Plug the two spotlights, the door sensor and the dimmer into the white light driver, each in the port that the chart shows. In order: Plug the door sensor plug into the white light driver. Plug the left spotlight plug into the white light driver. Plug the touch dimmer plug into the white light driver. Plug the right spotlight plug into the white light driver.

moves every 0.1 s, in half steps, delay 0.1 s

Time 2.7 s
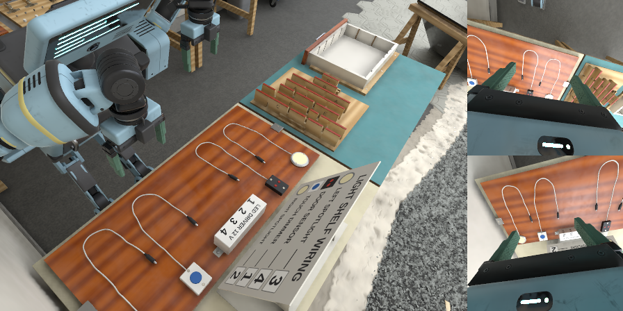C552 R454641353500600500561500580110e385612331 L482638445500600500560500580110e473598520

hold
B500501500
B500505500
B499510499
B499514498
B499519498
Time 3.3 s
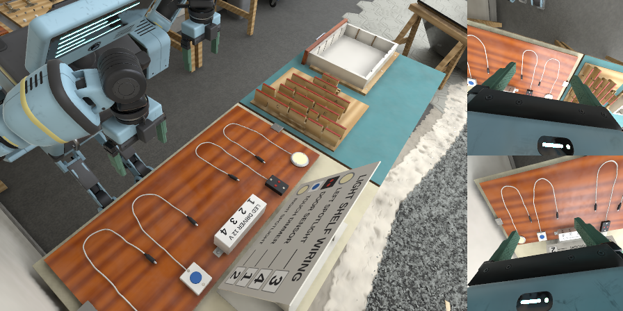C552 R455641355500600500561500579110e387612334 L484638447500600501560500580110e475598522

B499523498
B498526497
B498529497
B498532497
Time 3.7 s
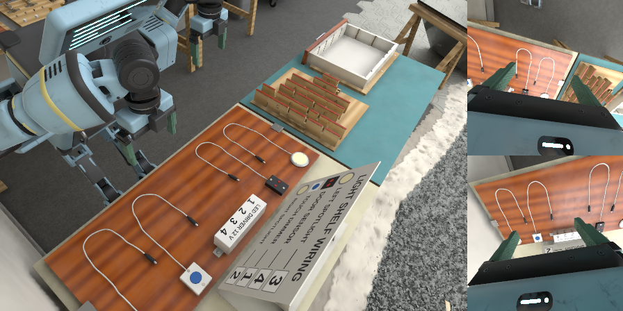C552 R460641363500600500561500579110e392612343 L490638455500600500561500579110e482598531

B498534497
B498535496
B498536496
B498537496
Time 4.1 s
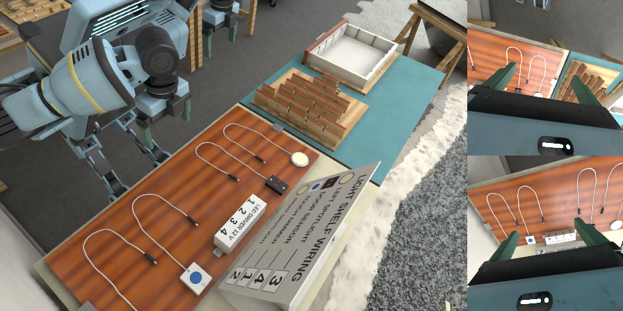C552 R468641375500600500562500578110e400612356 L498638466500600500562500579110e492598543

B498536497
B497535497
B497533496
B498532496
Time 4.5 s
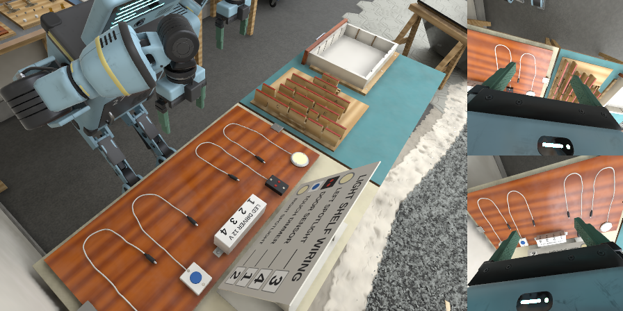C552 R476641387500600500563500578110e407612369 L507638478500600500562500578110e501598555

B499528497
B499525498
B499521498
B499518498
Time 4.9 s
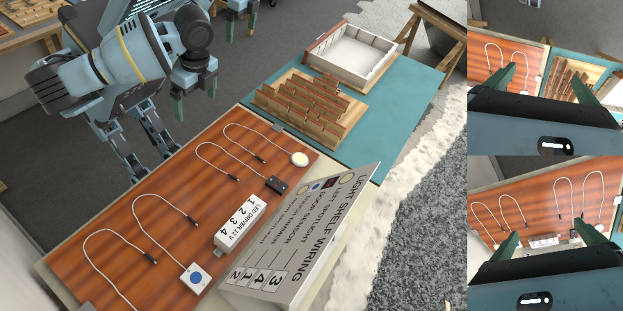C552 R483641397500600500564500577110e413612378 L515638487500600500563500578110e509598563

B499513499
B499508499
B499504499
hold
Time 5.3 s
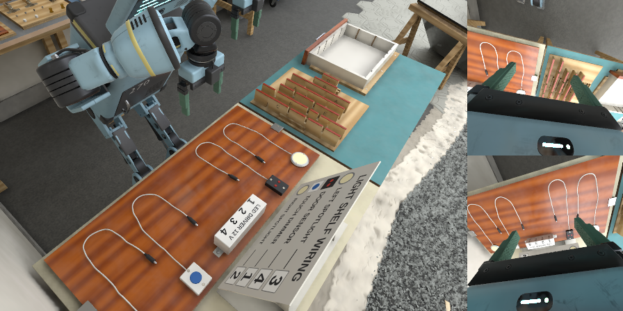C552 R485641401500600500564500577110e415612381 L517638491500600500563500577110e511598566

hold
hold
hold
hold
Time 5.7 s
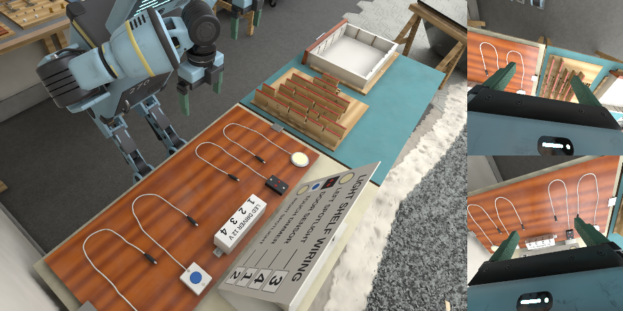C552 R485641400500600500564500577110e415612381 L517638491500600500564500577110e511598566

hold
R511522497497500497460
R523546491494498492460
R534566488492498490460
R541576485491498487460
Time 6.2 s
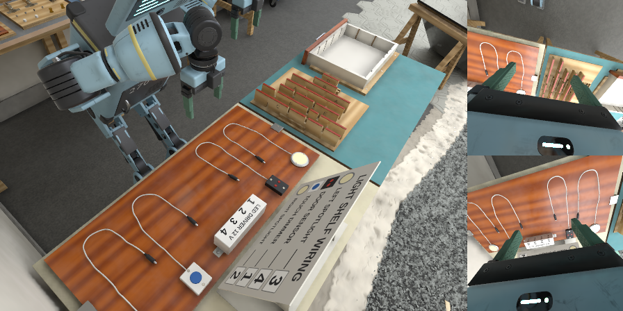C552 R488647399503600497563500577085e416616379 L517638491500600500564500577110e511598566

R543584484489498485460e506530483
R544584482489496485464e506528485
R544584482489496485500
R546586482487498485500
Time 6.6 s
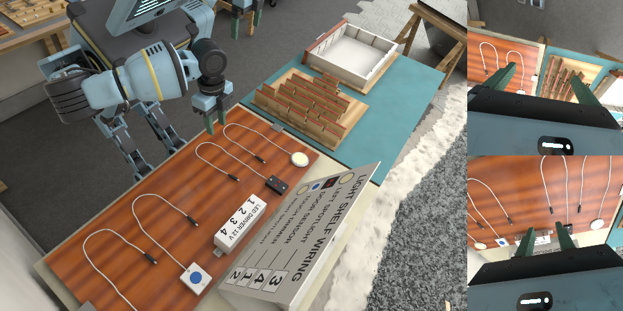C552 R498666396514598489562500579028e418623376 L517638491500600500564500577110e511598566

R545586484487498485500
R543588486489496485500
R538588487490496483500e513536491
R534588486490498483500e510532492
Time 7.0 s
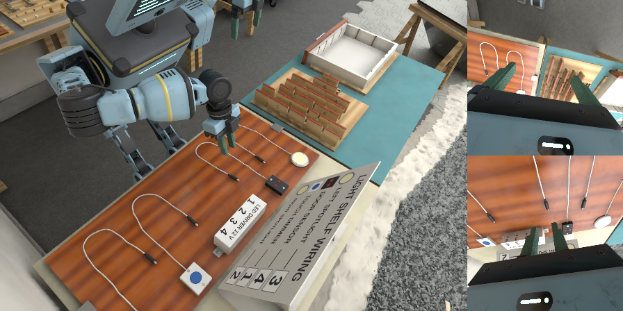C552 R507685392525595481560500580027e422631374 L517638491500600500564500577110e511598566

R523576489491498487500
R514560495492498490500
R509544498
R504528499499500498500
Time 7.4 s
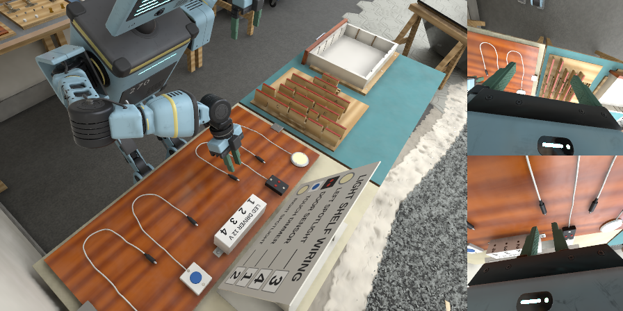C552 R512701390534591476559500581027e424637372 L517638491500600500564500577110e511598566

R500516500
R500510500
hold
R500502500
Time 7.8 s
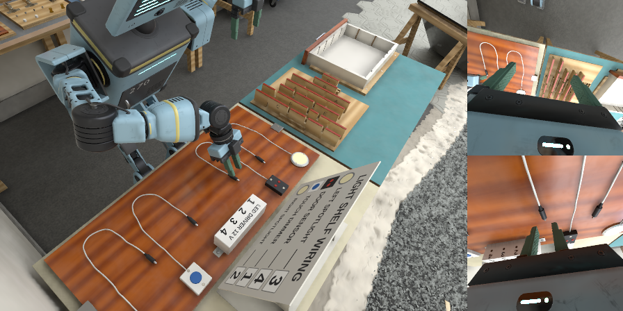C552 R512704390534591475559500581027e424638372 L517638491500600500564500577110e511598566

hold
hold
R498520501500496500500
R496540501500492500500
R496544501500492500500
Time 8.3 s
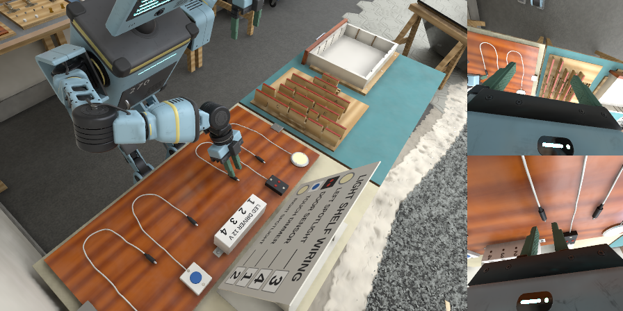C552 R512707391535591476557500582027e424641371 L517638491500600500564500577110e511598566

R498534500
R500524500500498500500
R500512500
R500506500
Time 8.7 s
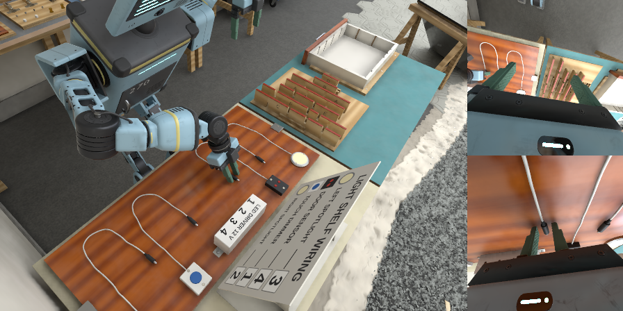C552 R512714391536591477554500584027e425644371 L517638491500600500564500577110e511598566

hold
hold
R500506500500500500473
hold
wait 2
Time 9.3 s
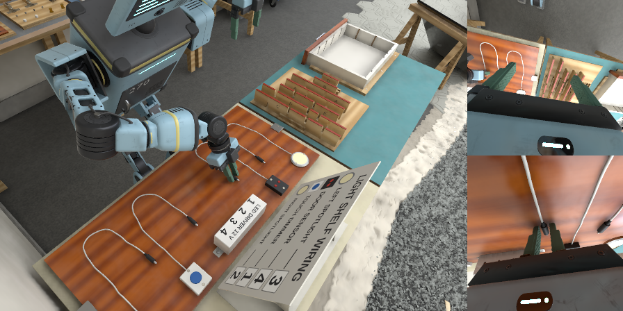C552 R511714391536590477554500584011e424644371 L517638491500600500564500577110e511598566

hold
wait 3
R497486495
R494466490500502502500
R485448469500504500500
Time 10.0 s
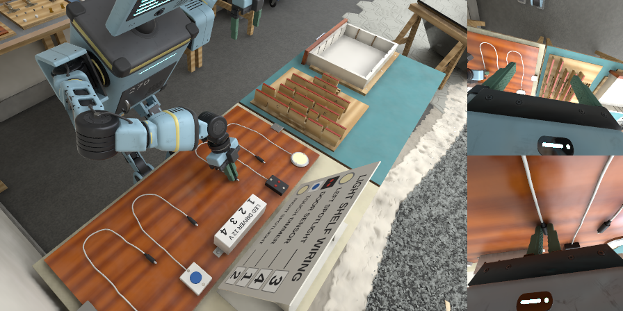C552 R511713390536591477554500584011e424643371 L517638491500600500564500577110e511598566

R470446445500506500500
R459464424500506500500e442482477
R454484410500506500500
R451496406500506500500
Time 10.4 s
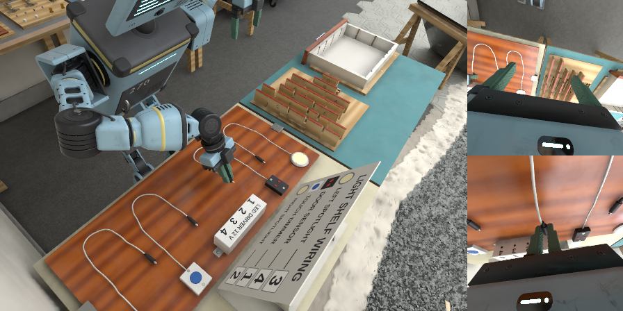C552 R505703379535590475557500582011e415639367 L517638491500600500564500577110e511598566

R450500403500506500500
R450504403500506500500
R455508408498506500500e448514485
R472520429498506500500e473514491
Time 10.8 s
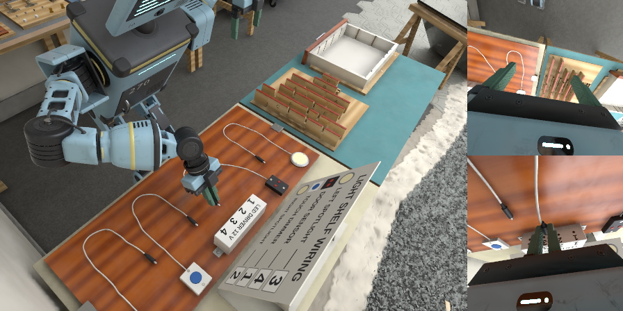C552 R493703355534590474561500579011e397642361 L517638491500600500564500577110e511598566

R493530453e493512496
R508528469500504500500
R515514481500502500500
R513504489
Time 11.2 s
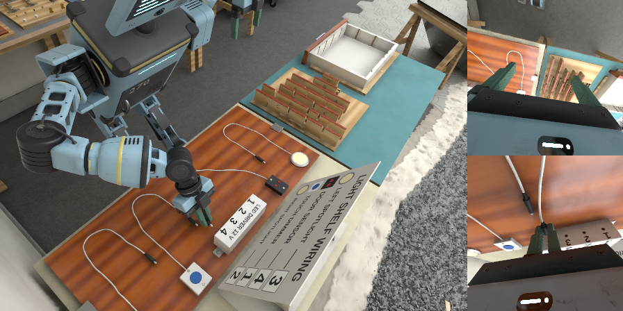C552 R492708346533590473564500577011e398645361 L517638491500600500564500577110e511598566

R510500494
hold
R502500499
hold
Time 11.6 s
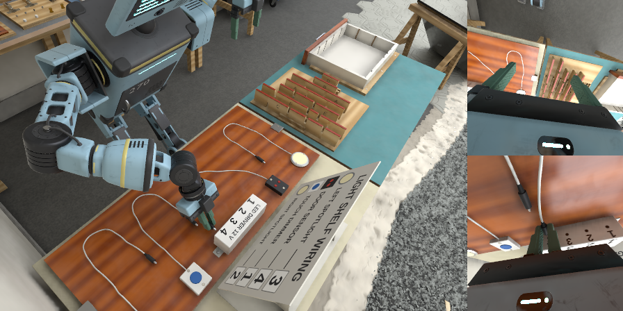C552 R494709344533590473564500577011e399645361 L517638491500600500564500577110e511598566

hold
hold
R507500496
R512502493
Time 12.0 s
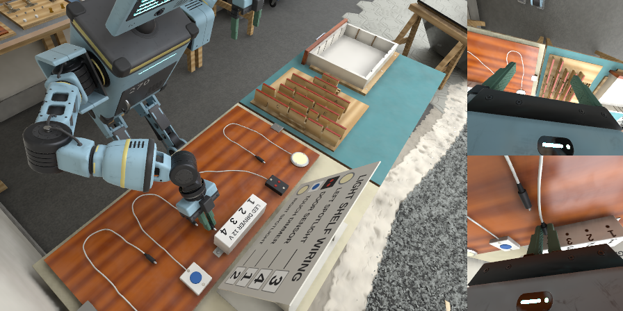C552 R494709344533590473564500577011e400645361 L517638491500600500564500577110e511598566

R513502491
R513500491
R513498489
R513500489
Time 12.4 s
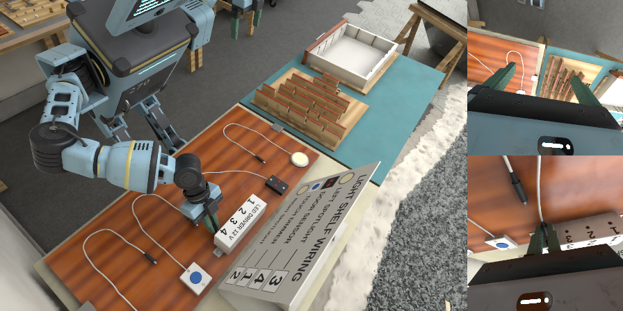C552 R497709342533590473564500577011e402646361 L517638491500600500564500577110e511598566

R516500485
R518500484
R518500484
hold
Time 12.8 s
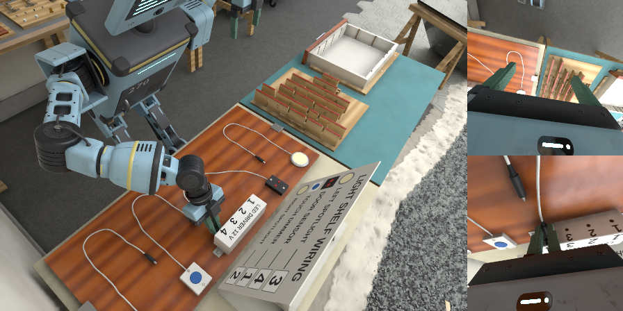C552 R498709341532591474564500577011e405646362 L517638491500600500564500577110e511598566

hold
R505502495
R500502500
R500500502499498498500
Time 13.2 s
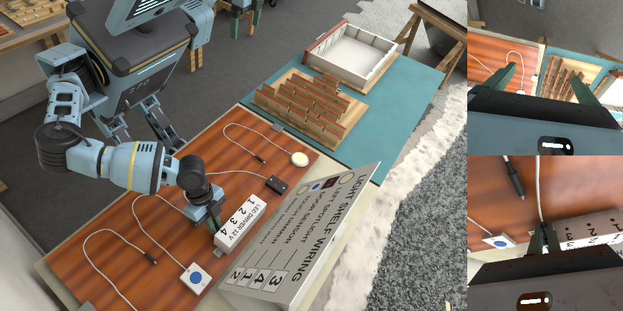C552 R498709341533590473564500577011e404646362 L517638491500600500563500577110e511598566

R500500502
hold
hold
R500500502500500500524
hold
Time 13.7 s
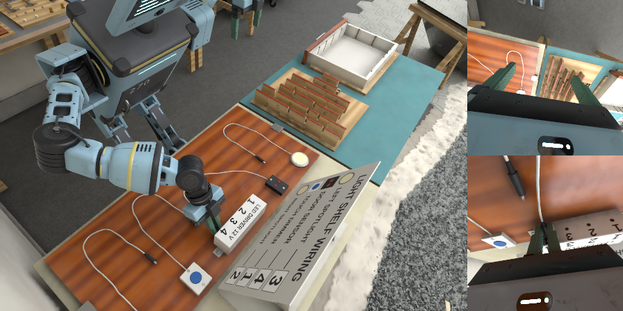C552 R498709341533590473563500578011e404646362 L517638491500600500563500577110e511598566

hold
hold
hold
hold
R500478510500502500500
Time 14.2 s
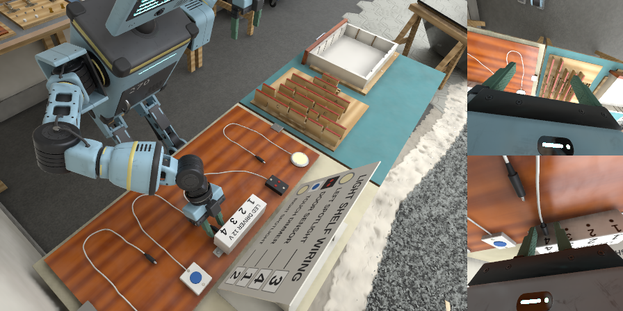C552 R498709341533590473563500578035e404646362 L517638491500600500564500577110e511598566

R502456525
R517452549500502500500
R531462574500504500493
R542478587500506500500e552474523
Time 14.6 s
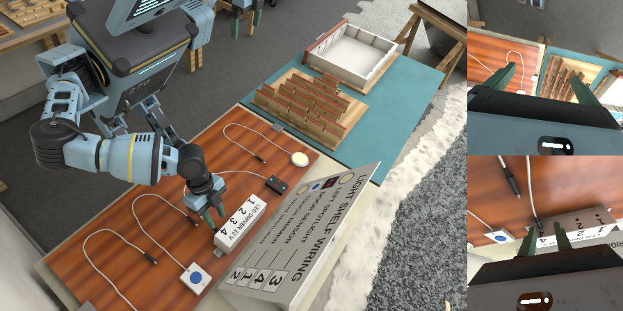C552 R500700349533590472564500576035e407641364 L517638491500600500564500577110e511598566

R550494591e561480527
R552500591502504500500e567488531
R552502591502504500500e569486538
R552502591500504500500e568488542
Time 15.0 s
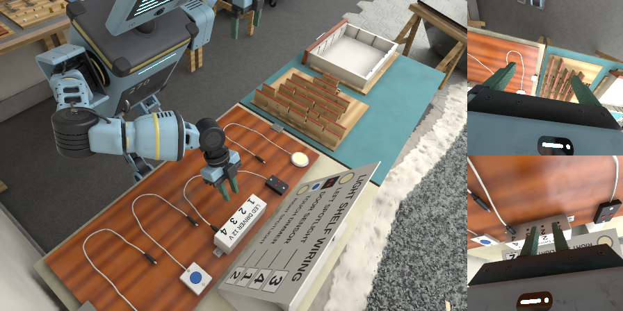C552 R511699369531591472567500574028e421637371 L517638491500600500564500577110e511598566

R554500592500504500500
R554500592500504500500
R552502591500504500500
R552502591500504500500
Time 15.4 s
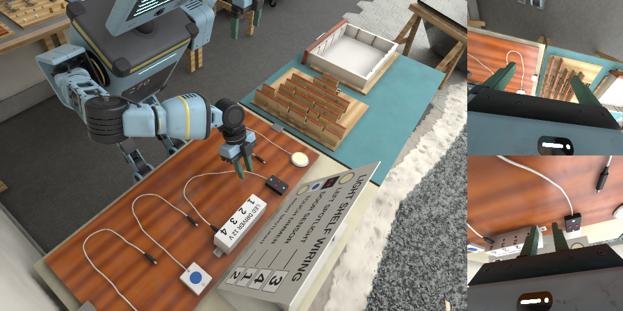C552 R523699389530591470570500572028e436637382 L517638491500600500564500577110e511598566

R550506589500504500500
R543512575500504500500
R532516555
R520518536500502498500
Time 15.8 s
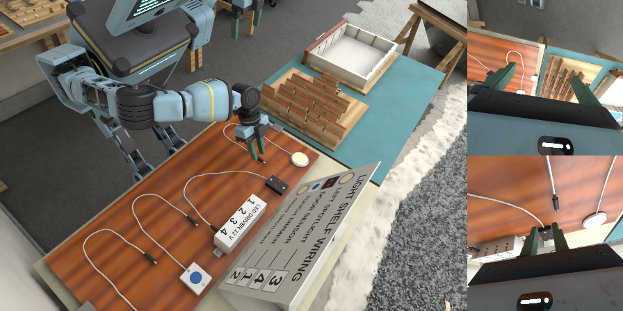C552 R533701407529591469572501569028e448639394 L517638491500600500564500577110e511598566

R512516519
R506514510
R503510505
hold
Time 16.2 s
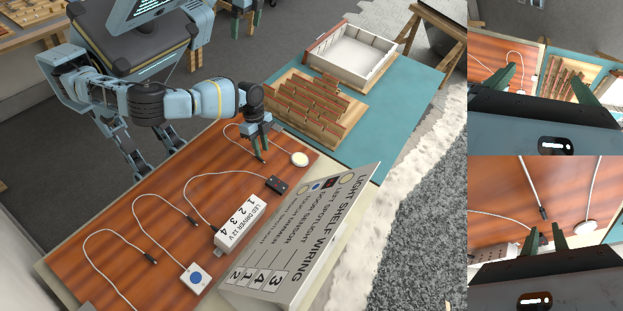C552 R535704411529591469572500569028e450641396 L517638491500600500564500577110e511598566

R500502500
hold
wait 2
R499520498502494500500
R499538498502490500500
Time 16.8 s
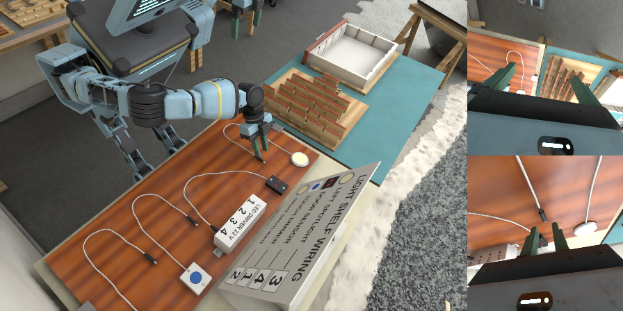C552 R535705411530591470572500569028e450642395 L517638491500600500564500577110e511598566

R499542498500492500500
R498534500
R500524500500498500500
R500512500
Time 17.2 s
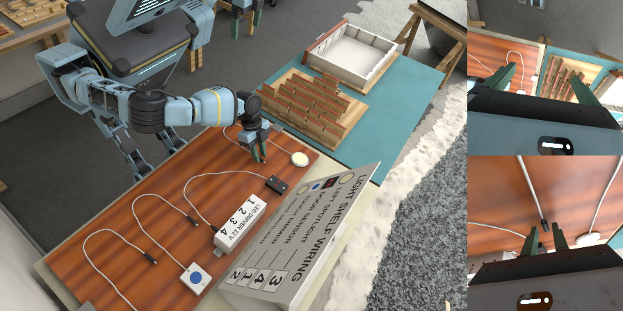C552 R535713411531591471568500573028e450646394 L517638491500600500564500577110e511598566

R500506500
R500504500
R500504500500500500472
hold
hold
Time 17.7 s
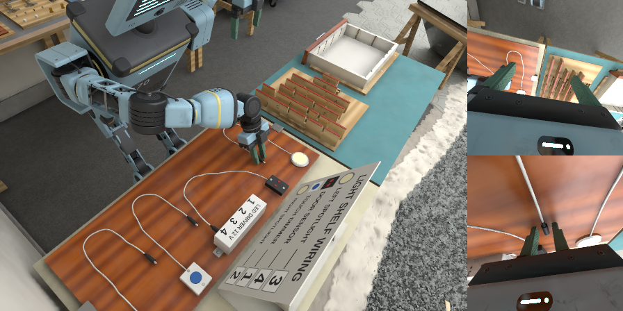C552 R535714411531591471568500573027e450646394 L517638491500600500564500577110e511598566

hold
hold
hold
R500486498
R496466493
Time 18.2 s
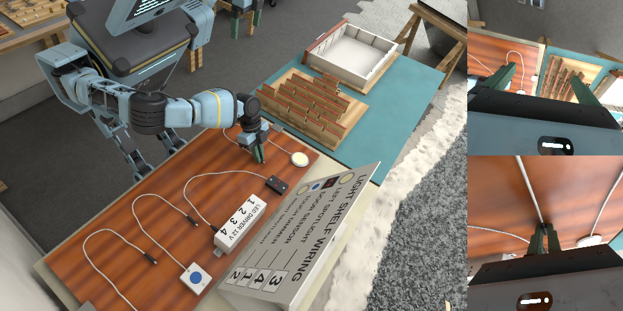C552 R535714411531591471568500573011e450645394 L517638491500600500564500577110e511598566

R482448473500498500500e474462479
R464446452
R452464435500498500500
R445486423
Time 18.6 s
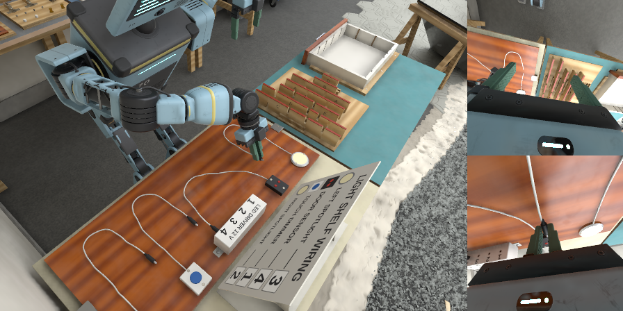C552 R530703403532591472567500574012e441638386 L517638491500600500564500577110e511598566

R443496416500498502500
R440498417500496502500
R440500417
R440500417500498500500
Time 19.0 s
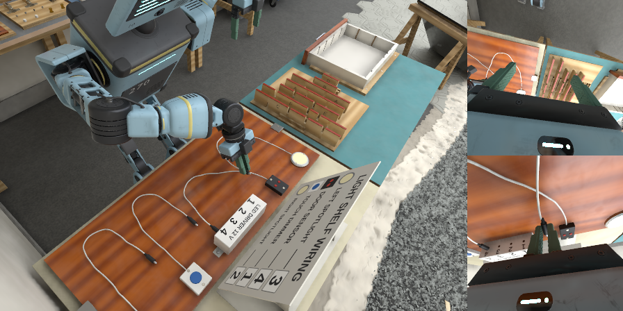C552 R517702385532591472565500576011e426638373 L517638491500600500564500577110e511598566

R442500418e424502458
R442502418500498500500e428502466
R442504418e427504470
R445510421500498500500
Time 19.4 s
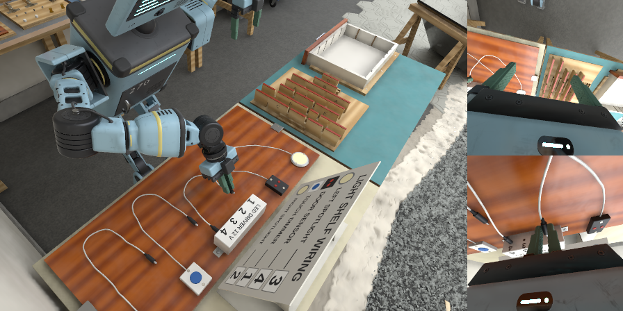C552 R504703367533591473564500577011e409639365 L517638491500600500563500577110e511598566

R466522438
R488534458500498502500
R507526473
R516512483
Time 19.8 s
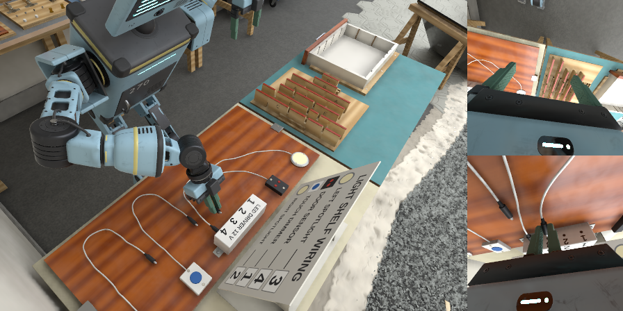C552 R497707355533591473563500577011e404642363 L517638491500600500564500577110e511598566

R515504489
R510500494
R505500497
hold
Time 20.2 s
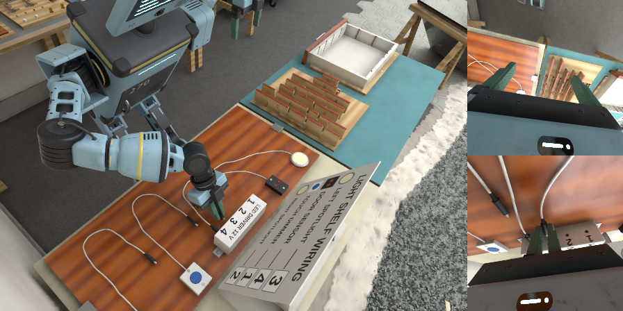C552 R500709353532591473563500578011e407644363 L517638491500600500564500577110e511598566

hold
hold
R498500510500504498500
R495502521500508498500
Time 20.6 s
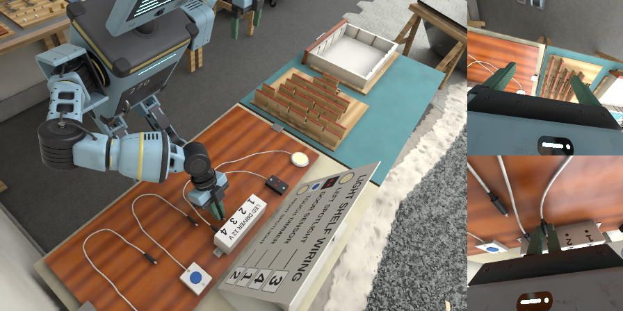C552 R500709353533591473564500577011e407644363 L517638491500600500564500577110e511598566

R492504533500512500500
R492506539500514500500
R493508535500514500500
R493512529502512500500
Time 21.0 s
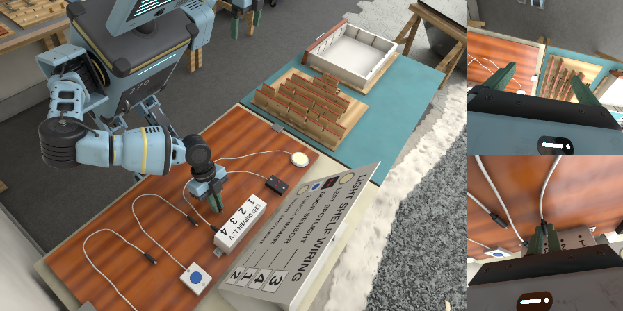C552 R499710361530590470571500570011e408643364 L517638491500600500564500577110e511598566

R495514519
R499514512
R501510506
R499506504500500500516
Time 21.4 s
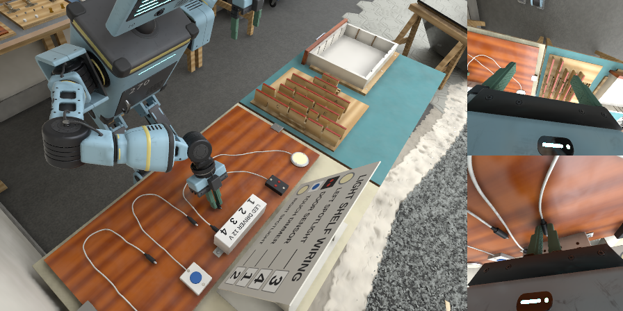C552 R498712364529591470573499568011e409643364 L517638491500600500564500577110e511598566

R500506502
hold
hold
R500496500
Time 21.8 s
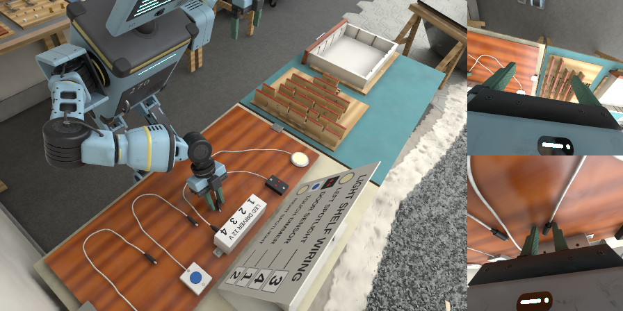C552 R498713364529591470573499568027e409644364 L517638491500600500564500577110e511598566

R500480500
R500464500e499474506
R498464500e499474506
R500474500e496490501
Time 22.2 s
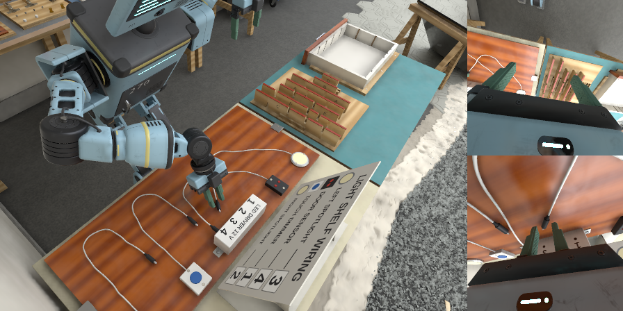C552 R498707364529591469573499568027e408640364 L517638491500600500564500577110e511598566

R500484500e496498499
R500494500e501494502
R500496500e503494503
hold
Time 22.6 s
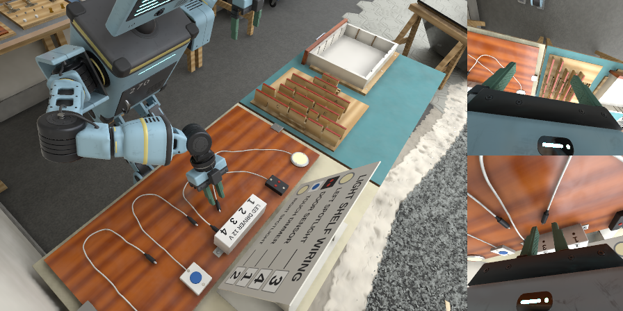C552 R498705364529591470573499568027e408639365 L517638491500600500563500577110e511598566

hold
hold
R500502498500516500500
R502506499500530500500
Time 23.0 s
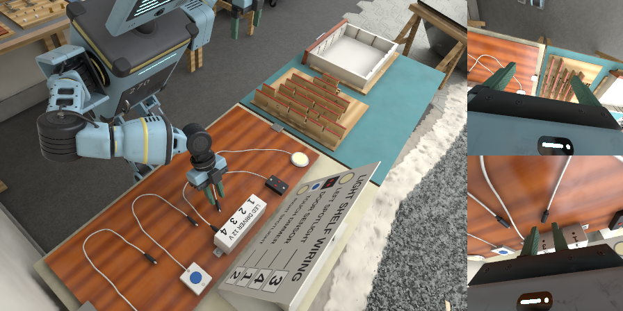C552 R498705364528591468577499564027e409639365 L517638491500600500564500577110e511598566

R504510501498534501500
R504512499498536501500
R502514499500536500500
R500518498500534500500
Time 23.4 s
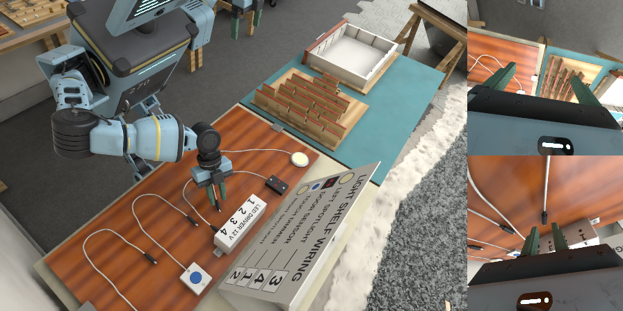C552 R499707364517591461591500541027e416639368 L517638491500600500564500577110e511598566

R502522500500528500500
R502524500500520500500
R500524500500510500500
R500518500
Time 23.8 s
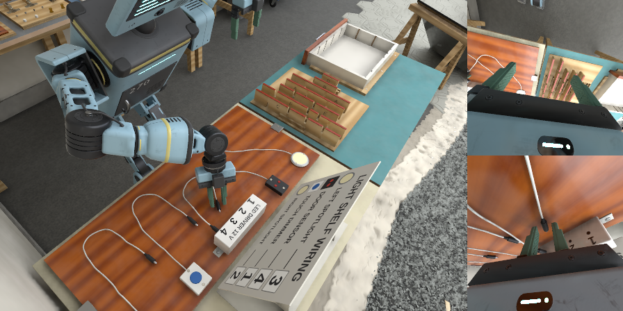C552 R499713363511591459596500527027e420642369 L517638491500600500564500577110e511598566

R500510500
hold
hold
R500500500500500500473
hold
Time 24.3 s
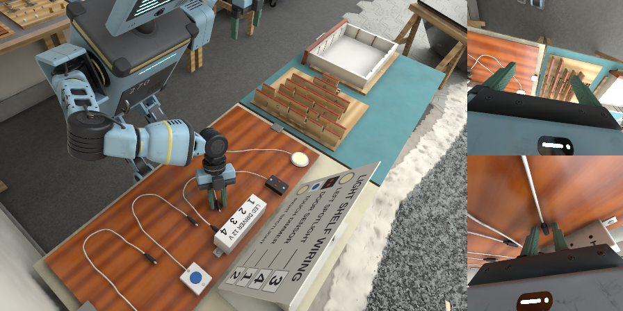C552 R499714363511591459596500527027e420642369 L517638491500600500564500577110e511598566

hold
hold
hold
hold
R500490498500488500500
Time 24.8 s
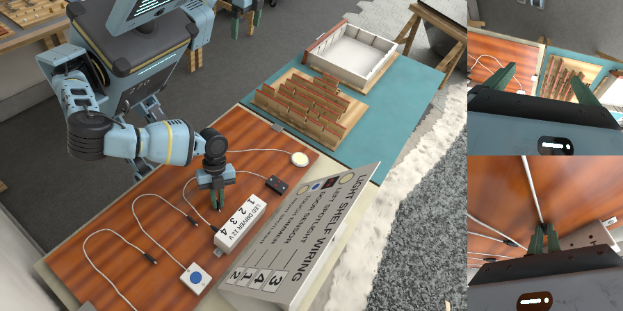C552 R499714363511591459596500527011e420642369 L517638491500600500564500577110e511598566

R501480496500474500500
R500476490500468500500
R498480485500466500500
R497486479500464500500
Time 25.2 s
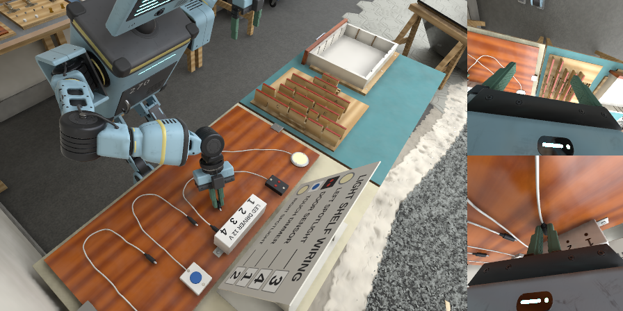C552 R499710362519591462590500545011e414641366 L517638491500600500564500577110e511598566

R496494474500464500500
R499498471500464500500
R501500471500464500500
R506500477500470500500e481504493
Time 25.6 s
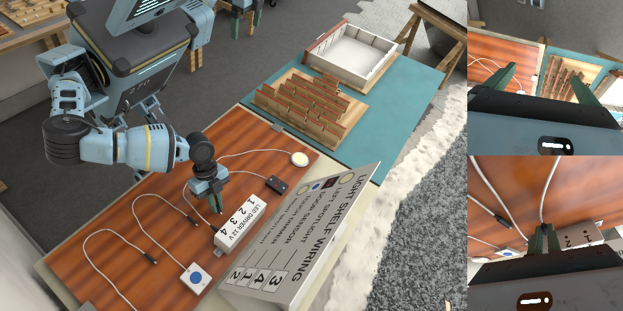C552 R499708356528591469574500567011e407643363 L517638491500600500564500577110e511598566

R509500482500476498500e488498497
R507498489e494500499
R506500493500496500500e500502500
R505500497e508500502
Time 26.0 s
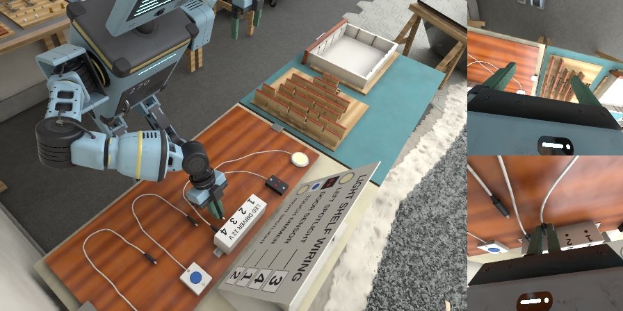C552 R500708353533590473563500577011e406643363 L517638491500600500563500577110e511598566

R502500499e504500501
Re500500500
hold
hold
hold
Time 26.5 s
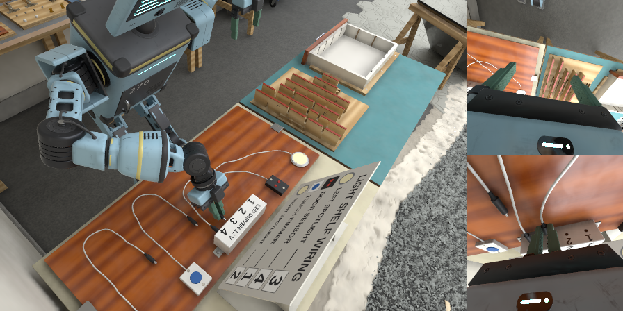C552 R500708352533591473563500578011e407643363 L517638491500600500564500577110e511598566

R505500497
R510500492
R511500490
R511500490498500500500
R513500491
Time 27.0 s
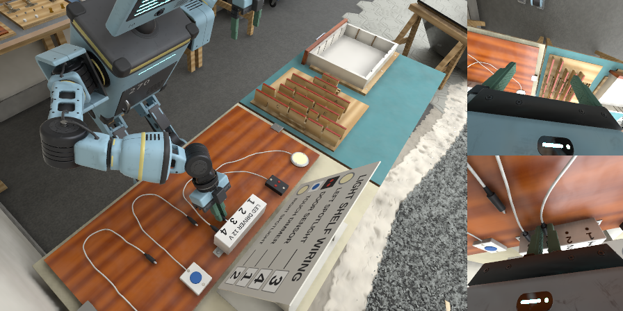C552 R502708351533591473563500577011e409643364 L517638491500600500564500577110e511598566

R513500489
R516500485
R518500484
R516502485
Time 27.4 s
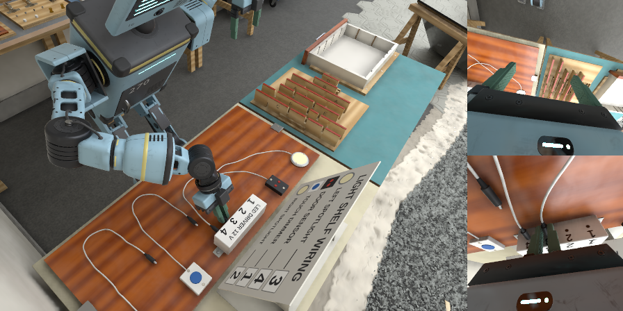C552 R504708350532591474563500578011e411644364 L517638491500600500564500577110e511598566

hold
hold
R503500495
R498500500
R498500501
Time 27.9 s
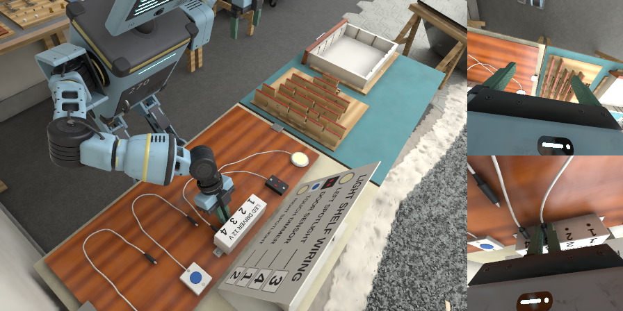C552 R505708349533591473563500577011e410644364 L517638491500600500563500577110e511598566

hold
hold
R500500502500500500524
hold
hold
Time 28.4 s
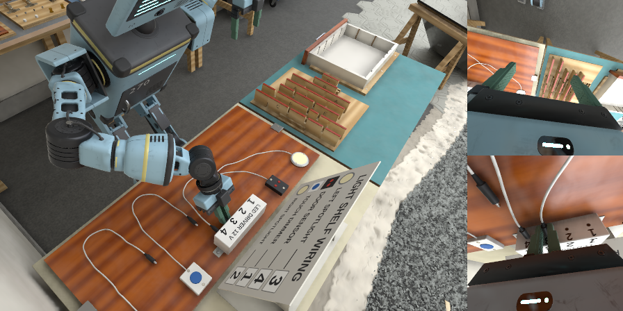C552 R505709349533590472563500577011e410644364 L517638491500600500563500577110e511598566

hold
hold
hold
hold
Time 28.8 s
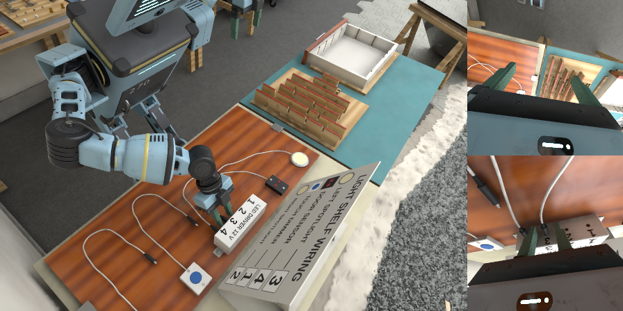C552 R504709349533590473563500577035e410644364 L517638491500600500564500577110e511598566

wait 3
R491480502500502500500
R482462506500504502500
R463456507502506500500
R443460505502506500493
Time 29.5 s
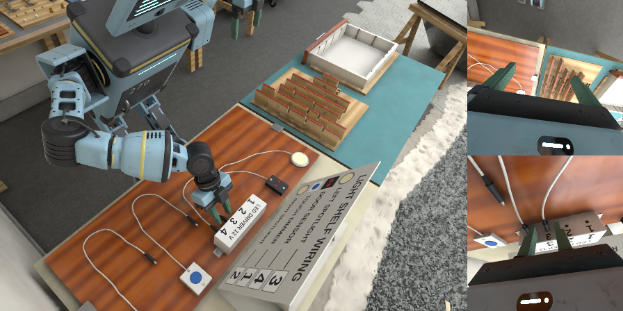C552 R502703350532590472565501576035e406641363 L517638491500600500564500577110e511598566

R426476500500506500500
R422496499502506500500
R433512498501506502500
R449520498
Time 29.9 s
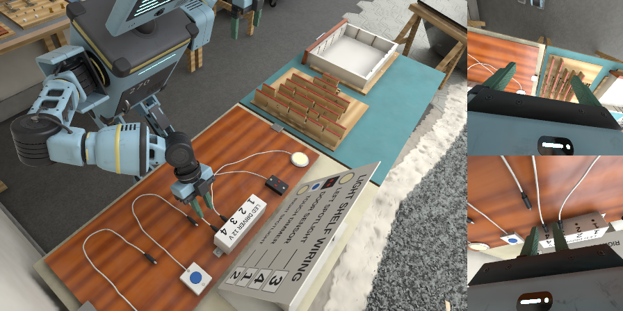C552 R488699351531591471568500573028e394639361 L517638491500600500564500577110e511598566

R471522499500502500500
R485520501
R494514501
R498508500
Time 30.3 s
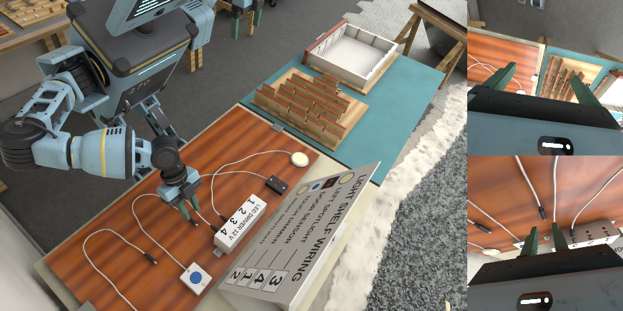C552 R480704350530591471569500572028e387642360 L517638491500600500564500577110e511598566

R500504500
R500504500
R500502500
hold
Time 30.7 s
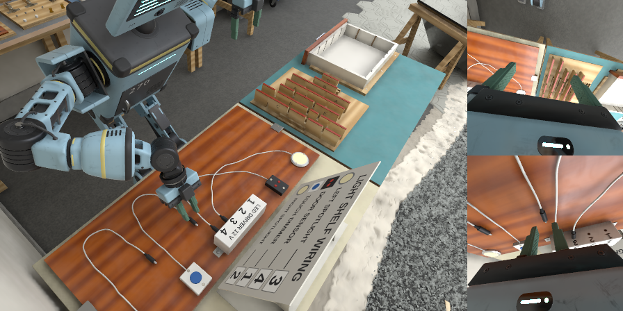C552 R480705350530591471569500572028e387642360 L517638491500600500564500577110e511598566

hold
R500518500500498500500e502498500
R500538498500494500500
R502540499
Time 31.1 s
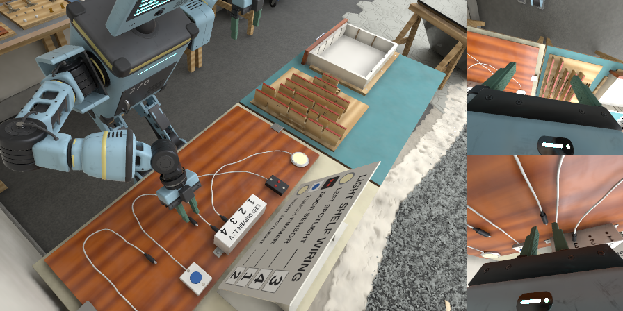C552 R480709350531591471568500573028e387643360 L517638491500600500564500577110e511598566

R500534498500498500500
R500522500
R500514500
hold
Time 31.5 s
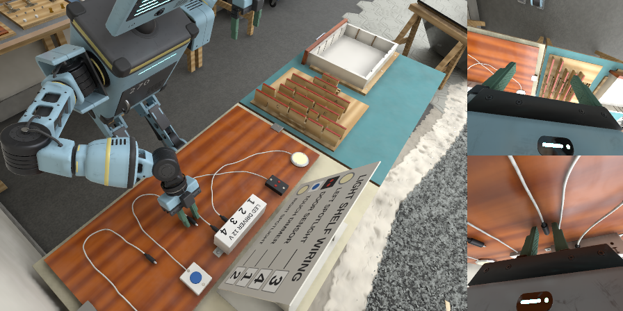C552 R480714350531591472567500574027e388645359 L517638491500600500564500577110e511598566

hold
R500504500500500500473
hold
hold
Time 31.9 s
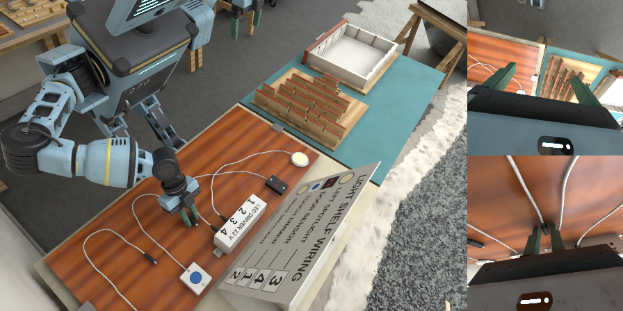C552 R480714350531591472567500574013e388645359 L517638491500600500564500577110e511598566

hold
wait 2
R504484501
R511464507500498502500
R531446524500496500500
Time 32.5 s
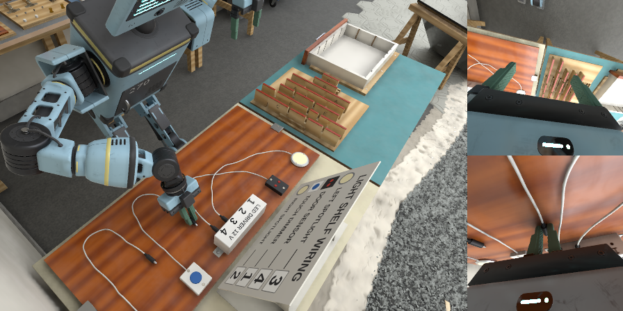C552 R480712350531591472567500574011e388644360 L517638491500600500564500577110e511598566

R550448541
R569464554500498500500e572472518
R582486561e587478524
R585500564500496500500
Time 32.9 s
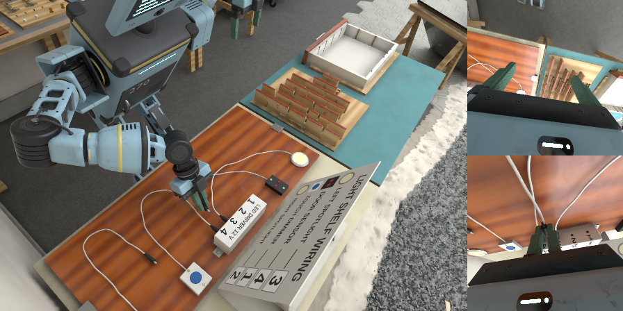C552 R493702360532591472565500576011e403638363 L517638491500600500564500577110e511598566

R584508562
R566520543
R545532519500498500500
R531526499
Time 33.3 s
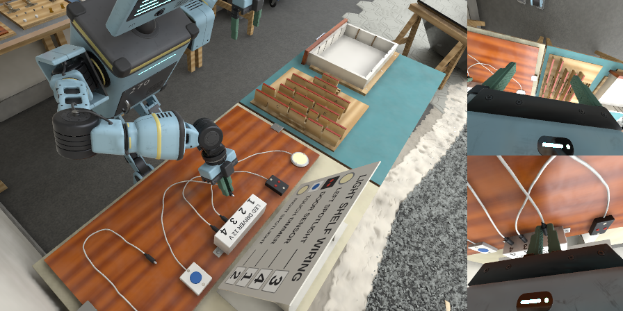C552 R509706371532591473564500577011e419641368 L517638491500600500564500577110e511598566

R521514489
R513504489
R508502492
R505500495
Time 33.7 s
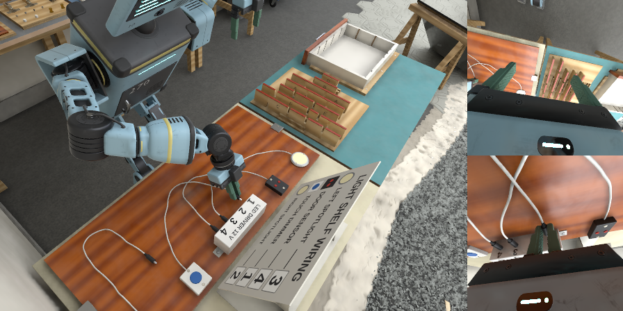C552 R513709369532591473564500577011e421643369 L517638491500600500564500577110e511598566

R502500499
hold
hold
R505500495499500498500
R511500490
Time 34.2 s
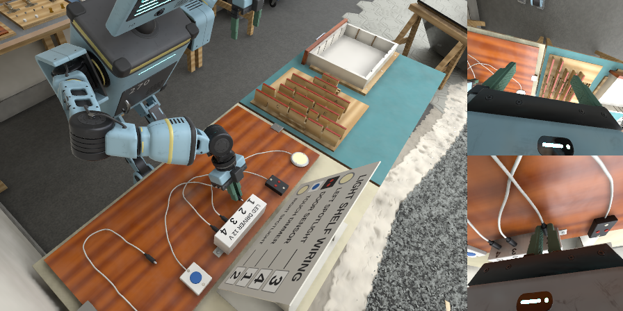C552 R514709369532591473564500577011e422643369 L517638491500600500564500577110e511598566

R513500489
R513500491
R513500491
R513500489
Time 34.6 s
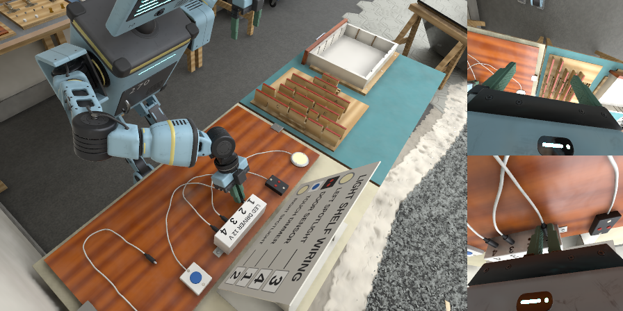C552 R516709367533591473564500577011e424644370 L517638491500600500564500577110e511598566

R516500485
R518500484
R516500483
hold
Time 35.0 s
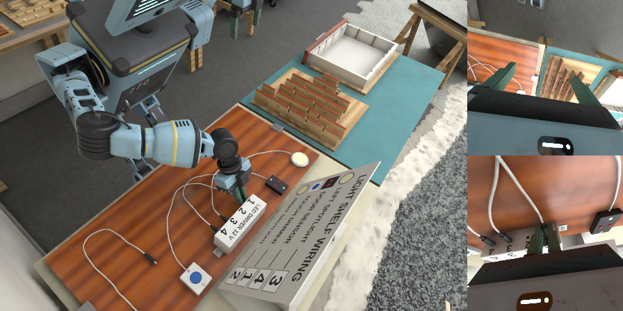C552 R518709366532591474564500577011e425645371 L517638491500600500564500577110e511598566

hold
R505500495
R500500500
R498500500
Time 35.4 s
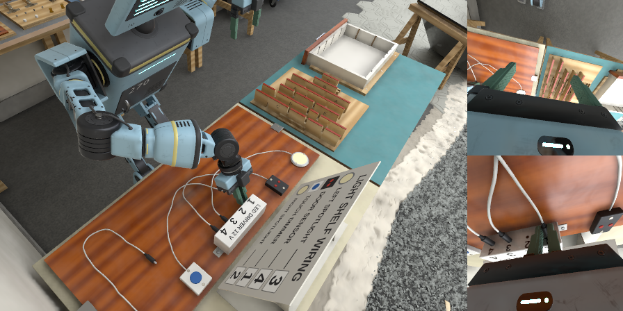C552 R518709366532591473564500577011e425644371 L517638491500600500564500577110e511598566

hold
hold
R500500500500500500524
hold
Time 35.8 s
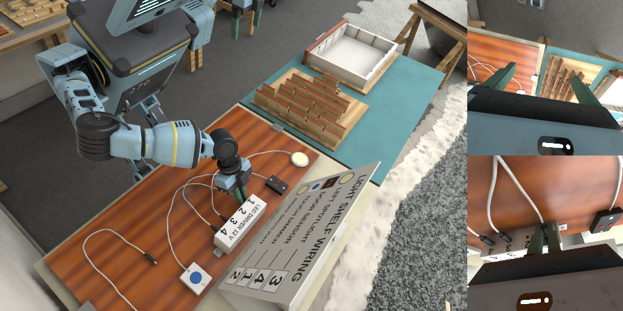C552 R518709366533590473563500577015e424644370 L517638491500600500563500577110e511598566

hold
hold
hold
hold
R490478500500498500500
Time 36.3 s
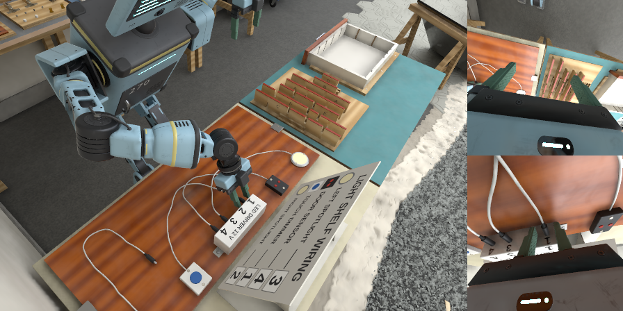C552 R518709366533590473564500577035e424644371 L517638491500600500564500577110e511598566

R474456496e469472490
R451452480500496500500e447470481
R433462463500496500493e431480473
R422480450500496500500e417492469
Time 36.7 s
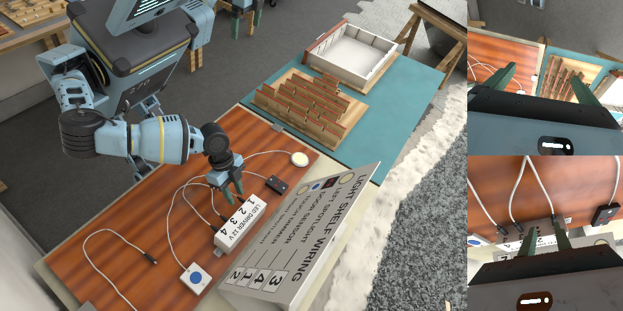C552 R508699361534590473562500579028e413639366 L517638491500600500564500577110e511598566

R419492443500496500500e412498472
R418500441502496500500
R418500441500496500500
R418504441500494502500
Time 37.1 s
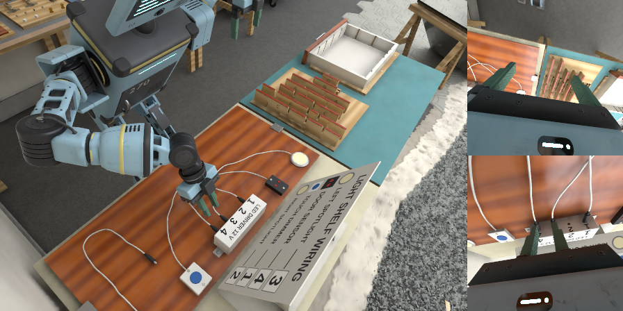C552 R490698348535590475559500581028e393640361 L517638491500600500564500577110e511598566

R416502438
R416502438500496500500
R418502439500496500500e424516500
R416504438500496500500e427512505
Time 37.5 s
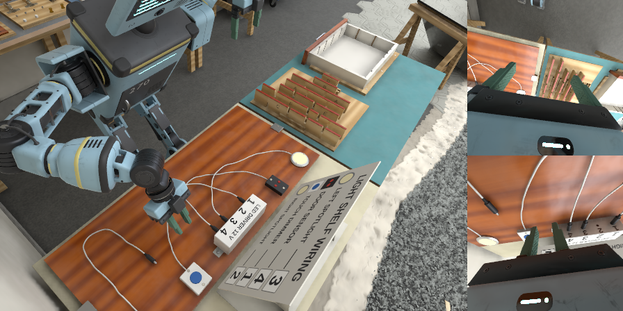C552 R471699335536590476556500583028e375645360 L517638491500600500564500577110e511598566

R420506441500496500500
R432512450500496500500
R448516462
R467518475500498502500
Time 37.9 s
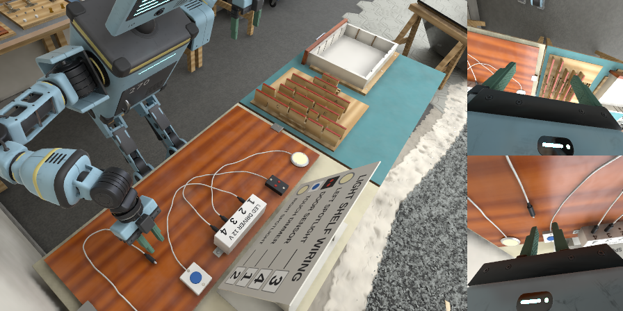C552 R456701324537590477554500584028e363649361 L517638491500600500564500577110e511598566

R483518487
R491514494
R497508497
R500506498
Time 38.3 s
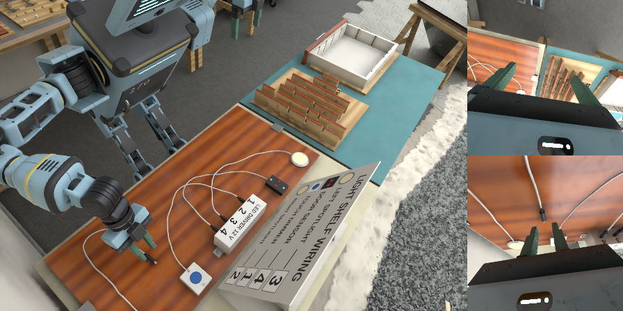C552 R454704322536590477553500585028e361650361 L517638491500600500564500577110e511598566

R500504500
hold
R500500500
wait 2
R500518498502506500500
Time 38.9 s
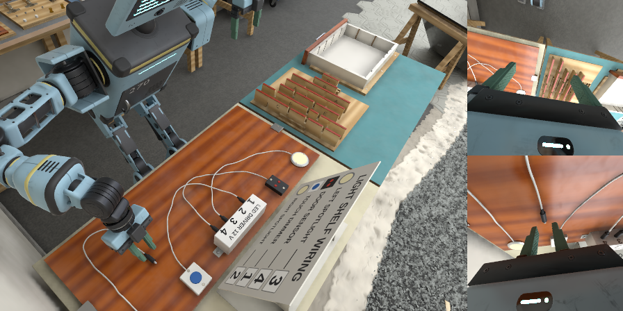C552 R454705322536590477553500585028e361650361 L517638491500600500564500577110e511598566

R503536497502512500500
R503540497500510500500
R500532498500506500500
R500522500
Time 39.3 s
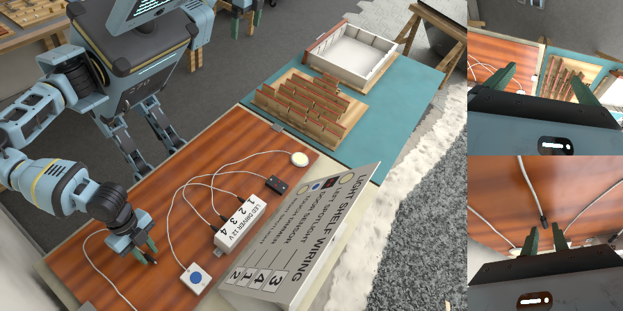C552 R454712321534591476558500581028e363652361 L517638491500600500564500577110e511598566

R500512500
hold
R500502500
R500502500500500500472
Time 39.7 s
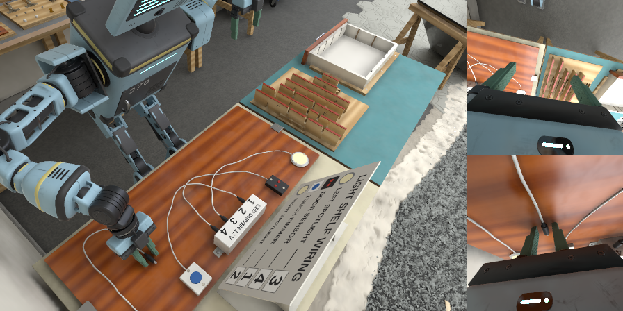C552 R454714321534591475559500581028e363653360 L517638491500600500564500577110e511598566

hold
hold
hold
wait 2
R503484503
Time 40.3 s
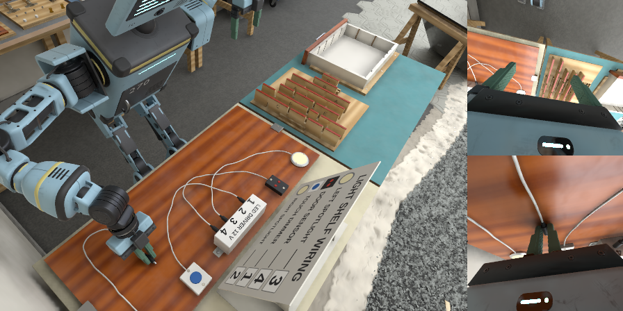C552 R454714321534591475559500581011e363653360 L517638491500600500564500577110e511598566

R508464508500502500500
R523450522e515478499
R542450537500502500500e527468498
R559464552
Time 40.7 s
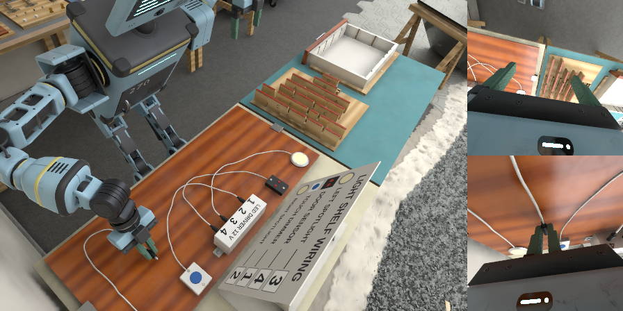C552 R458706325534591475560500580011e366648360 L517638491500600500563500577110e511598566

R570482560500502500500
R573496563
R574498566500502498500
R574500568e574482502
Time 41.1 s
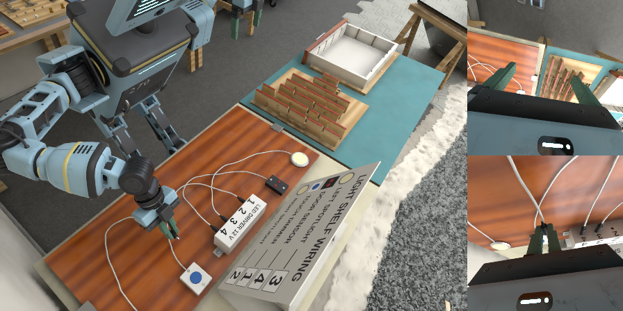C552 R471702336533591474561500579011e376645359 L517638491500600500564500577110e511598566

R572500565500502500500e573480506
R572498565e578484509
R572500565e579486513
R573504563500502500500
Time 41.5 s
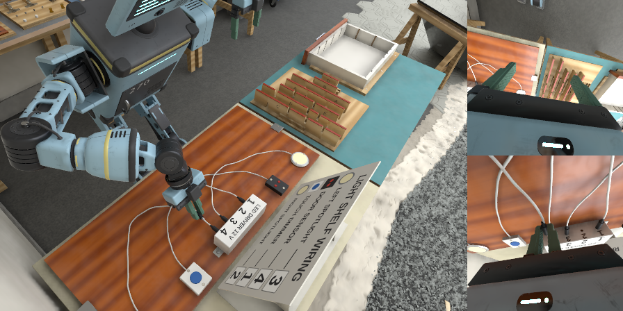C552 R489702353533591474562500578011e397641361 L517638491500600500564500577110e511598566

R572508559
R558520539500502498500
R540532514
R526524496
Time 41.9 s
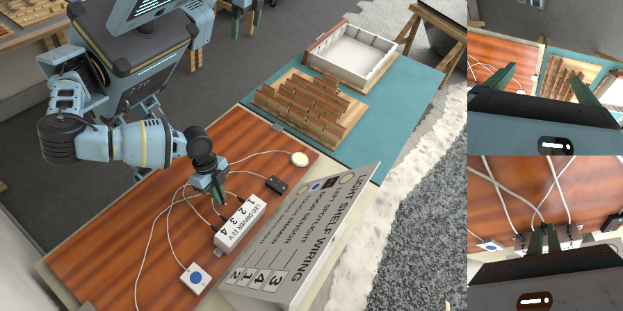C552 R503706363533591473564500577011e411642365 L517638491500600500564500577110e511598566

R517512488
R513504491
R508502494
R505500497
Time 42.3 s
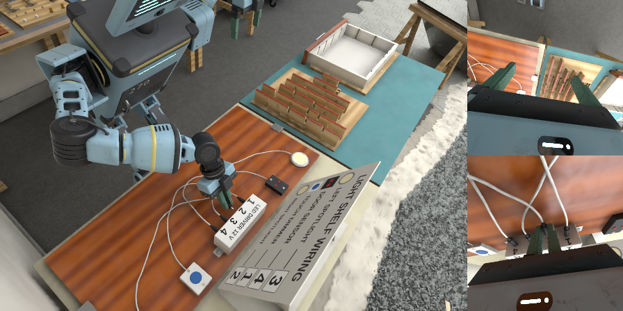C552 R507708361533591474563499577011e413644365 L517638491500600500564500577110e511598566

R502500499
hold
hold
R506500493500500502500
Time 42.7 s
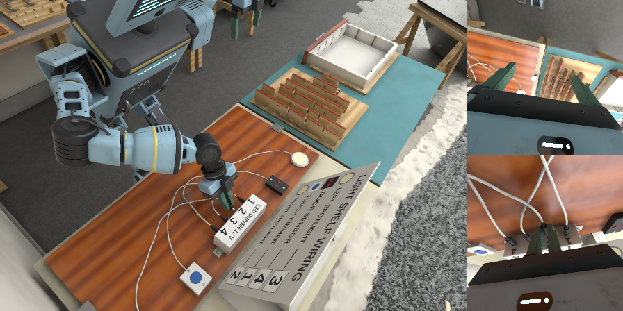C552 R507708361533591474563499577011e414644365 L517638491500600500564500577110e511598566

R513502489
R515502489
R511500490
R511498488
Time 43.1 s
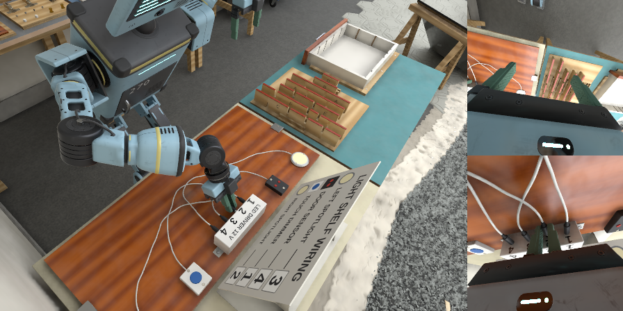C552 R510709359532591474563500577011e416645366 L517638491500600500564500577110e511598566

R515500487
R518500486
R519500482
hold
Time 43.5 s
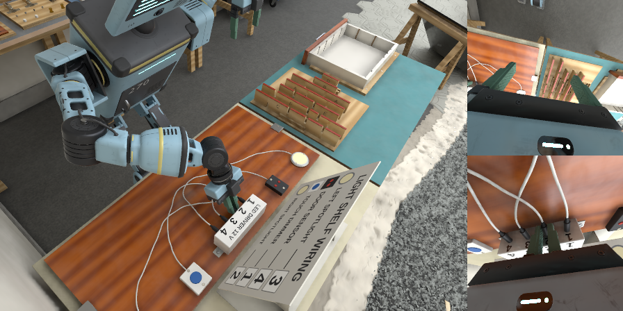C552 R511708357531592474563500577011e418645367 L517638491500600500564500577110e511598566

hold
R513500489
hold
R511500488
R506500493
R500500500
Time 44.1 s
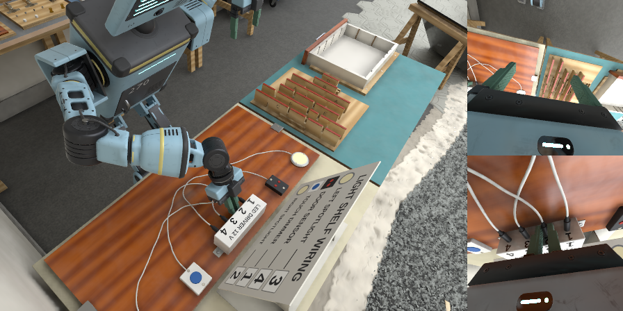C552 R511708357531592474563500577011e419645367 L517638491500600500564500577110e511598566

R498500500
hold
hold
hold
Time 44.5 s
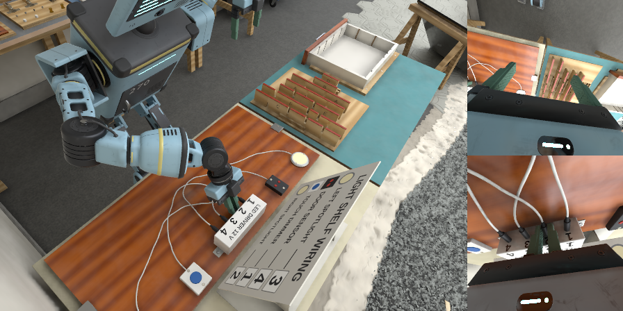C552 R511709357533591474563500577011e417645367 L517638491500600500563500577110e511598566

hold
R498498500
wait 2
R498498500500502502523
hold
R498498500498500500500
hold
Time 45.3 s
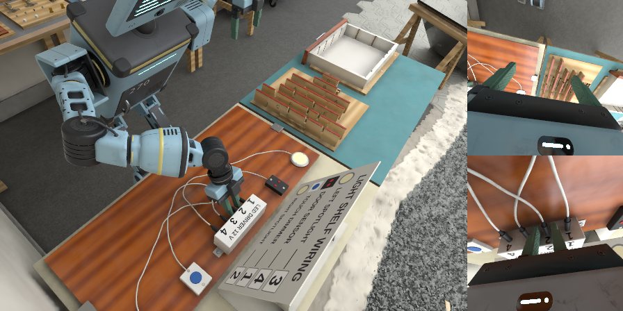C552 R511708357532591473564500577034e417645367 L517638491500600500564500577110e511598566

R498490501
R494472507e495476503
R487450511502500500540e487470501
R481436518500500500540e477464501
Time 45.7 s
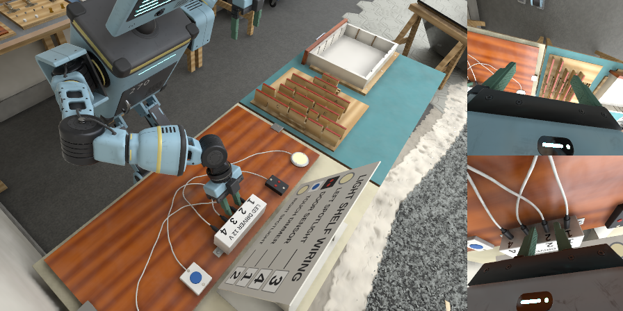C552 R510704358532591473564501577034e416641367 L517638491500600500564500577110e511598566

R474430522500500500540
R466430529500500500530
R464436530
R464448530
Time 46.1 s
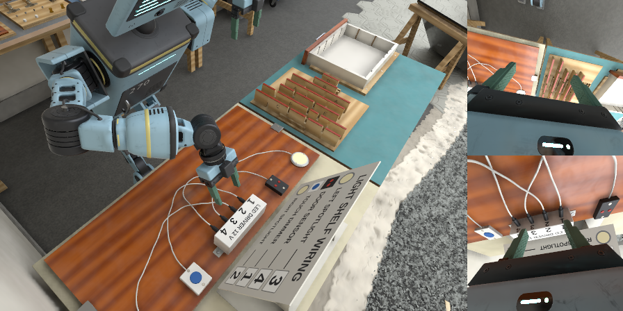C552 R504689363533590473564500577080e408633367 L517638491500600500564500577110e511598566

R471462526
R480476516
R487486509
hold
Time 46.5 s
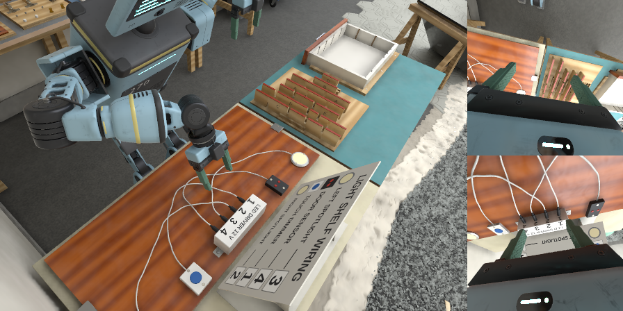C552 R498681368533591473564500577080e404630367 L517638491500600500564500577110e511598566

hold
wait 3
R502500500
hold
R502500500
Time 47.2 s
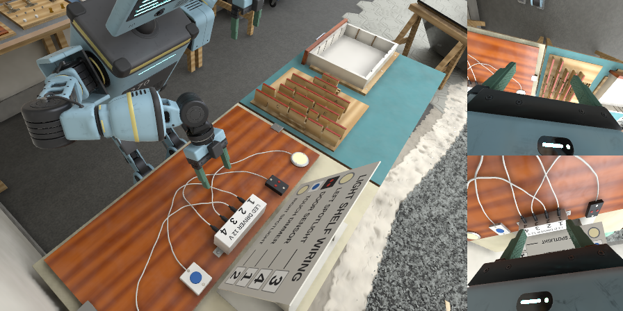C552 R498681368532591473564500577080e404630367 L517638491500600500564500577110e511598566

hold
hold
hold
hold
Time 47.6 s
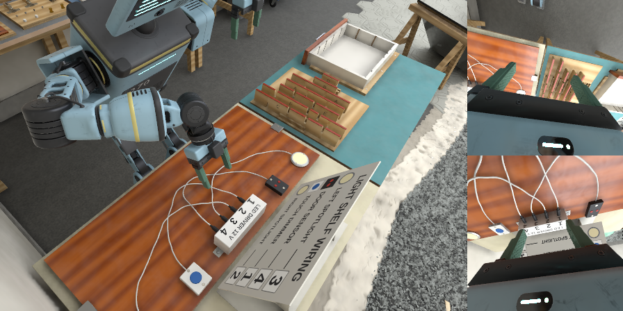C552 R498681368532591473564500577080e405630367 L517638491500600500564500577110e511598566

hold
hold
hold
hold
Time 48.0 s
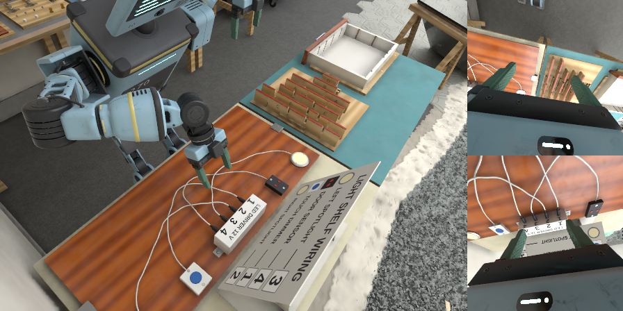C552 R498681368532591473564500577080e405630367 L517638491500600500564500577110e511598566

done
